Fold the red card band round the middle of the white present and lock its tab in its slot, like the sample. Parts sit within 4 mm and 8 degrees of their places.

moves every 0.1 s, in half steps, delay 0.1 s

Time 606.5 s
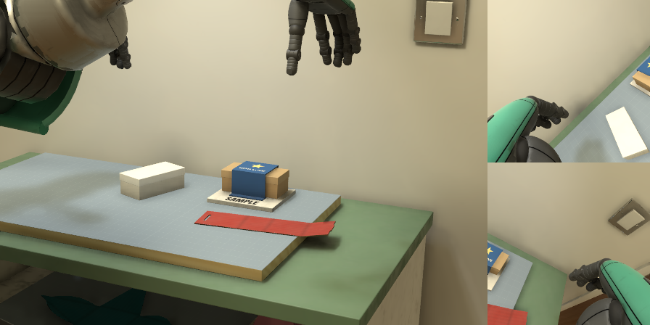C516 R527544549500600500556500583096t515488623i521606624m504606625r487607622l472604602e501493444 L439554600499600500444499417096t515512623i521394624m504394625r487393622l472396602e347535598

hold
Rt507504501i500503499m500501500
Rt537527501i501509496m500509499r500504499
Rt558557487i503525486m500522495r499513495l497504497
Rt549581467i505530479m500538483r497528485l494509493
Rt509586453i504527478m500535479r496531480l490516486
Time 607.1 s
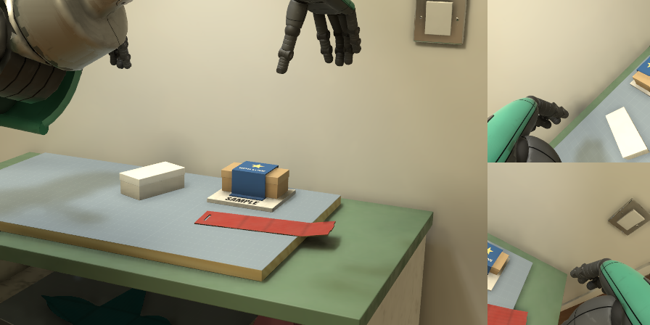C516 R527544549500600500556500583088t553513623i522615620m504617624r487612620l471605602e501493444 L439554600499600500444499417096t515512623i521394624m504394625r487393622l472396602e347535598

Rt485560464i503516485r496521484l491516485
Rt481531481i501505495l494508492
Rt489511493i501503497m501500500
Rt494498506i501491508m501474518r501488510l499498501
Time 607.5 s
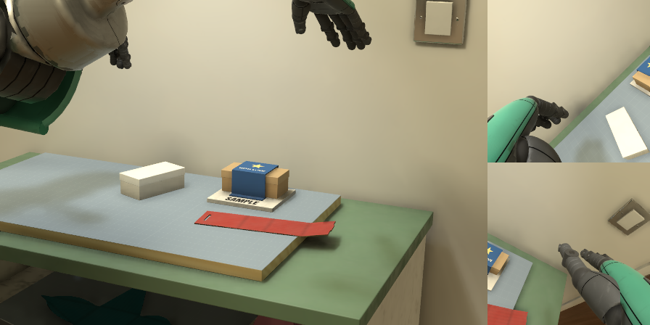C516 R527544549500600500556500583031t561600576i526641601m504652604r483642600l461619590e501493444 L439554600499600500444499417096t515512623i521394624m504394625r487393622l472396602e347535598

Rt491489514i503485512m501417516r504440521l503474514
Rt484482516i503478516m501394475r507402493l512434505
Rt478484511i502483511m501424444r506415450l516423471
Rt483489504m501471451r505458440l511450452
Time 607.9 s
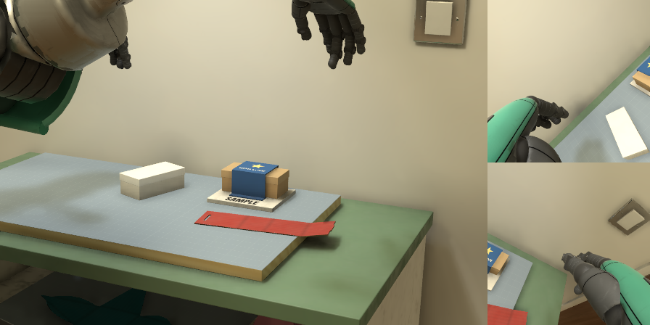C516 R527544549500600500556500583000t546588592i529622615m505550603r487558610l471568604e501493444 L439554600499600500444499417096t515512623i521394624m504394625r487393622l472396602e347535598

Rt490495501i499490504m500497480
Rt498497500i499493503m500500493l503501483
Rt500497501m500501494r500501497l501502494 Lm500501500r500501500
R504514494500498504500l500501497 L503504501500508500500t500496501i500505501m500505500r500505500l500503502
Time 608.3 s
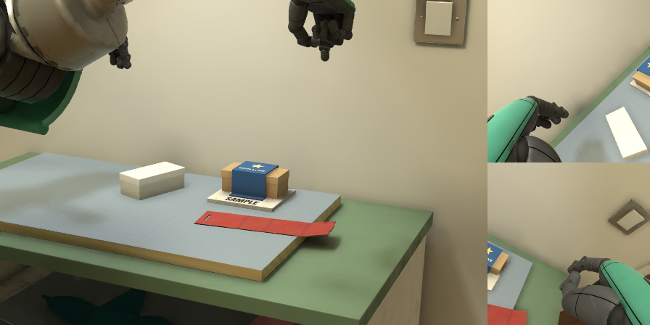C516 R527544549500600500556500583000t533580593i529610621m505540567r490537560l478537557e501493444 L439554600499600500444499417096t515512623i521394624m504394625r487393622l472396602e347535598

R508536485502496508500 L507510501500520500500
R515564475502494514500 L514518502500536500500t500496501i500505501m500505500r500505500l500503502
R521586466503490521500 L521526503500550500500t500495501m500501500l500502501
R526600461503488525500 L524530504500556500500t500491502i500504501m500501500l500502501
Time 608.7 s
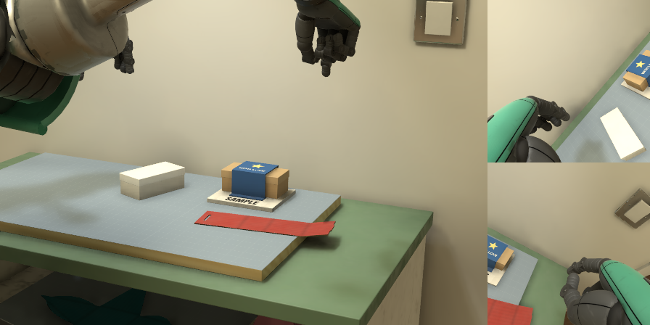C516 R528551546494600501554502584000t533578595i529610621m506540564r490538559l478537555e503499441 L441557600499600500432499427093t515508624i521400625m504399625r488398622l472399604e345536598

R525604459503488525500 L525530506500556500500t500497501i500501500m500501500
R523602460502488523500 L523530507499558498500t500495501i500502500m500502500
R523602460502488523500 L522530505499558498500t500494500i500503500m500503500
R521600466503490521500 L522532505501558497500t500494501
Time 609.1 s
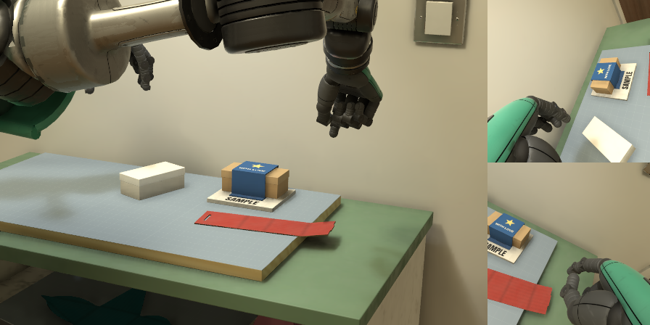C516 R534576536474596501544511589000t533578595i529610621m506540564r490538559l478537555e507516436 L447564602499600500406499467084t515501626i521403626m504401625r488400622l472400605e344542597

R517596474502494514500 L524532504502558499500t500506498i500497499m500499500
R511588486502496508500 L524532504500558500500
R505578493500498504500 L522532505500558500500
R503558496 L523532507500558500500i500499500
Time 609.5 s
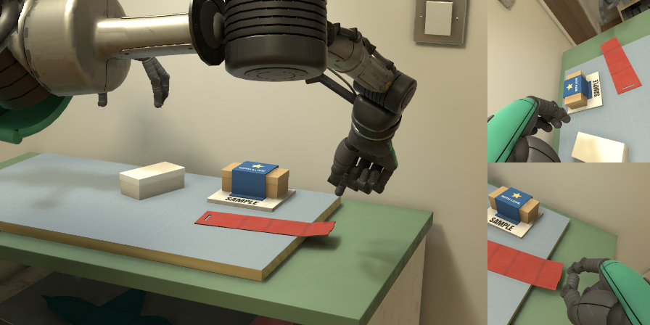C516 R536596531464593501538514591000t533578595i529610621m506540564r490538559l478537555e509519440 L452571603499600500401499510087t515504624i521401625m504401625r488400622l472400605e351546596

R499532498 L523530507500558500500
R500512500 L522534505502558499500
R500502500 L523538502502558499500
L519552502500548500500
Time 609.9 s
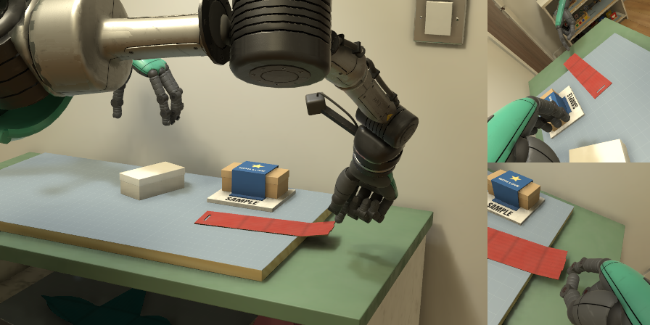C516 R537603531463593501538514591000t533578595i529610621m506540564r490538559l478537555e509520441 L458578604500600500414500552089t515505624i521401625m504400625r488400622l472400605e364548594

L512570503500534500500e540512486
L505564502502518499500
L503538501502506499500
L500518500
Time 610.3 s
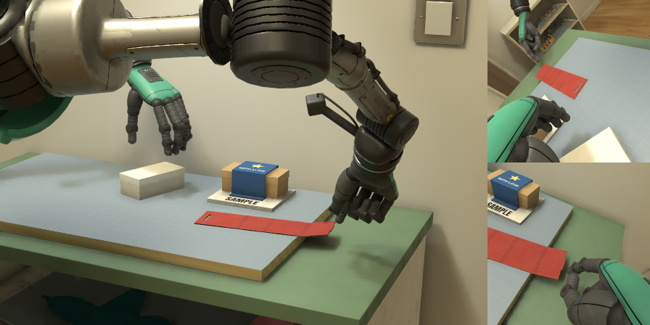C516 R537603531463593501538514591000t533578595i529610621m506540564r490538559l478537555e509520441 L460590605500600500427500569089t515505624i521401625m504400625r488400622l472400605e369550592

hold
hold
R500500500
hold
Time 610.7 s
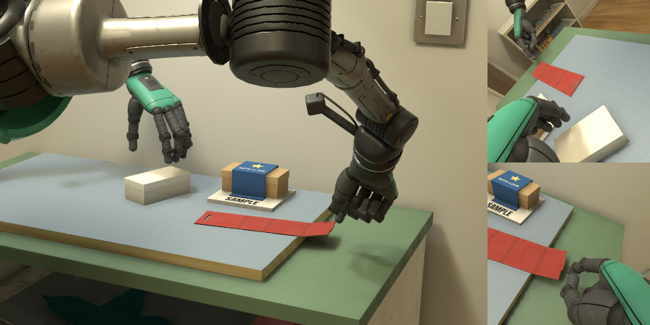C516 R537603531463593501538514591000t533578595i529610621m506540564r490538559l478537555e509520441 L460593605500600500428500569089t515505624i521401625m504400625r488400622l472400605e369551591

hold
L508498476
L518500454500502500500
L523508440
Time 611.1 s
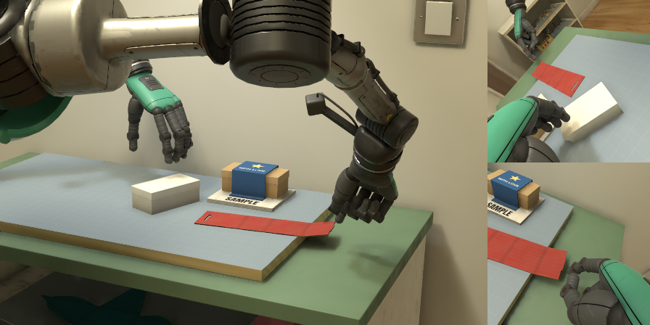C516 R537603531463593501538514591000t533578595i529610621m506540564r490538559l478537555e509520441 L461592603500600500427500569089t515505624i521401625m504400625r488400622l472400605e369551591

L523518442499502498500
L515536462
L505550487
L499548498
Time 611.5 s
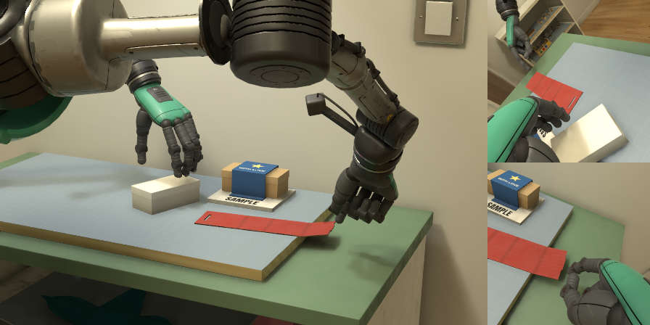C516 R537603531463593501538514591000t533578595i529610621m506540564r490538559l478537555e509520441 L466599592500600500429500570089t515505624i521401625m504400625r488400622l472400605e371556589

L498534501
L498518501m500501500
hold
L498502501
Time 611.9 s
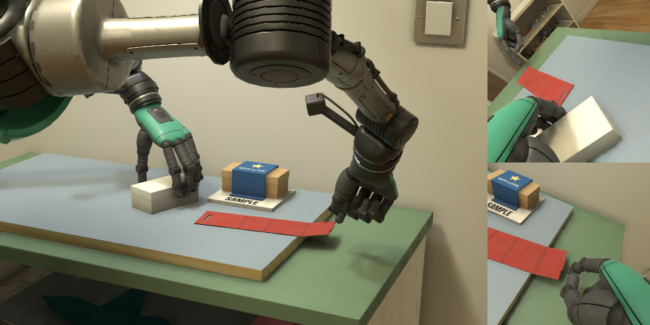C516 R537603531463593501538514591000t533578595i529610621m506540564r490538559l478537555e509520441 L466605592501600500428501570090t515505624i521400625m504400625r488400622l472400605e371558588

hold
hold
hold
L500476500e499484507
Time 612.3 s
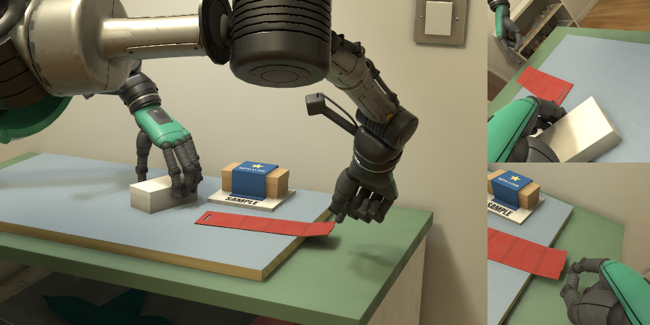C516 R537603531463593501538514591000t533578595i529610621m506540564r490538559l478537555e509520441 L466605592500600500428501570089t515505624i521401625m504400625r488400622l472400605e371558588

L501454497
L504444489501500502500
L506452480
L506490480
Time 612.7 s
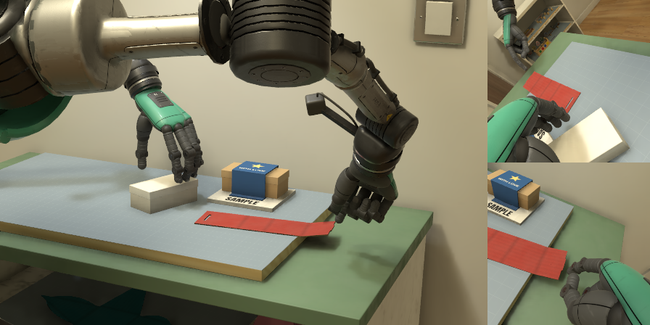C516 R537603531463593501538514591000t533578595i529610621m506540564r490538559l478537555e509520441 L466596590500600500428500570089t515505624i521401625m504400625r488400622l472400605e371555590

L502534486
L501554493
L499548498
L500530500
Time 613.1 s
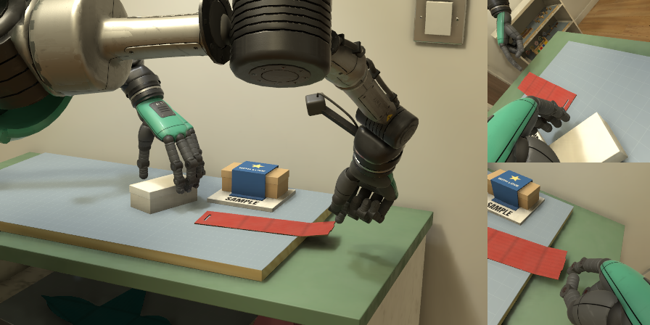C516 R537603531463593501538514591000t533578595i529610621m506540564r490538559l478537555e509520441 L467602588499600500428500570089t515505624i521401625m504400625r488400622l472400605e371557589

L500512500
hold
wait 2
Lt500493500i500506500m500506500r500506500l500502501
Lt500487500i500512500m500512500r500511500l501506503
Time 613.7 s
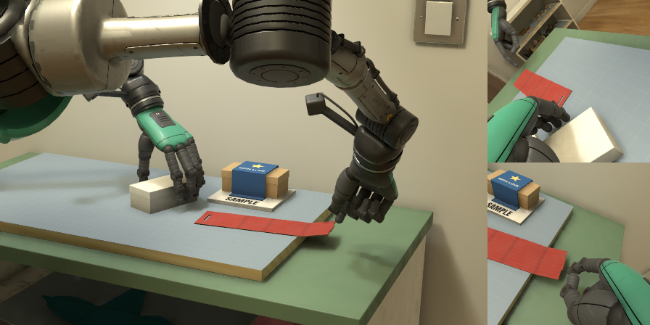C516 R537603531463593501538514591000t533578595i529610621m506540564r490538559l478537555e509520441 L467605588500600500428500570089t515505624i521401625m504400625r488400622l472400605e372558588

Lt500487500i500512500m500512500r500512500l501507503
Lt500487500i500512500m500512500r500512500l500508503
Lt500487500i500512500m500512500r500512500l500510502
Lt500495500i500511500m500511500r500512500l500512501
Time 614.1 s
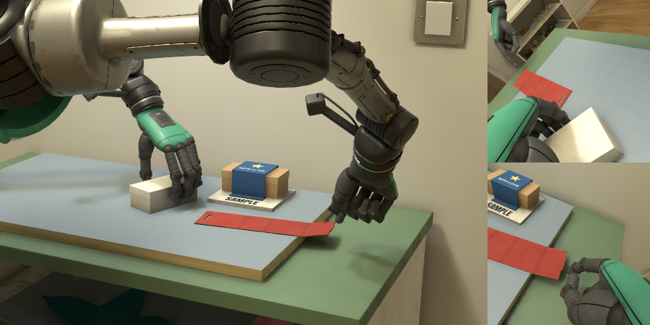C516 R537603531463593501538514591000t533578595i529610621m506540564r490538559l478537555e509520441 L467605588500600500428500570057t515489624i521417625m504416625r488416622l472410609e371558588

Lt500502500i500499500m500505500r500505500l500511500
Lt500496500i500501500m500499500r500500499
Lt500487499i500502500m500498500r500501500
Lt500482498i500507499m500499499r500499500
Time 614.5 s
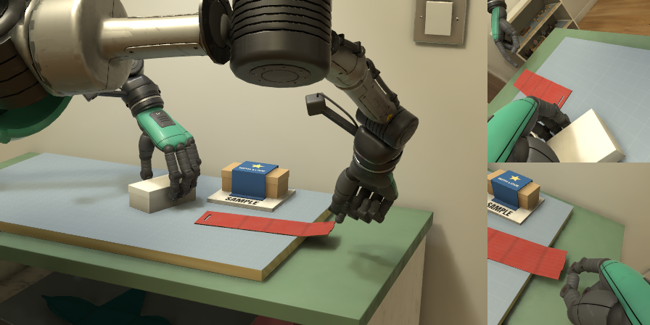C516 R537603531463593501538514591000t533578595i529610621m506540564r490538559l478537555e509520441 L467605588500600500428500570052t516488624i521420625m504421625r487421621l472422609e371558588

Lt500486498m500503499r500502500l500502500
Lt499486498i500510499m500506499r500503499
hold
Ll501503500
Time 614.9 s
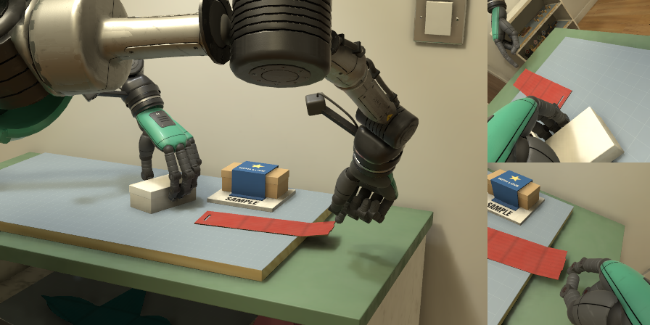C516 R537603531463593501538514591000t533578595i529610621m506540564r490538559l478537555e509520441 L467605588500600500428500570049t516486624i521421625m504421625r487421621l472422609e371558588

Li500508499m500503499
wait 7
L500496500
L500490500
L500468500
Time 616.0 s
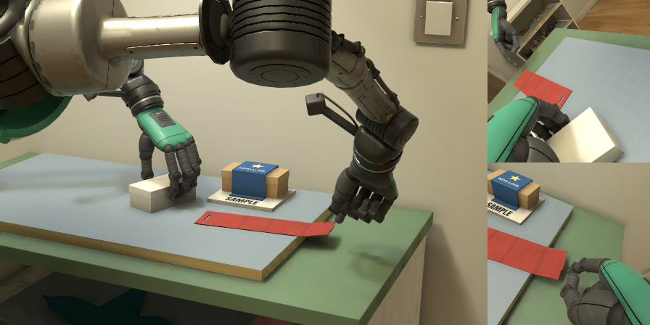C516 R537603531463593501538514591000t533578595i529610621m506540564r490538559l478537555e509520441 L467605588500600500428500570049t516486624i521421625m504421625r487421621l472423609e372558588

L500436500
L505416497500496500500t498485498m500503500e502462514
L517414490500490500500
L538430473500480500500
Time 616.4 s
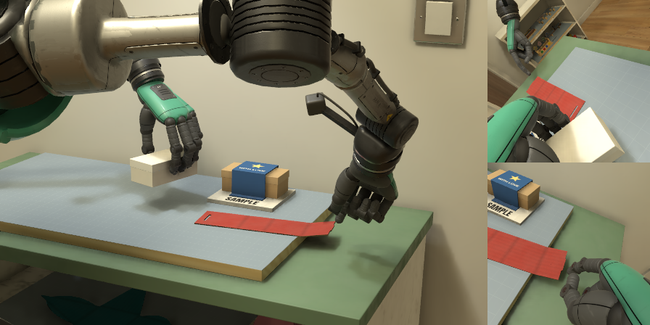C516 R537603531463593501538514591000t533578595i529610621m506540564r490538559l478537555e509520441 L469589587500600500426500567049t516486624i521422625m504421625r487421621l472423609e372551590

L568458452500468500500
L587482441500460500500
L594494437499456498500
L583510443499460498500e553492472
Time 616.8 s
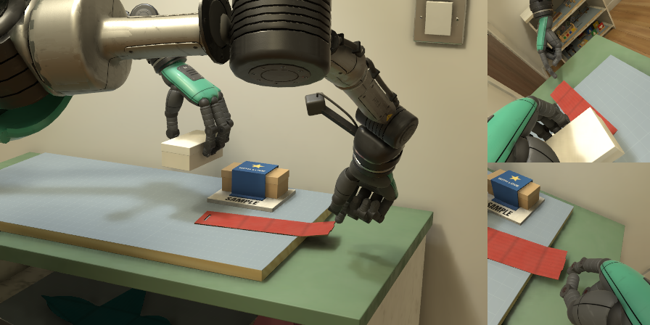C516 R537603531463593501538514591000t533578595i529610621m506540564r490538559l478537555e509520441 L483583577499600500412499548049t516486624i521422625m504421625r487421621l472423609e380549588

L564536454501470497500e543500473
L540556472501480497500
L516566488
L504558498
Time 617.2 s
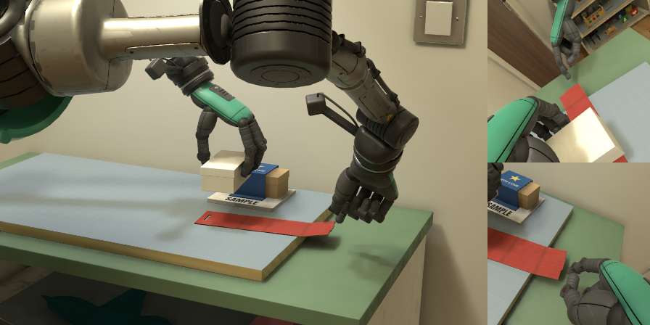C516 R537603531463593501538514591000t533578595i529610621m506540564r490538559l478537555e509520441 L495594569500600500404500529049t516486624i521422625m504421625r487421621l472423609e390551581

L500532500
L498512501
hold
hold
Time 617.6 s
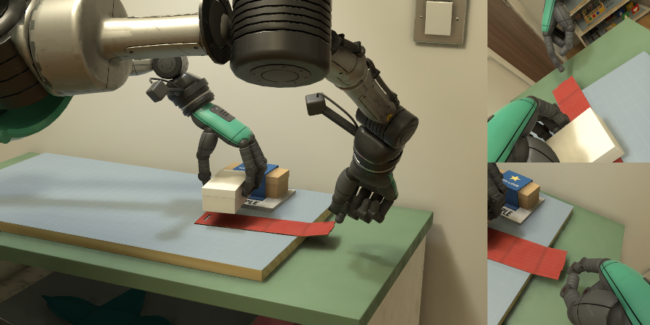C516 R537603531463593501538514591000t533578595i529610621m506540564r490538559l478537555e509520441 L495599569500600500404500530049t516486624i521422625m504421625r487421621l472423609e390553580

L499498498
hold
L498508496
L495524489500504500500t497485498r501502500
L494534487500506500500
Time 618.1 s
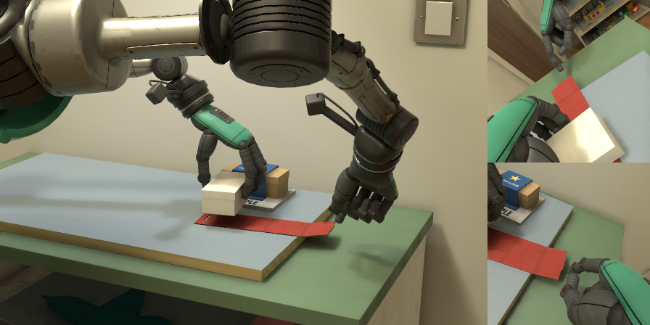C516 R537603531463593501538514591000t533578595i529610621m506540564r490538559l478537555e509520441 L495601568500600500405500531049t516486624i521422625m504421625r487421621l472423609e389554580

L496532491500504500500
L497522495500502500500
L498510496
L499506498
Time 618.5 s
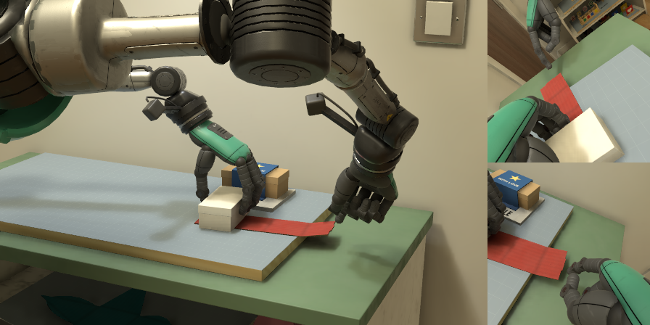C516 R537603531463593501538514591000t533578595i529610621m506540564r490538559l478537555e509520441 L495605567500600500405500533049t515486624i521422625m504421625r488421621l472422609e389557579

hold
hold
L500500500
R500500500
hold
L500500500t500485498
L500498500
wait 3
Lr500502500
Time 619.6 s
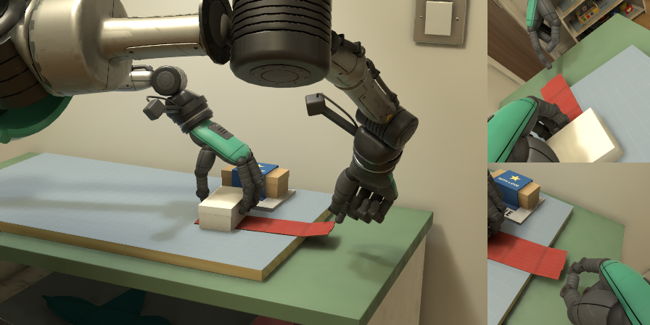C516 R537603531463593501538514591000t533578595i529610621m506540564r490538559l478537555e509520441 L495605567500600500405500533049t515486624i521422625m504422625r488421621l472422609e389556579

L500500500t500493500i500503500m500501500r500501500l500501500
Lt500501500i500499500m500499500r500499500l500499500
hold
Lt500501500i500498500m500498500r500498500l500498500
Lt500502500i500498500m500498500r500497500l500497500
Lt500503500i500497500m500496500r500496500l500496500
Lt500508500i500491500m500491500r500491500l501491500
Lt500509500i500489500m500489500r500490500l501490499
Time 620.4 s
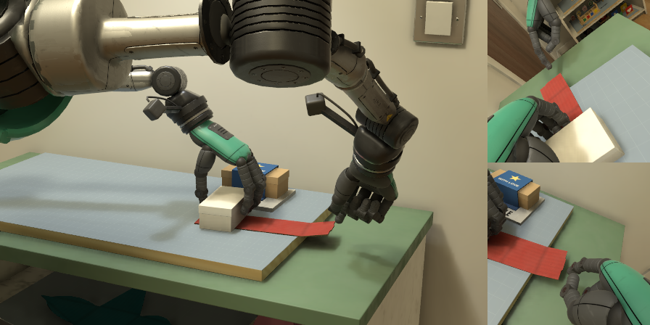C516 R537603531463593501538514591000t533578595i529610621m506540564r490538559l478537555e509520441 L495605567500600500405500533061t516492624i521416625m504416625r488415621l472416609e389557579

Lr500492500
hold
hold
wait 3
L497492499
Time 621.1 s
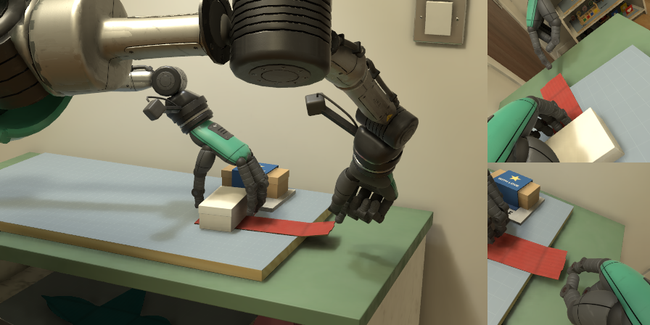C516 R537603531463593501538514591000t533578595i529610621m506540564r490538559l478537555e509520441 L495605567500600500405500533076t516499624i521408625m504408625r488407621l473409608e389557579

L497482499
L493464508496500500500
L484446517489500501500
L462456540478498500500
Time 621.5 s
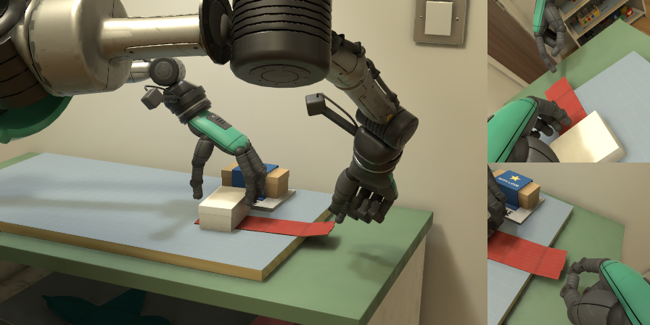C516 R537603531463593501538514591000t533578595i529610621m506540564r490538559l478537555e509520441 L494600568500600497405501533076t516499624i521408625m504408625r488407621l473409608e388555580

L436486566462498498500
L431506573455498499500
L441510562462498498500
L461506539475498499500
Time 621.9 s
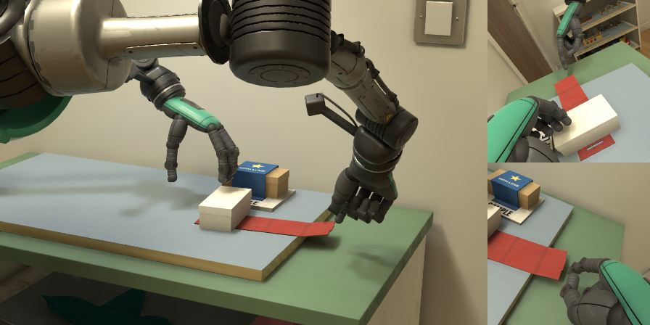C516 R536603531464593501538514591000t533578595i529610621m506540564r490538559l478537555e509520441 L480596581503595469405512529076t516499624i521408625m504408625r488407621l473409608e376560585

L482504518489498501500
L495500504496500502500
hold
hold
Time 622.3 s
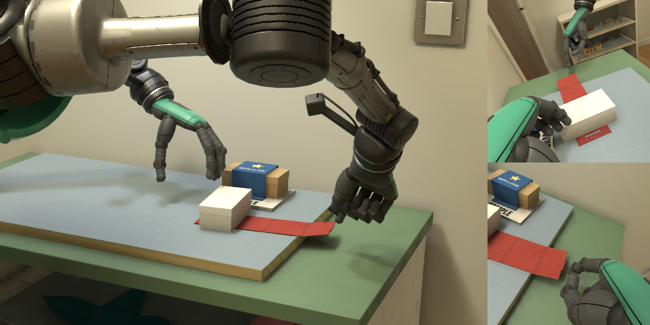C516 R537603531463593501538514591000t533578595i529610621m506540564r490538559l478537555e509520441 L477597583503593463405514528076t516499624i521408625m504408625r488407621l473409608e375561585

R500502500 L500504500
R499516498 L501518502
R501530497 L503532501
R501532497 L503532501
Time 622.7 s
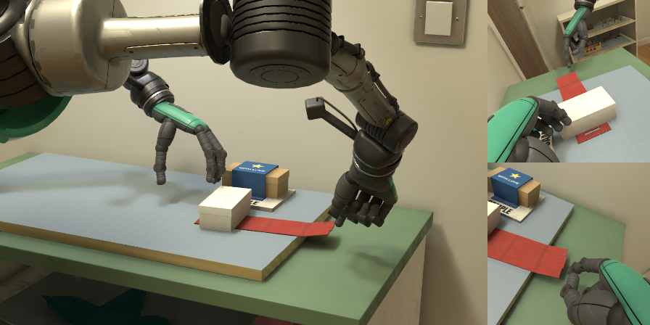C516 R537606531463593501538514591000t533578595i529610621m506540564r490538559l478537555e510521443 L478600583503593463405514528076t516499624i521408625m504408625r488407621l473409608e375562584

R499526498502498499500 L502526499
R497516499 L500516500e500500500
R498508501500500500500 L500510500
hold
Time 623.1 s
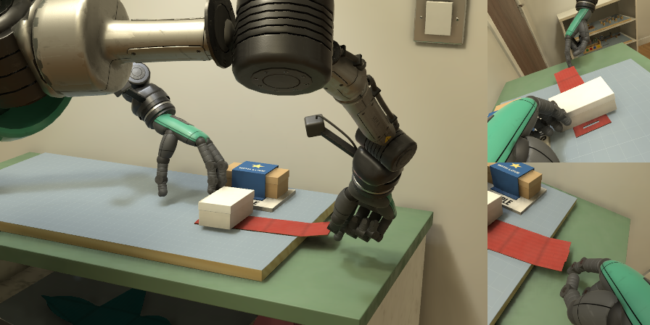C516 R536610531464593501538514592000t533578595i529610621m506540564r490538559l478537555e510522444 L478604583503593463405514528076t516499624i521408625m504407625r488407621l473409608e376563584

L499506498
hold
Lm500501500
hold
L499508498
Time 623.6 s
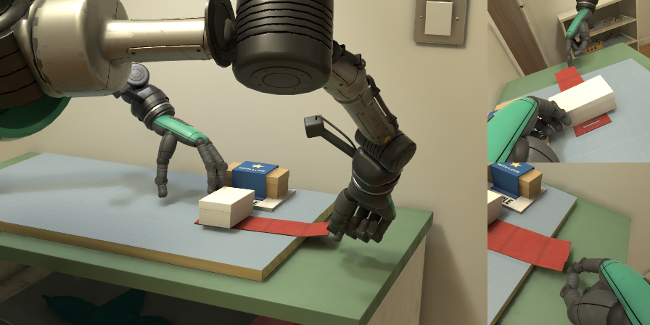C516 R536611531464593501538514592000t533578595i529610621m506540564r490538559l478537555e510522444 L478604583504593463405515528076t516499624i521408625m504407625r488407621l473409608e375563584

L499510498m500500501
L500506500
hold
hold
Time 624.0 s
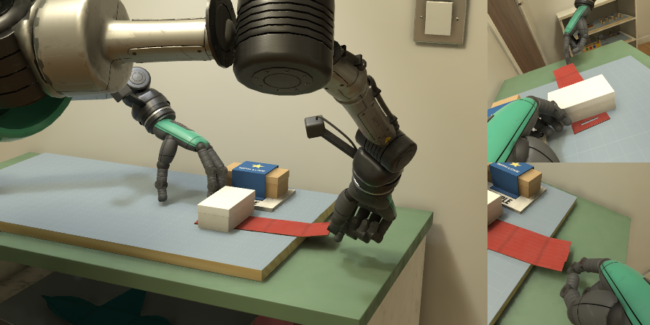C516 R536611531463593501538514592000t533578595i529610621m506540564r490538559l478537555e510522444 L478606583503593463405514528076t516499624i521408625m504408626r488407621l473409608e376563583

Lm500500499
L500498500
hold
hold
L500496500
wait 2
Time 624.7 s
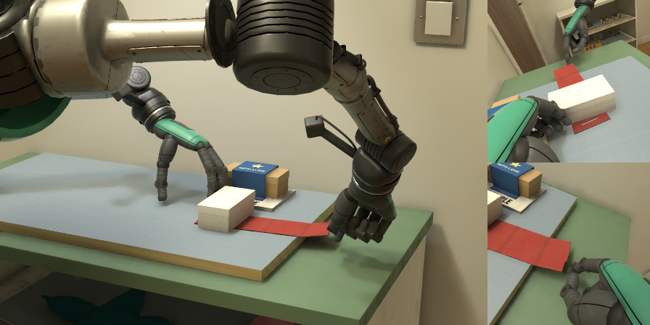C516 R536611531463593501538514592000t533578595i529610621m506540564r490538559l478537555e510522444 L478605583503593463405514528076t516499624i521408625m504408625r488407621l473409608e376563583

hold
L496476500
L498454496504500498500
L523450474518504500500
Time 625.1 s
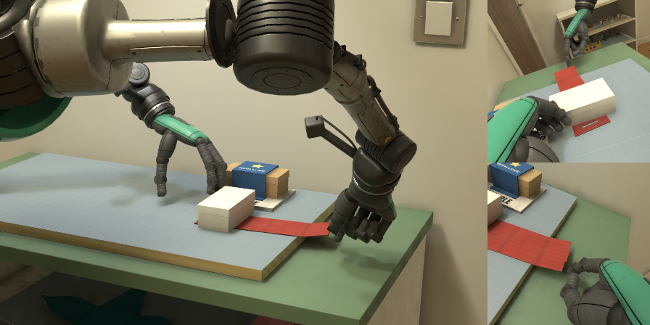C516 R536611531463593501538514592000t533578595i529610621m506540564r490538559l478537555e510522444 L478601583503593465405514528076t516499624i521408625m504408625r488407621l473409608e375562585

L551460445531508501500
L570472424542510500500
L572488424545510501500e567460479
L553512444533508500500e551474478
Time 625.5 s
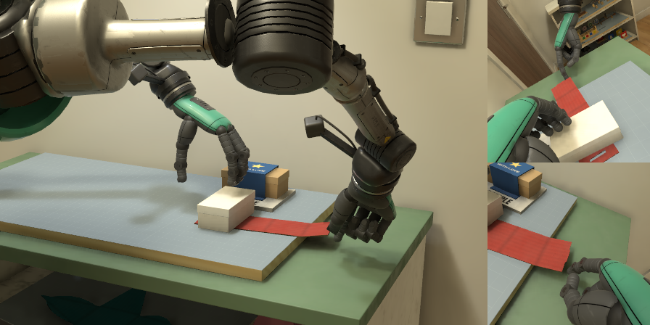C516 R537611531463593501538514592000t533578595i529610621m506540564r490538559l478537555e510522444 L491595570500600492407503537076t516499624i521408625m504408625r488407621l473409608e386554582

L526536470517504499500
L508546489
L501542497502500499500
L500524500
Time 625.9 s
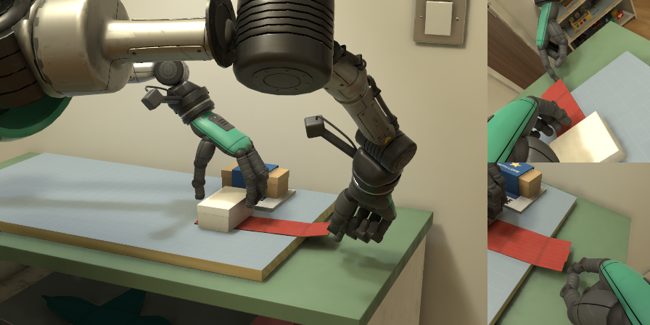C516 R536611531463593501538514592000t533578595i529610621m506540564r490538559l478537555e510522444 L495603567500600500408500539076t516499624i521408625m504408625r488407621l473409608e390555579

hold
hold
L498500501
hold
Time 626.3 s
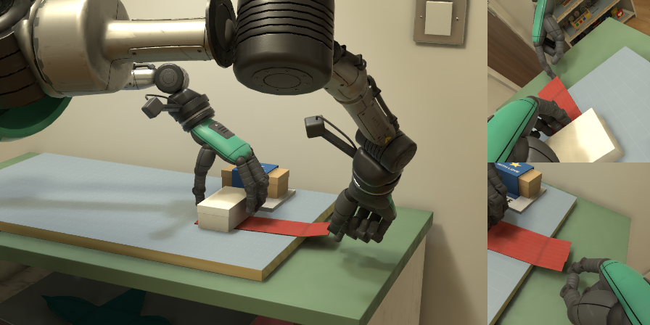C516 R536611531463593501538514592000t533578595i529610621m506540564r490538559l478537555e510522444 L495605567500600500408500539076t516499624i521408625m504408625r488407621l473409608e390556579

hold
Lt499497500i500503500m500503500r500503500l499506501
Lt499491500i500509500m500509500r500509500l499512501
Lt500488500i500512500m500512500r500512500l500513501
Lt500488500i500512500m500512500r500512500l500505500
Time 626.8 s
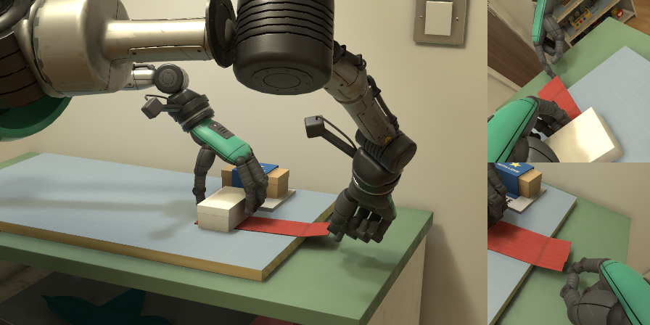C516 R536611531463593501538514592000t533578595i529610621m506540564r490538559l478537555e510522444 L495605567500600500408500539064t515493624i521414625m504414625r488413621l472418609e390556579

Lt500489500i500506500m500506500r500505500l500503500
Lt500497500i500501500m500499500r500504500l500500499
Lt500492499i500503500m500499500l500499500
Lt501487498i500506499m500502499r500502500l500499500
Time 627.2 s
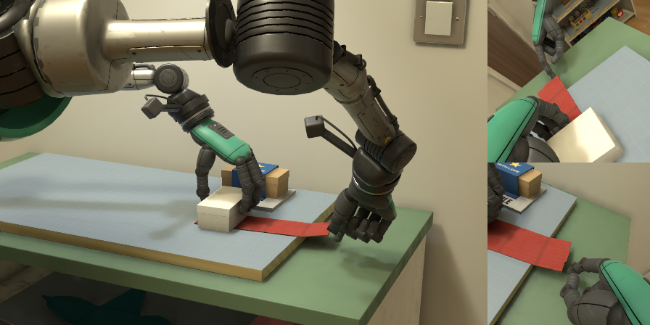C516 R536611531463593501538514592000t533578595i529610621m506540564r490538559l478537555e510522444 L495605567500600500408500539052t515487625i521420625m504419625r488421622l472421609e390556579

hold
Lt500486498i500510499m500506499l500504500
Lm500505500
Lr500503500
Lt499485498
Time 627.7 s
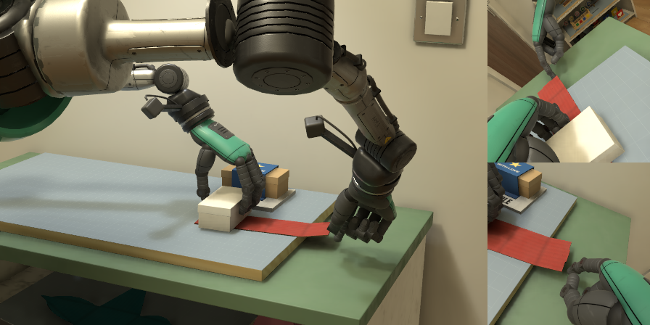C516 R536611531463593501538514592000t533578595i529610621m506540564r490538559l478537555e510522444 L495605567500600500408500539049t516486624i521421625m504421625r488421622l472423609e390556579

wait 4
L500492500
L498488501500498500500
L498490501500494500500
L497496499500490500500
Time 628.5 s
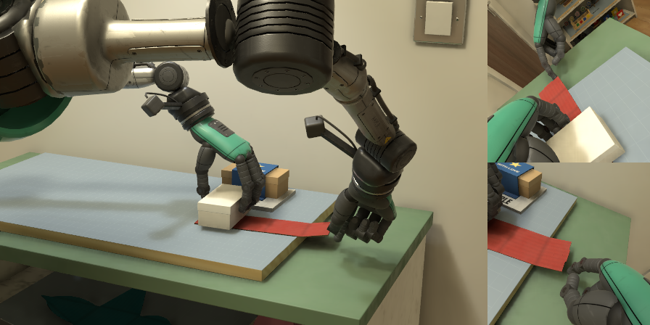C516 R536611531463593501538514592000t533578595i529610621m506540564r490538559l478537555e510522444 L495604567500600500408500538049t516486624i521421625m504421625r488422622l472423609e390556579

L497500499500490500500
L497506499500492500500
L499508498
L500506500
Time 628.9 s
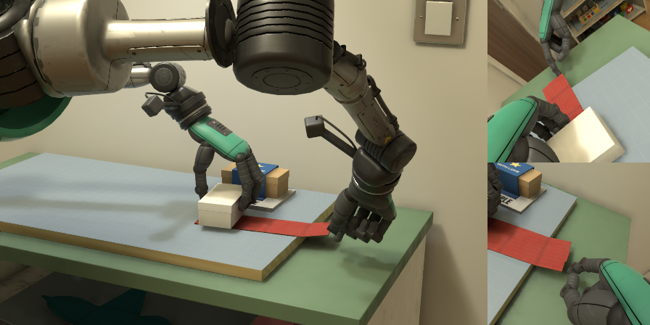C516 R536611531463593501538514592000t533578595i529610621m506540564r490538559l478537555e510522444 L494604567500600500405500531049t516486624i521421625m504421625r488422622l472423609e388557580

hold
Lt498485498l501501500
hold
hold
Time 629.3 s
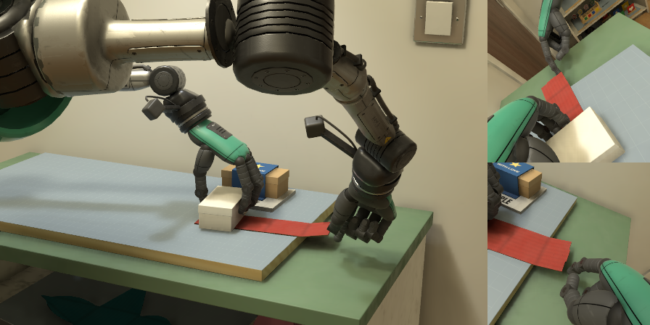C516 R536611531463593501538514592000t533578595i529610621m506540564r490538559l478537555e510522444 L494605567500600500405500531049t516486624i521421625m504421625r488422622l472423609e388557579

Lt499492500i500504500m500502500r500501500l500501500
Lt501500500i500499500m500501500r500501500l499500500
Lt500501500m500499500r500499500l500499500
Lt500501500i500498500m500498500r500498500l500498500
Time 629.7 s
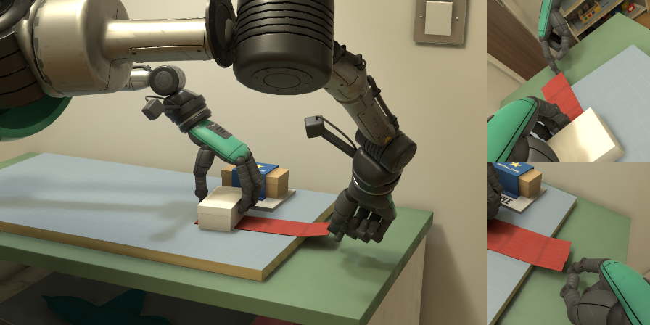C516 R536611531463593501538514592000t533578595i529610621m506540564r490538559l478537555e510522444 L494605567500600500405500531051t515487625i521421625m504421625r488422622l472423609e388557579

Lt500501500i500498500m500497500r500497500l500497500
Lt500502500i500497500m500497500r500497500l500497500
Lt500508500i500492500m500492500r500491500l500489500
Lt500510500i500489500m500489500r500488500l501488499
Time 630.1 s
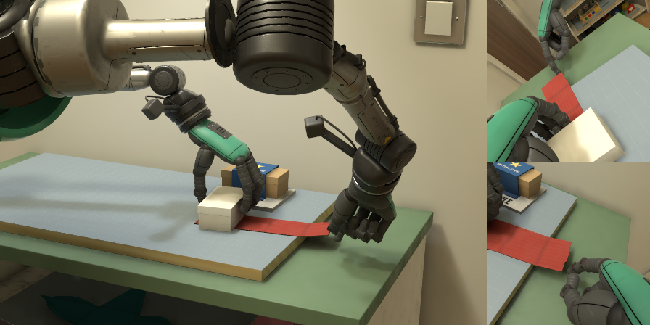C516 R536611531463593501538514592000t533578595i529610621m506540564r490538559l478537555e510522444 L494605567500600500405500531060t516491625i521416626m504416625r488416622l472416609e389557579

Li500492500
Lt499503500l500496498
hold
hold
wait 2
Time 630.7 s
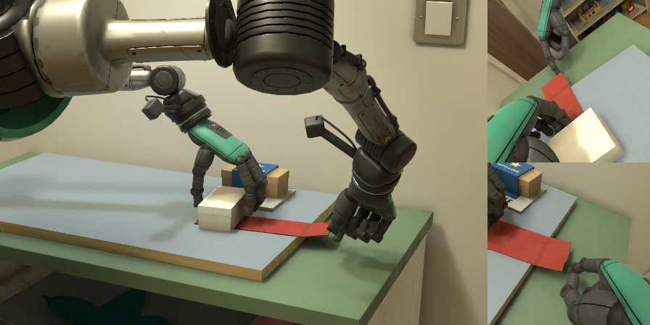C516 R536611531463593501538514592000t533578595i529610621m506540564r490538559l478537555e510522444 L494605567500600500405500531075t515499625i521408626m504408625r487407622l473409609e389557579

L498492501
L498480501
L494462505496500500500
L484444517489498501500
L465454539478498500500
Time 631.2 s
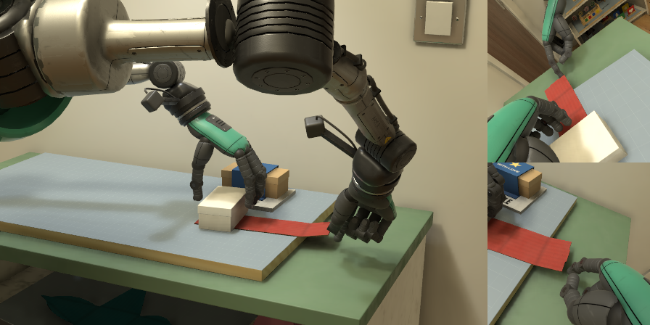C516 R536611531463593501538514592000t533578595i529610621m506540564r490538559l478537555e510522444 L494601567500600499405500532075t515499625i521408626m504408625r487407622l473409609e388555581

L440486564462500498500
L431510573454500497500e439530520
L440516564461500497500
L462510540475500499500
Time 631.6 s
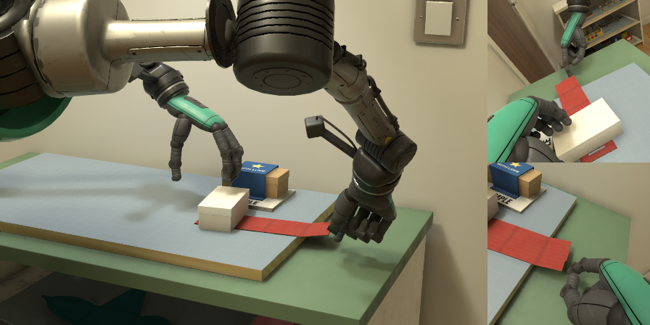C516 R536611531464593501538514592000t533578595i529610621m506540564r490538559l478537555e510522444 L481596579503596471405511529075t515499625i521408626m504408625r488407622l473409609e375559586

L483504515487500502500
L495500503
hold
hold
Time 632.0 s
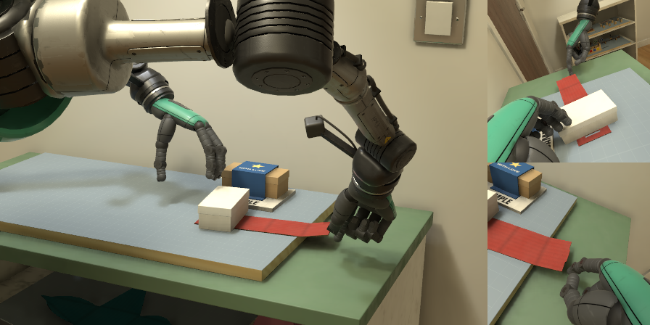C516 R537611531463593501538514592000t533578595i529610621m506540564r490538559l478537555e510522444 L477597583503593463405514528075t515499625i521408626m504408625r488407622l473409609e374560586

hold
L500500500
L500502500
hold
hold
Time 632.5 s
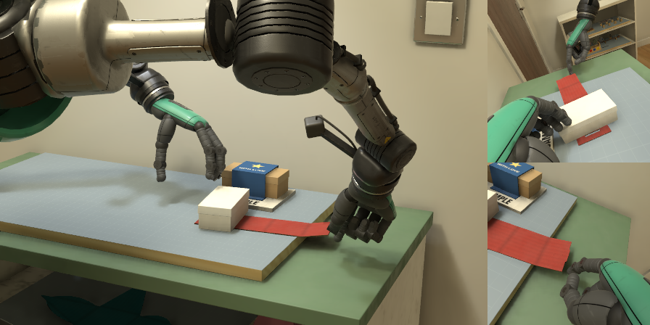C516 R536611531463593501538514592000t533578595i529610621m506540564r490538559l478537555e510522444 L477597583503593463405514528075t515499625i521408626m504408625r488407622l473409609e374560586

hold
Lt505498501i500496499
Lt532479499i501485497m500491500r500496500
Lt553453487i503467487m500472498r499485497l498494498
Lt550431468i504461479m500450485r497471492l492480490
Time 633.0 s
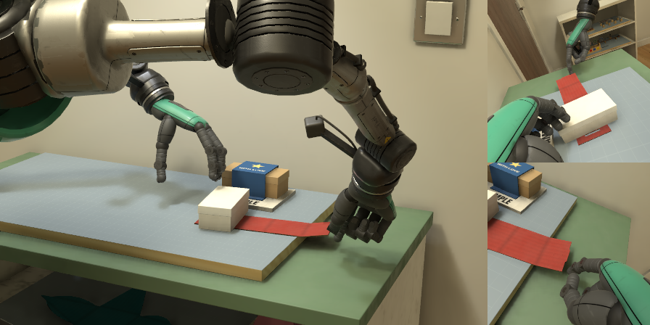C516 R536611531463593501538514592000t533578595i529610621m506540564r490538559l478537555e510522444 L477597583503593463405514528073t536488626i522398624m504402626r487404622l473409609e374560586

Lt516423455i504470481m501457482r496462483l490475484
Lt487440461i502484488m501475484r496468483l489473477
Lt479468480i501493493m501490491r498482488l494485485
Lt488491496i501498497m500497497
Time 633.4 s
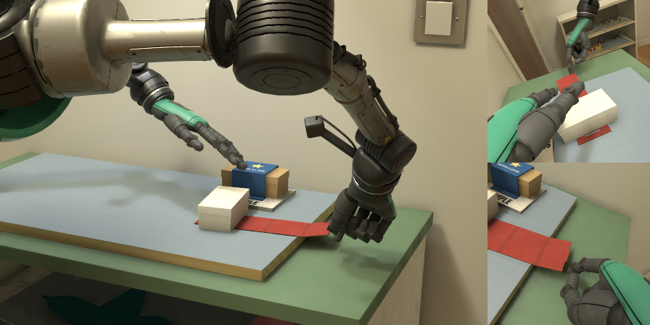C516 R536611531463593501538514592000t533578595i529610621m506540564r490538559l478537555e510522444 L477597583503593463405514528028t561399576i526360602m505352607r483360603l461379587e374560586

Lt495502505i502503503m500524515r500509507l499500500
Lt494511512i503514511m500580514r503554520l502523516
Lt487517516i502523516m501604474r506595494l511567513
Lt478519512i502517511m501575441r507587452l517581478
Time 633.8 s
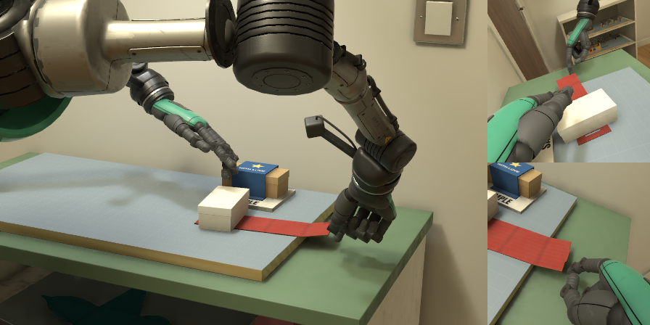C516 R536611531463593501538514592000t533578595i529610621m506540564r490538559l478537555e510522444 L477597583503593463405514528000t553405585i528372612m504409625r485395621l462392598e374560586

Lt483512506i501510505r501545439l513555454
Lt489507502i501503501l508518461
Li500502500m500500494r501499488l503501485
Lt500502501i500499499l501500496
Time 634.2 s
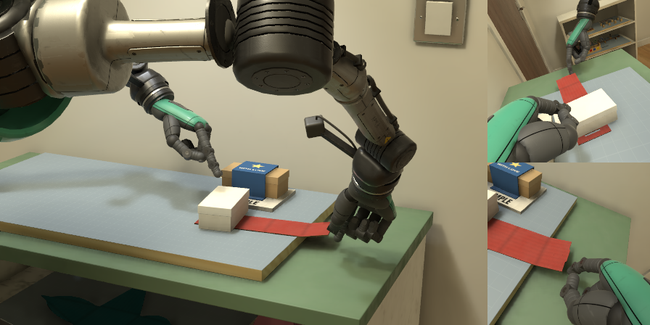C516 R536611531463593501538514592000t533578595i529610621m506540564r490538559l478537555e510522444 L477597583503593463405514528000t533420594i529391623m505460566r490463561l478463560e374560586

L502508499t500502500i500498498r500500498
L504524500i500497498r500500499l500500498
L503532501i500497498l500500498
L502528499i501496497
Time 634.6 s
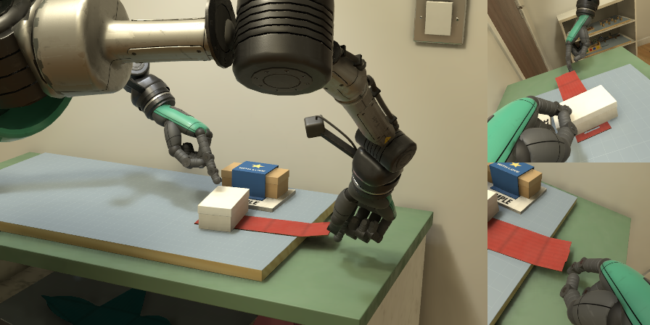C516 R536611531463593501538514592000t533578595i529610621m506540564r490538559l478537555e510522444 L478601583503593463405514528000t533422594i528394624m505460564r490463559l478463557e375562584

L502520499i501496497l500500498
L499512498i501496497l500499498
L499510498i500496497
Li499496497
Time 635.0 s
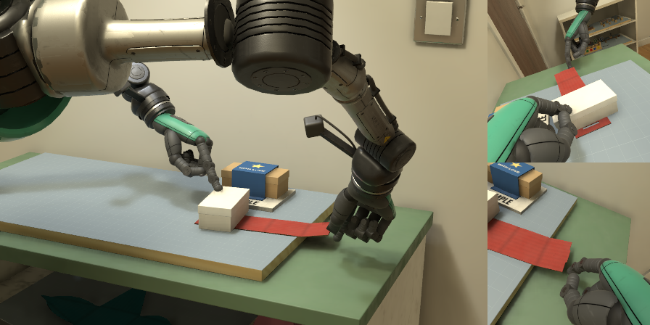C516 R536610531464593501538514592000t533578595i529610621m506540564r490538559l478537555e510522444 L478603583504593463405515528000t532422594i530392623m505460564r490463559l478462554e375563584

Li499497496
L499508498i499496496
Li498499496
R496498502
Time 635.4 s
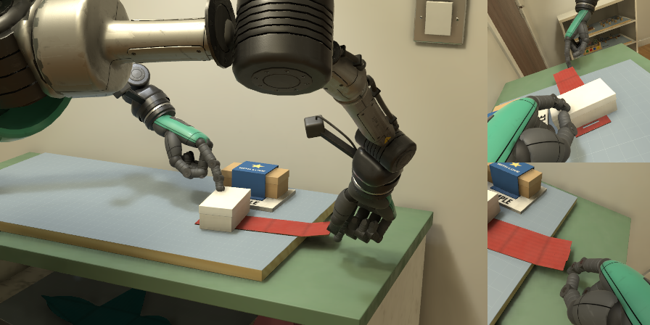C516 R536611531464593501538514592000t533578595i529610621m506540564r490538559l478537555e510522444 L478604583504593463405515528000t532422594i530389620m505460564r490463559l478462554e376563584

R488498503 L500506500i499496497
R487496504 Li498501500
R492490502501502502500 Li498502502
R496484502 Li498504503
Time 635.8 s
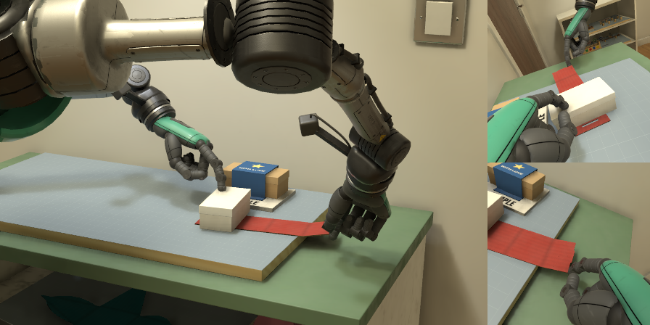C516 R534610531463593501538514592000t533578595i528610621m506540564r490538559l478537555e510521444 L478605583503593463405515528000t532422594i529387617m505460564r490463559l478462554e376563583

R496480502500500500500
R493474503 Li498504502
R490466502 Li498504502
R488460503i501500500 Li498504503
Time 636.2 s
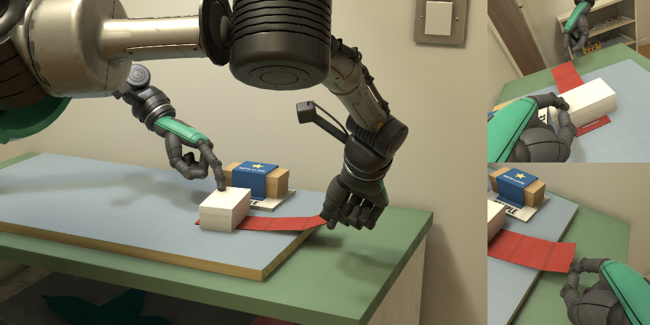C516 R533605532463593502538514591000t533578595i528610621m506540564r490538559l478537555e509520441 L478604583504593463405515528000t532422594i529388619m505460564r490463559l478462554e376563583

R485452505
R479446508 Li498505503
R471444509i501500500
R460448514
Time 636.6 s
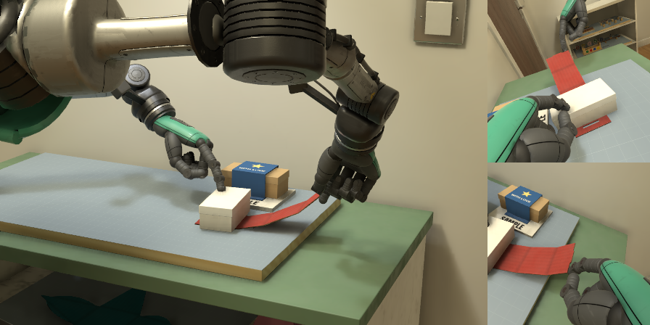C516 R528593533464593502538513591000t533578595i529610621m506540564r490538559l478537555e507519436 L478604583504593463405515528000t532422594i529388621m505460564r490463559l478462554e376563583

R450456517 Li498505502
R441468519 Li498505502
R431478522 Li497506502
R427488524
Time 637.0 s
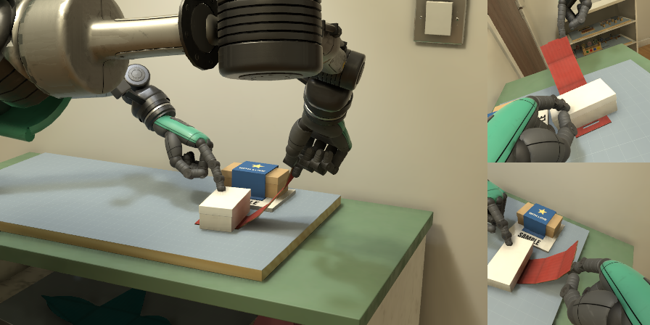C516 R516585537464593502538513591000t533578595i529610621m506540564r490538559l478537555e506518434 L478604583504593463405516528000t532422594i529389621m505460564r490463559l478462554e376563583

R425498525501500497500
R430502525502500495500e501464520 Li498506502
R435506522502500490500
R447510519503500488500 Li498507502
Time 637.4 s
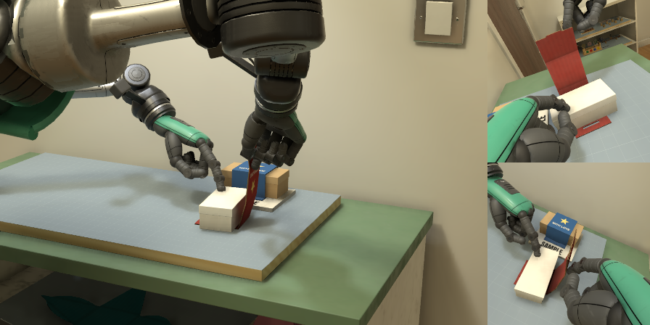C516 R500585542468595503539511591000t533578595i529610621m506540564r490538559l478537555e506510438 L478604583504593463405516528000t532422594i529389621m505460564r490463559l478462554e376563583

R457514516504500485500
R466516516504500485500
R468520517506500484500 Li498507503
R472522516506500484500 Li498507503
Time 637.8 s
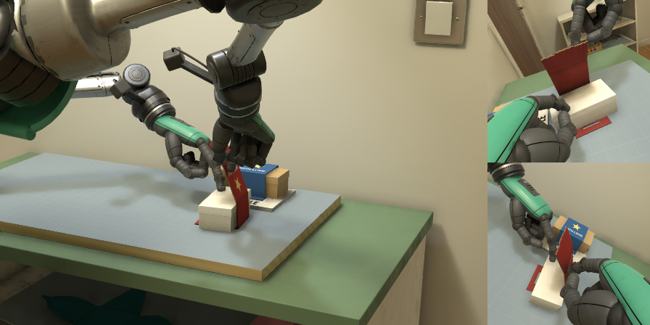C516 R493588545478597505540504592000t533578595i529610621m506540564r490538559l478537555e506505443 L479604583504593463405516528000t532422594i529390621m505460564r490463559l478462554e376563583

R481520511505500482500 L496504500
R488516508503500483500 L496498502
R493512508504500485500 L500492504
R495512507505500487500 L502486514
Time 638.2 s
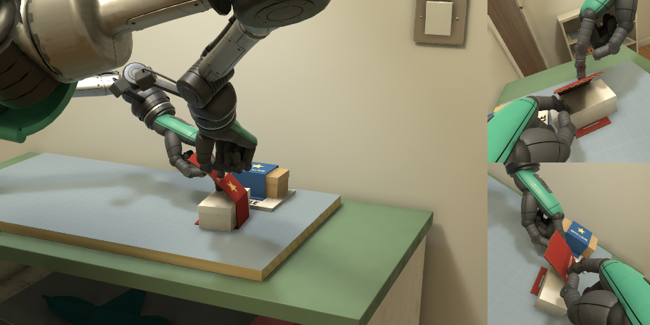C516 R490592547490599508540497592000t533578595i529610621m506540564r490538559l478537555e508506448 L478603583504593463405515528000t532422594i528391622m505460564r490463559l478462554e375563584

R493516503505500487500 L507484532504500503500
R491520504503500488500i499500500 L501480539505500502500i500499499
R491524504503500488500 L487470533508500503500i502495498
R491526504504500489500 L475468521511498504500i502494498
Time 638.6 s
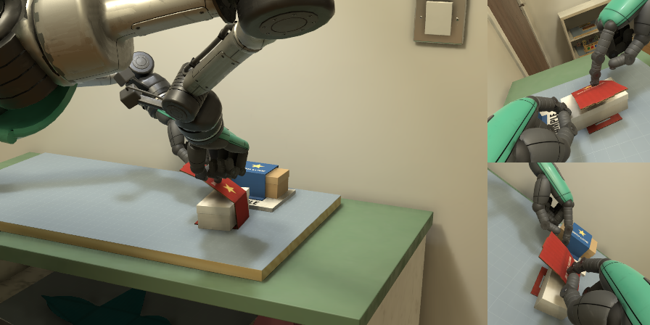C516 R488597549501599512539489591000t533578595i529610621m506540564r490538559l478537555e510510453 L478599590502594466405512528000t532422594i527394623m505460564r490463559l478462554e377559585

R493524503503500492500 L467468505513498505500
R496520500502500495500 L465478481514500507500e456490523
R497512499 L468492460514500507500e456494519
R499508498 L477506451513500505500
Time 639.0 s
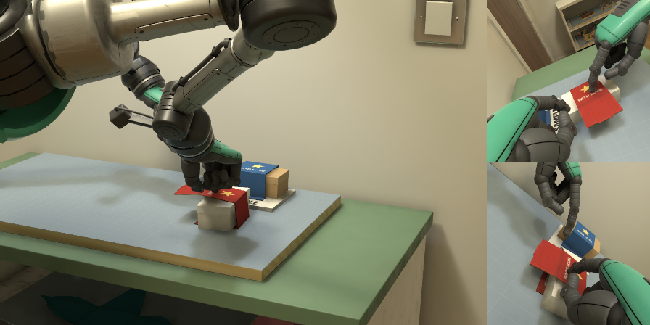C516 R487601549505599514538485591000t533578595i528610621m506540564r490538559l478537555e511513456 L470594587498597477404505528000t532422594i529390621m505460564r490463559l478462554e368557590

R500504500i501500500 L484516452511500504500
L490516465506500504500
Ri501499501 L495508485
L499502498
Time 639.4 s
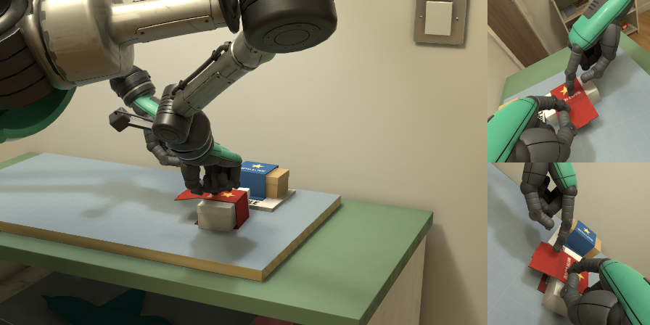C516 R487602549505599514538485591000t533578595i529610621m506540564r490538559l478537555e511513456 L468597580496598482404501529000t532422594i529390621m505460564r490463559l478462554e365558590

L500500500500500500500
Ri500501500 L500500500
Ri500499500
R502502499497500499500 L498506501
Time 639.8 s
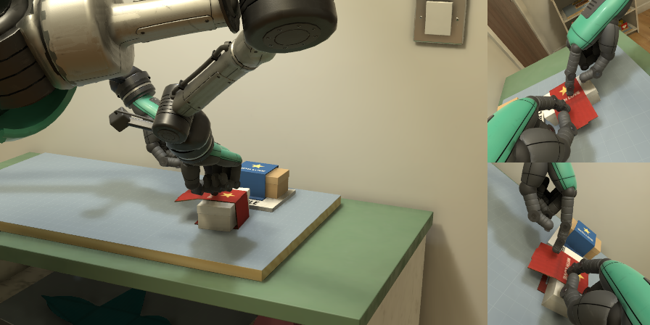C516 R487602549505599514538486591000t533578595i529610622m506540564r490538559l478537555e511513456 L468597580496598482404501528000t532422594i529390621m505460564r490463559l478462554e365558590

R505504497 L496518500503500501500
R505504497497498499500i500500499 L495526498
R504502498 L499520498
R506496499500500500500i499499500 L502512499
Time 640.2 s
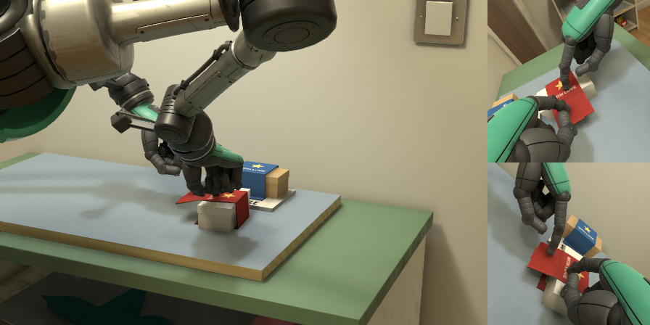C516 R488602549505599512537487592000t533578595i530611620m506540564r490538559l478537555e511513456 L467602580495598483404500528000t532422594i529390621m505460564r490463559l478462554e364560589

R510490498 L502506499
R515488495
R521490492 L499502498
R523496493
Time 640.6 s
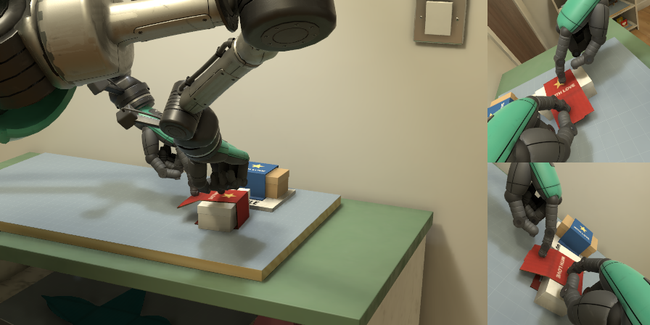C516 R491600548505599512538487592000t533578595i529609621m506540564r490538559l478537555e510512452 L467602580496598483404501528000t532422594i529390621m505460564r490463559l478462554e364560589

R522504494
R515512495 L500500500501500502500
R507514497
R504510498
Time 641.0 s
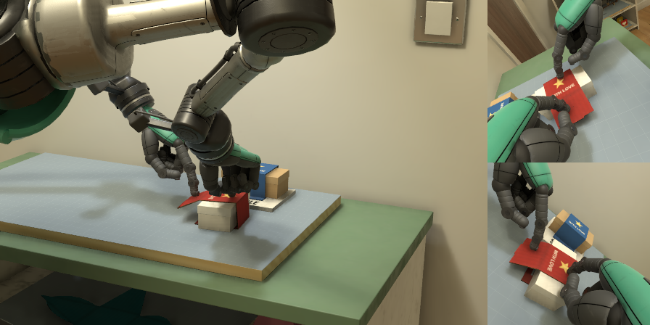C516 R495602547505599512538486592000t533578595i529610621m506540564r490538559l478537555e510514450 L467602580495599483404500528000t532422594i529390621m505460564r490463559l478462554e364560589

R502506499i500499501
L500502500i500501500
hold
hold
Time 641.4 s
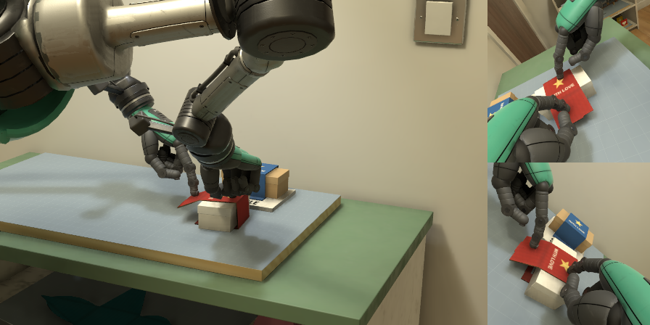C516 R495602547506599513538485592000t533578595i529611621m506540564r490538559l478537555e510514450 L467602580495599484404500528000t532422594i529390621m505460564r490463559l478462554e364560589

hold
R508506498 L501500502
R515506495 L504498503
R520506495i499498501 L505498502
R519508493 L506502499
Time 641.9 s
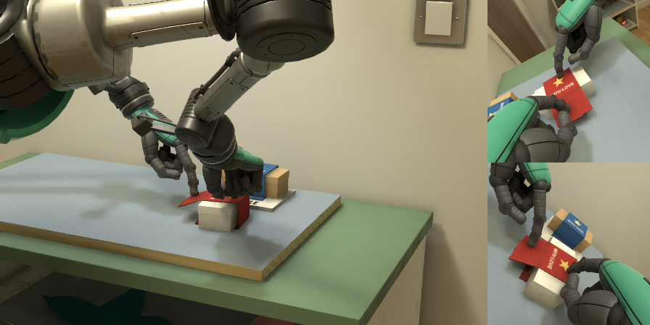C516 R496602547506599514537485592000t533578595i530610621m506540564r490538559l478537555e510515449 L467602580495599484404500528000t532422594i529390621m505460564r490463559l478462554e365560589

R513506496 L508510498
R508506498i498498501 L508520498
R506506499 L508524498
Ri497497501 L510522498
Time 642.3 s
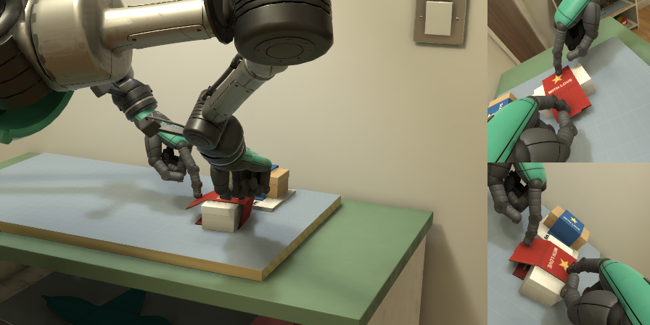C516 R499602546506599514537485592000t533578595i530611621m506540564r490538559l478537555e510515447 L469605580495599483404500528000t532422594i529390621m505460564r490463559l478462554e366561588

L512518497
R504508498 L513514496i499500501
R500508500 L510510498
R496508500i497497501 L506506499i500499500
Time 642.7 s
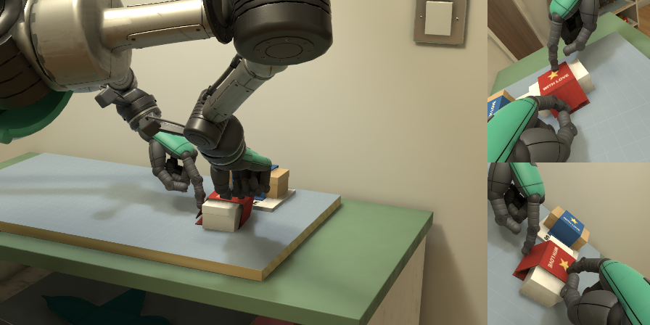C516 R499602546506599514537485592000t533578595i530610621m506540564r490538559l478537555e510515447 L471608579495599483404500528000t532422594i529392622m505460564r490463559l478462554e368562587

R492508502i497497501 L503504501
R488508503 L501504502i500498499
R487506504 L498502501
R486506502 L498502501i500497499
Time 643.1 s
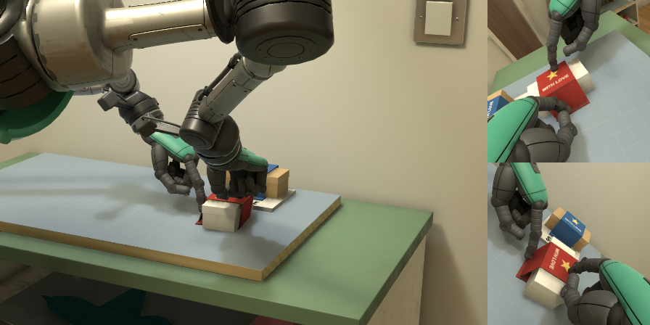C516 R497602547506599514538485591000t533578595i526611621m506540564r490538559l478537555e510515449 L471609579495599484404500528000t532422594i529392622m505460564r490463559l478462554e368562587

R487506502 L503500501i500497499
Ri501496502 L506500499
L510500498i500497498
R500508500i502495502 L510500498
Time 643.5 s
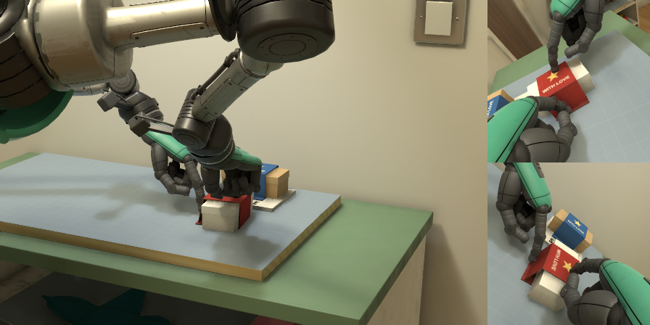C516 R495602547506599514538485591000t533578595i525611621m506540564r490538559l478537555e510515450 L472609579495599484404500528000t532422594i529393623m505460564r490463559l478462554e369562587

L506500499i500495498
Ri503495502 L498500501i500494498
L495500503
Ri504495502 L495500503i501493497
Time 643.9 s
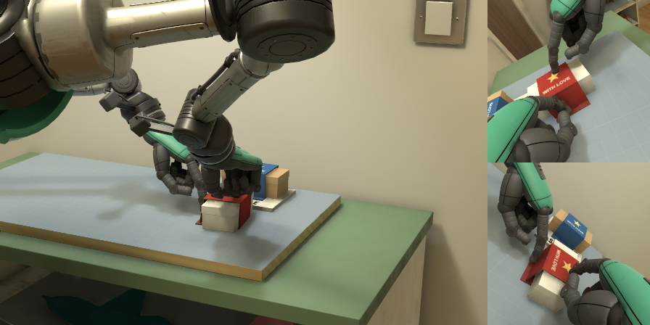C516 R495602547506599514538484591000t533578595i526610621m506540564r490538559l478537555e510515450 L472609579495599484404500528000t532422594i528392622m505460564r490463559l478462554e369562587

R503508496i504495502 L496498502
R507508497i504495501 L496500502
R505508497
L501500502
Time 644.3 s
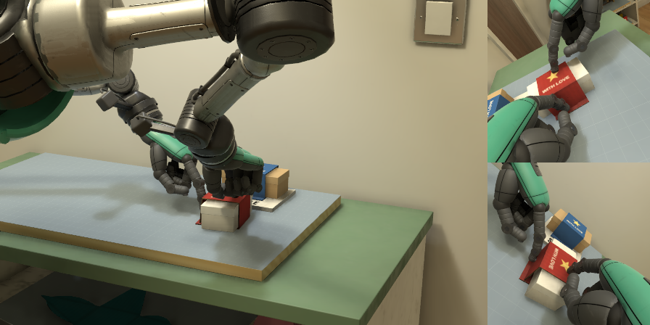C516 R496602547506599514538484591000t533578595i530610621m506540564r490538559l478537555e510515449 L471609579495599484404500528000t532422594i529387620m505460564r490463559l478462554e368562587

hold
Ri500495502 Li500498500
Li500499500
L502500499i500500501
R497510499i499495502 L504500498
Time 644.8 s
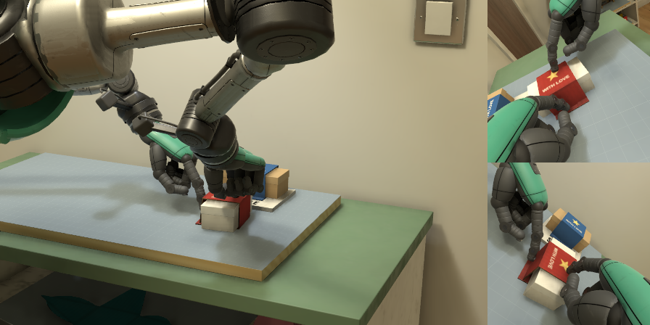C516 R496602547506599514538485591000t533578595i530610621m506540564r490538559l478537555e510515449 L471609580495599484404500528000t532422594i529388621m505460564r490463559l478462554e368562587

L504502500i500499500
L504502500
L504502500i500499499
L504504500
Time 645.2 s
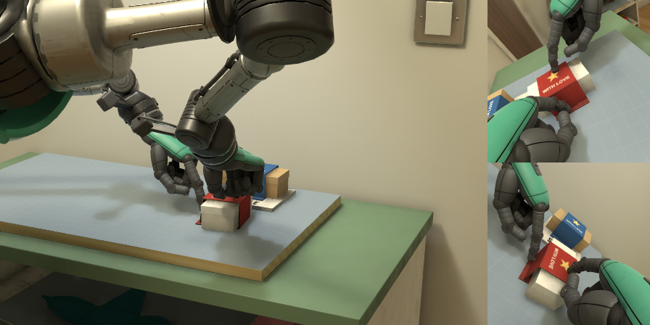C516 R496602547506599515538484591000t533578595i529610621m506540564r490538559l478537555e510515449 L471609579495599484404500528000t532422594i529390622m505460564r490463559l478462554e368562587

Ri499494503 L504504500i500497498
L504504498i500498498
hold
hold
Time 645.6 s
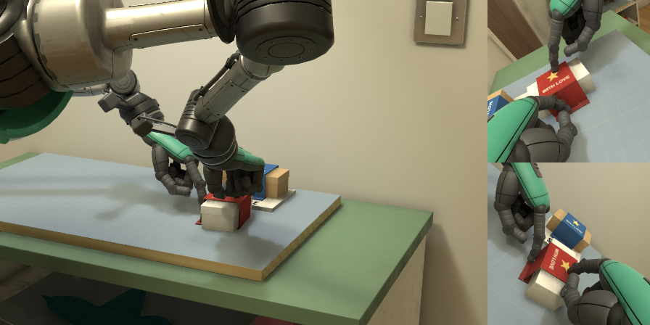C516 R496602547506599515538484591000t533578595i528610622m506540564r490538559l478537555e510515449 L472609579495599484404500528000t532422594i529391621m505460564r490463559l478462554e369563586

Ri501494502
L498502501
L496502502i500497500
Ri502495501 L495502504i500497500
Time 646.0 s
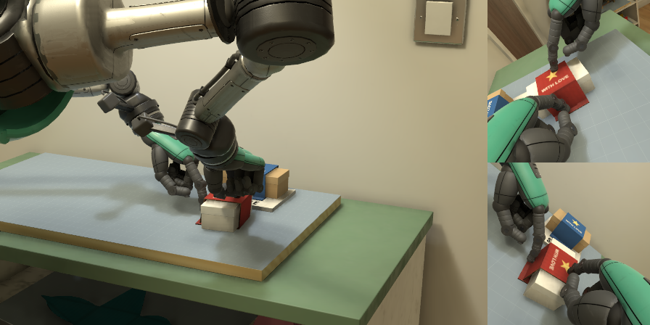C516 R496602547506599515538484591000t533578595i528610622m506540564r490538559l478537555e510515448 L471610579495599484404500528000t532422594i529390620m505460564r490463559l478462554e369563587

L495500504i500499500
L495500503
Li500501500
Li500501501
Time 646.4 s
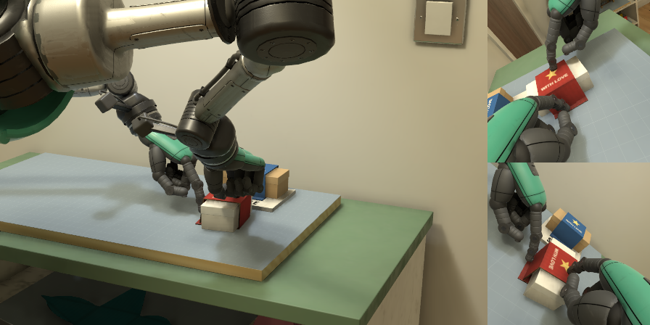C516 R496602547506599515538484591000t533578595i529610621m506540564r490538559l478537555e510515449 L470610579495599484404500528000t532422594i529389621m505460564r490463559l478462554e367563587

hold
hold
L503500501i500501500
R496508500 L504500500
L504500500
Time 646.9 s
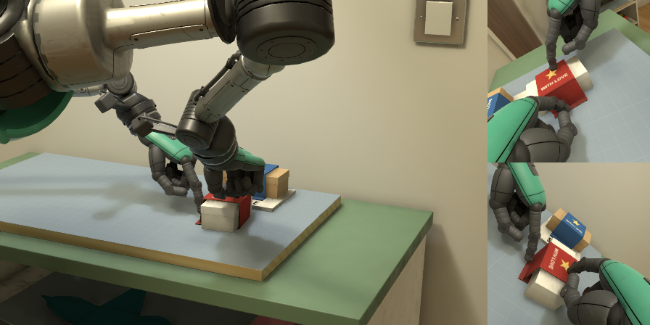C516 R496602547506599515538484591000t533578595i529610621m506540564r490538559l478537555e510515449 L470610579495599484404500528000t532422594i529390622m505460564r490463559l478462554e368563587

R497506499i500494502 L504498500e504492503
hold
L503498501
L502498499
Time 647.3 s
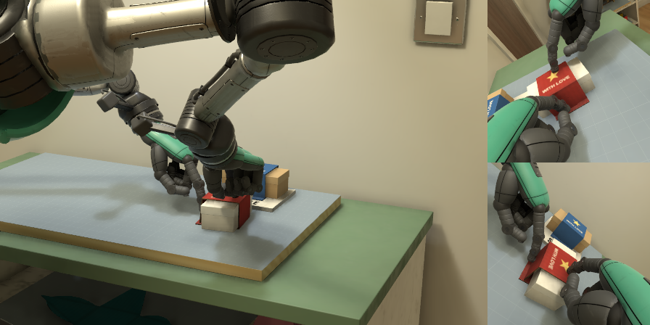C516 R496602547506599514538485591000t533578595i529610621m506540564r490538559l478537555e510515449 L471609579495599484404500528000t532422594i529390621m505460564r490463559l478462554e368562587

hold
hold
Ri499495502
hold
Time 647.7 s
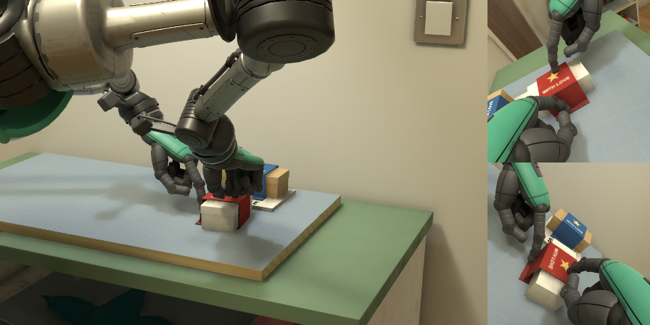C516 R496602547506599514538485591000t533578595i529610621m506540564r490538559l478537555e510515449 L471609579495599484404500528000t532422594i528391622m505460564r490463559l478462554e369562587

hold
hold
hold
R497506499i500494503 L503498501
L504498500
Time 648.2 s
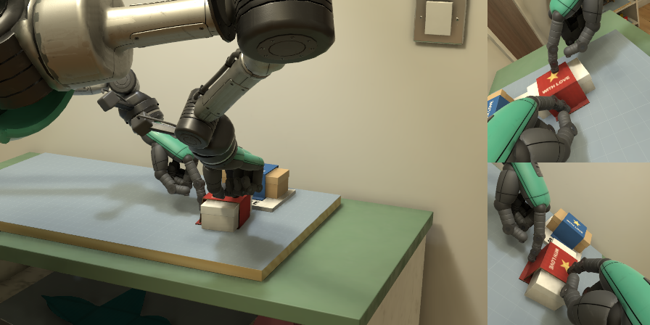C516 R496602547506599514538485591000t533578595i528610621m506540564r490538559l478537555e510515449 L471609579495599484404500528000t532422594i529391622m505460564r490463559l478462554e369562587

L504496500
R497506499i500493502 Li500498499
L504496498
Li501497499
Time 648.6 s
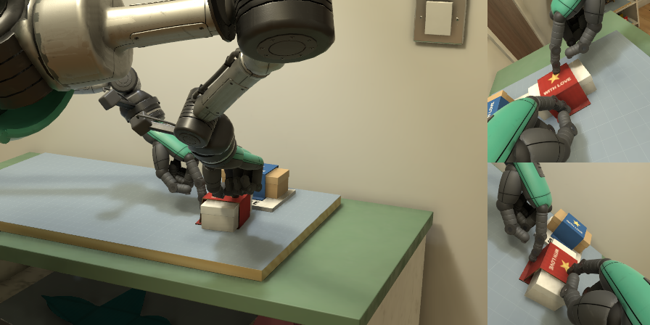C516 R496602547506599514538485591000t533578595i528609622m506540564r490538559l478537555e510515449 L472608579495599484404500528000t532422594i528393622m505460564r490463559l478462554e369561587

R497508499i501495501 Li501496499
hold
Li501495498
Ri502495502 L503500501
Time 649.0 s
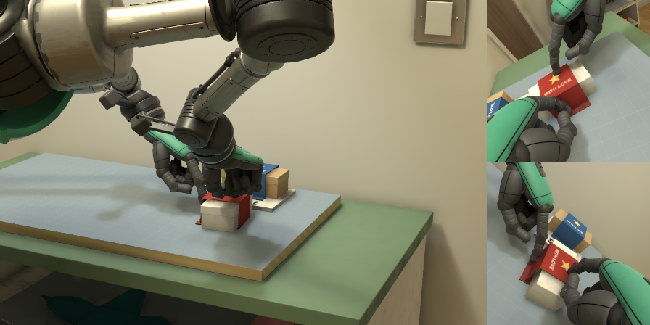C516 R495602547506599514538485591000t533578595i528610621m506540564r490538559l478537555e510515449 L472608579495599484404500528000t532422594i529392622m505460564r490463559l478462554e369561587

Li501495498
hold
Li500495498
hold
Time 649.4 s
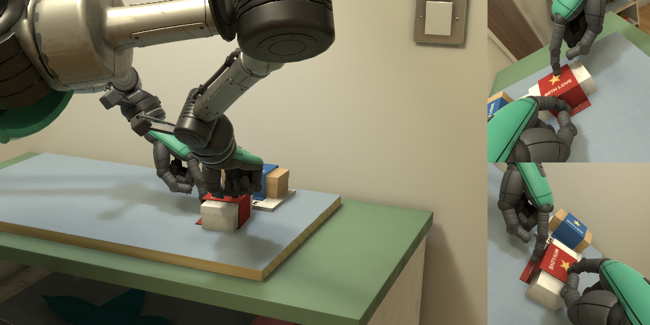C516 R496602547506599514538485591000t533578595i529610621m506540564r490538559l478537555e510515449 L472608579495599484404500528000t532422594i529391622m505460564r490463559l478462554e369561587

hold
L500502500
R497508499 L498502501i500495498
R497510499 L496504502
R499510498 L495506503
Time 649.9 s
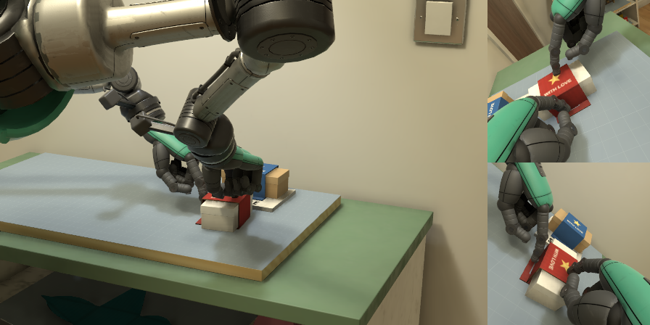C516 R495602547506599514538485591000t533578595i529610621m506540564r490538559l478537555e510515449 L472608579495599484404500528000t532422594i529389621m505460564r490463559l478462554e369561587

L495504503
L495504503i500499499
Li500502501
R499508498 Li500504501
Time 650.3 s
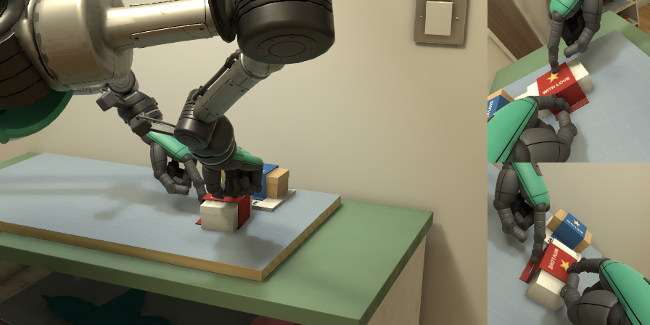C516 R496602547506599514538484591000t533578595i530610621m506540564r490538559l478537555e510515449 L471609579495599484404500528000t532422594i529386620m505460564r490463559l478462554e368562587

L498500501
Ri500494501 Li500502501
hold
hold
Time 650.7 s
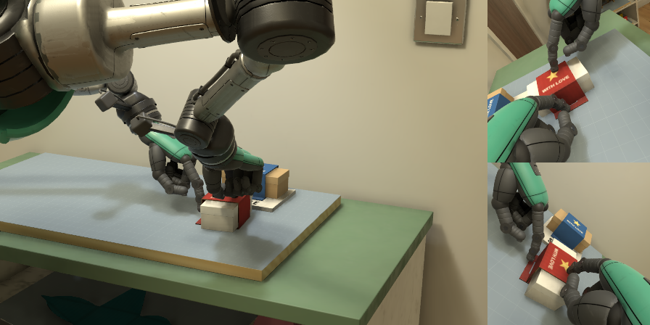C516 R496602547506599514538484591000t533578595i530610621m506540564r490538559l478537555e510515449 L470609580495599484404500528000t532422594i529390621m505460564r490463559l478462554e368562587

R499502498i499493502 L486488509
R500492496 L472470520497500499500
R500466487i498493503 L470442534495500498500
R501442475i499494502 L476422542493500499500
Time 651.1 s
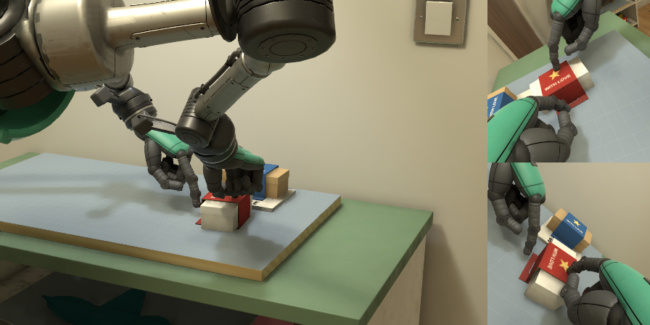C516 R496602547506599514538485591000t533578595i529607621m506540564r490538559l478537555e510514449 L467606582495598483404500528000t532422594i529390621m505460564r490463559l478462554e364561589

R501440469i500503500 L482430537495502498500
R502452466i500506498e479552424 L488450526496502500500
R502460466i500507498e477600420 L492462521496500500500
R499462470e465642426 L493464519
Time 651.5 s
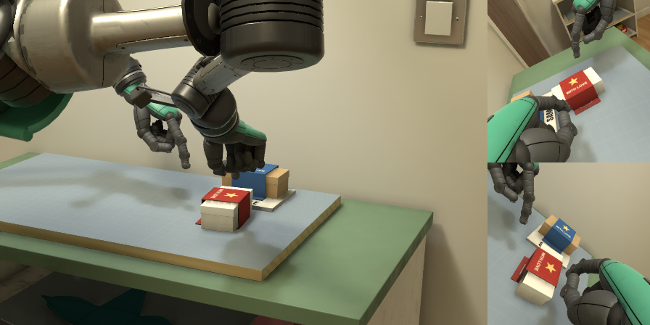C516 R496590541506599513538486591000t533578595i529606623m506540564r490538559l478537555e506519434 L463592589497598479404503529000t532422594i529390622m505460564r490463559l478462554e362556591

R497462470e458638449 L493470514
R498466472e462598467 L494480512498500501500
R502478481e477544484 L497486508
R503492492
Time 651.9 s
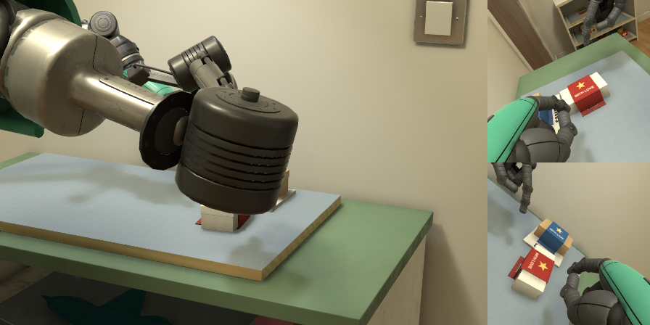C516 R496581534506599513538486591000t533578595i528610621m506540564r490538559l478537555e497547421 L462585592497597477404504529000t532422594i529390622m505460564r490463559l478462554e361553592

hold
hold
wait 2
Lt500500501
Lt500511513i498501501m500501508r500501503l501500501
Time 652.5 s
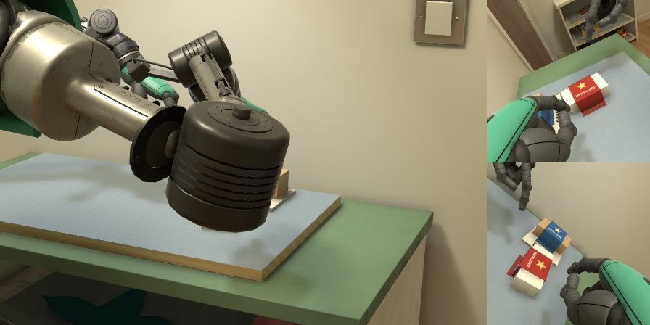C516 R497581533506599512538486592000t533578595i528610621m506540564r490538559l478537555e497547421 L462585592497597477404504529000t532422594i529390622m505460564r490463559l478462554e361553592

Lt495537528i495502502m500494534r500503521l502504509
Lt490566530i493504502m499469554r498481553l500498535
Lt485575516i494504502m498436549r497442558l496468552
Lt487553502m499441526r497429537l491437538
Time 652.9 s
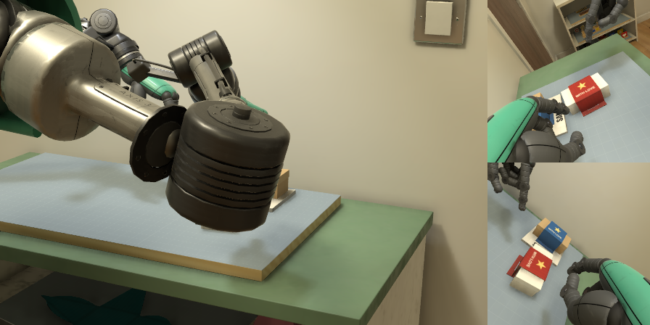C516 R497581533506599512538486591000t533578595i528610621m506540564r490538559l478537555e497547421 L462585592497597477404504529036t526470626i523393624m504445611r489458600l480466579e361553592

Lt492529495r499449509l493438512
Lm500487499l499467496
Lr500494499l501489495
Ll501494497
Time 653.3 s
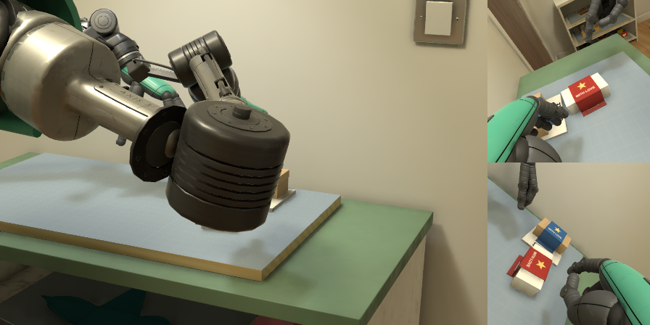C516 R497581533506599512538486591000t533578595i528610621m506540564r490538559l478537555e497547421 L462585592497597477404504529096t516512623i521394624m504395626r487395622l471401605e361553592

hold
hold
hold
hold
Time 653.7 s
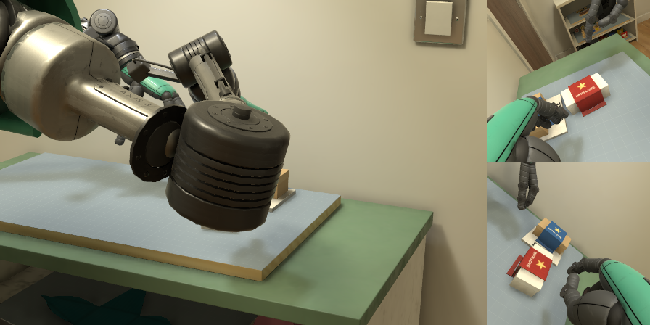C516 R497581533506599512538486591000t533578595i528610621m506540564r490538559l478537555e497547421 L462585592497597477404504529096t516512623i521394624m504394625r487393622l472395602e361553592

hold
hold
hold
hold
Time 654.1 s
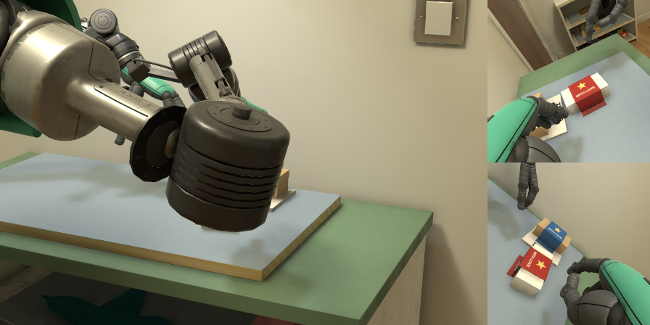C516 R497581533506599512538486591000t533578595i528610621m506540564r490538559l478537555e497547421 L462585592497597477404504529096t516512623i521394624m504394625r487393622l472395602e361553592

hold
hold
hold
hold
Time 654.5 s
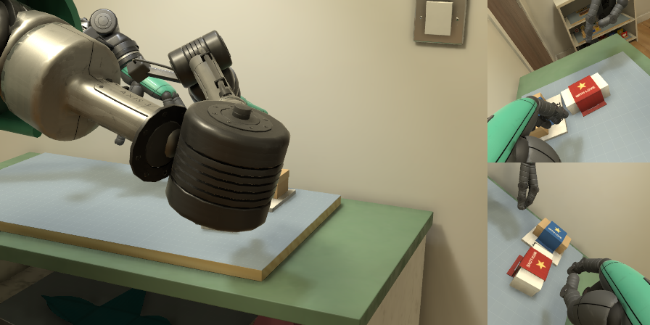C516 R497581533506599512538486591000t533578595i528610621m506540564r490538559l478537555e497547421 L462585592497597477404504529096t516512623i521394624m504394625r487393622l472395602e361553592

done
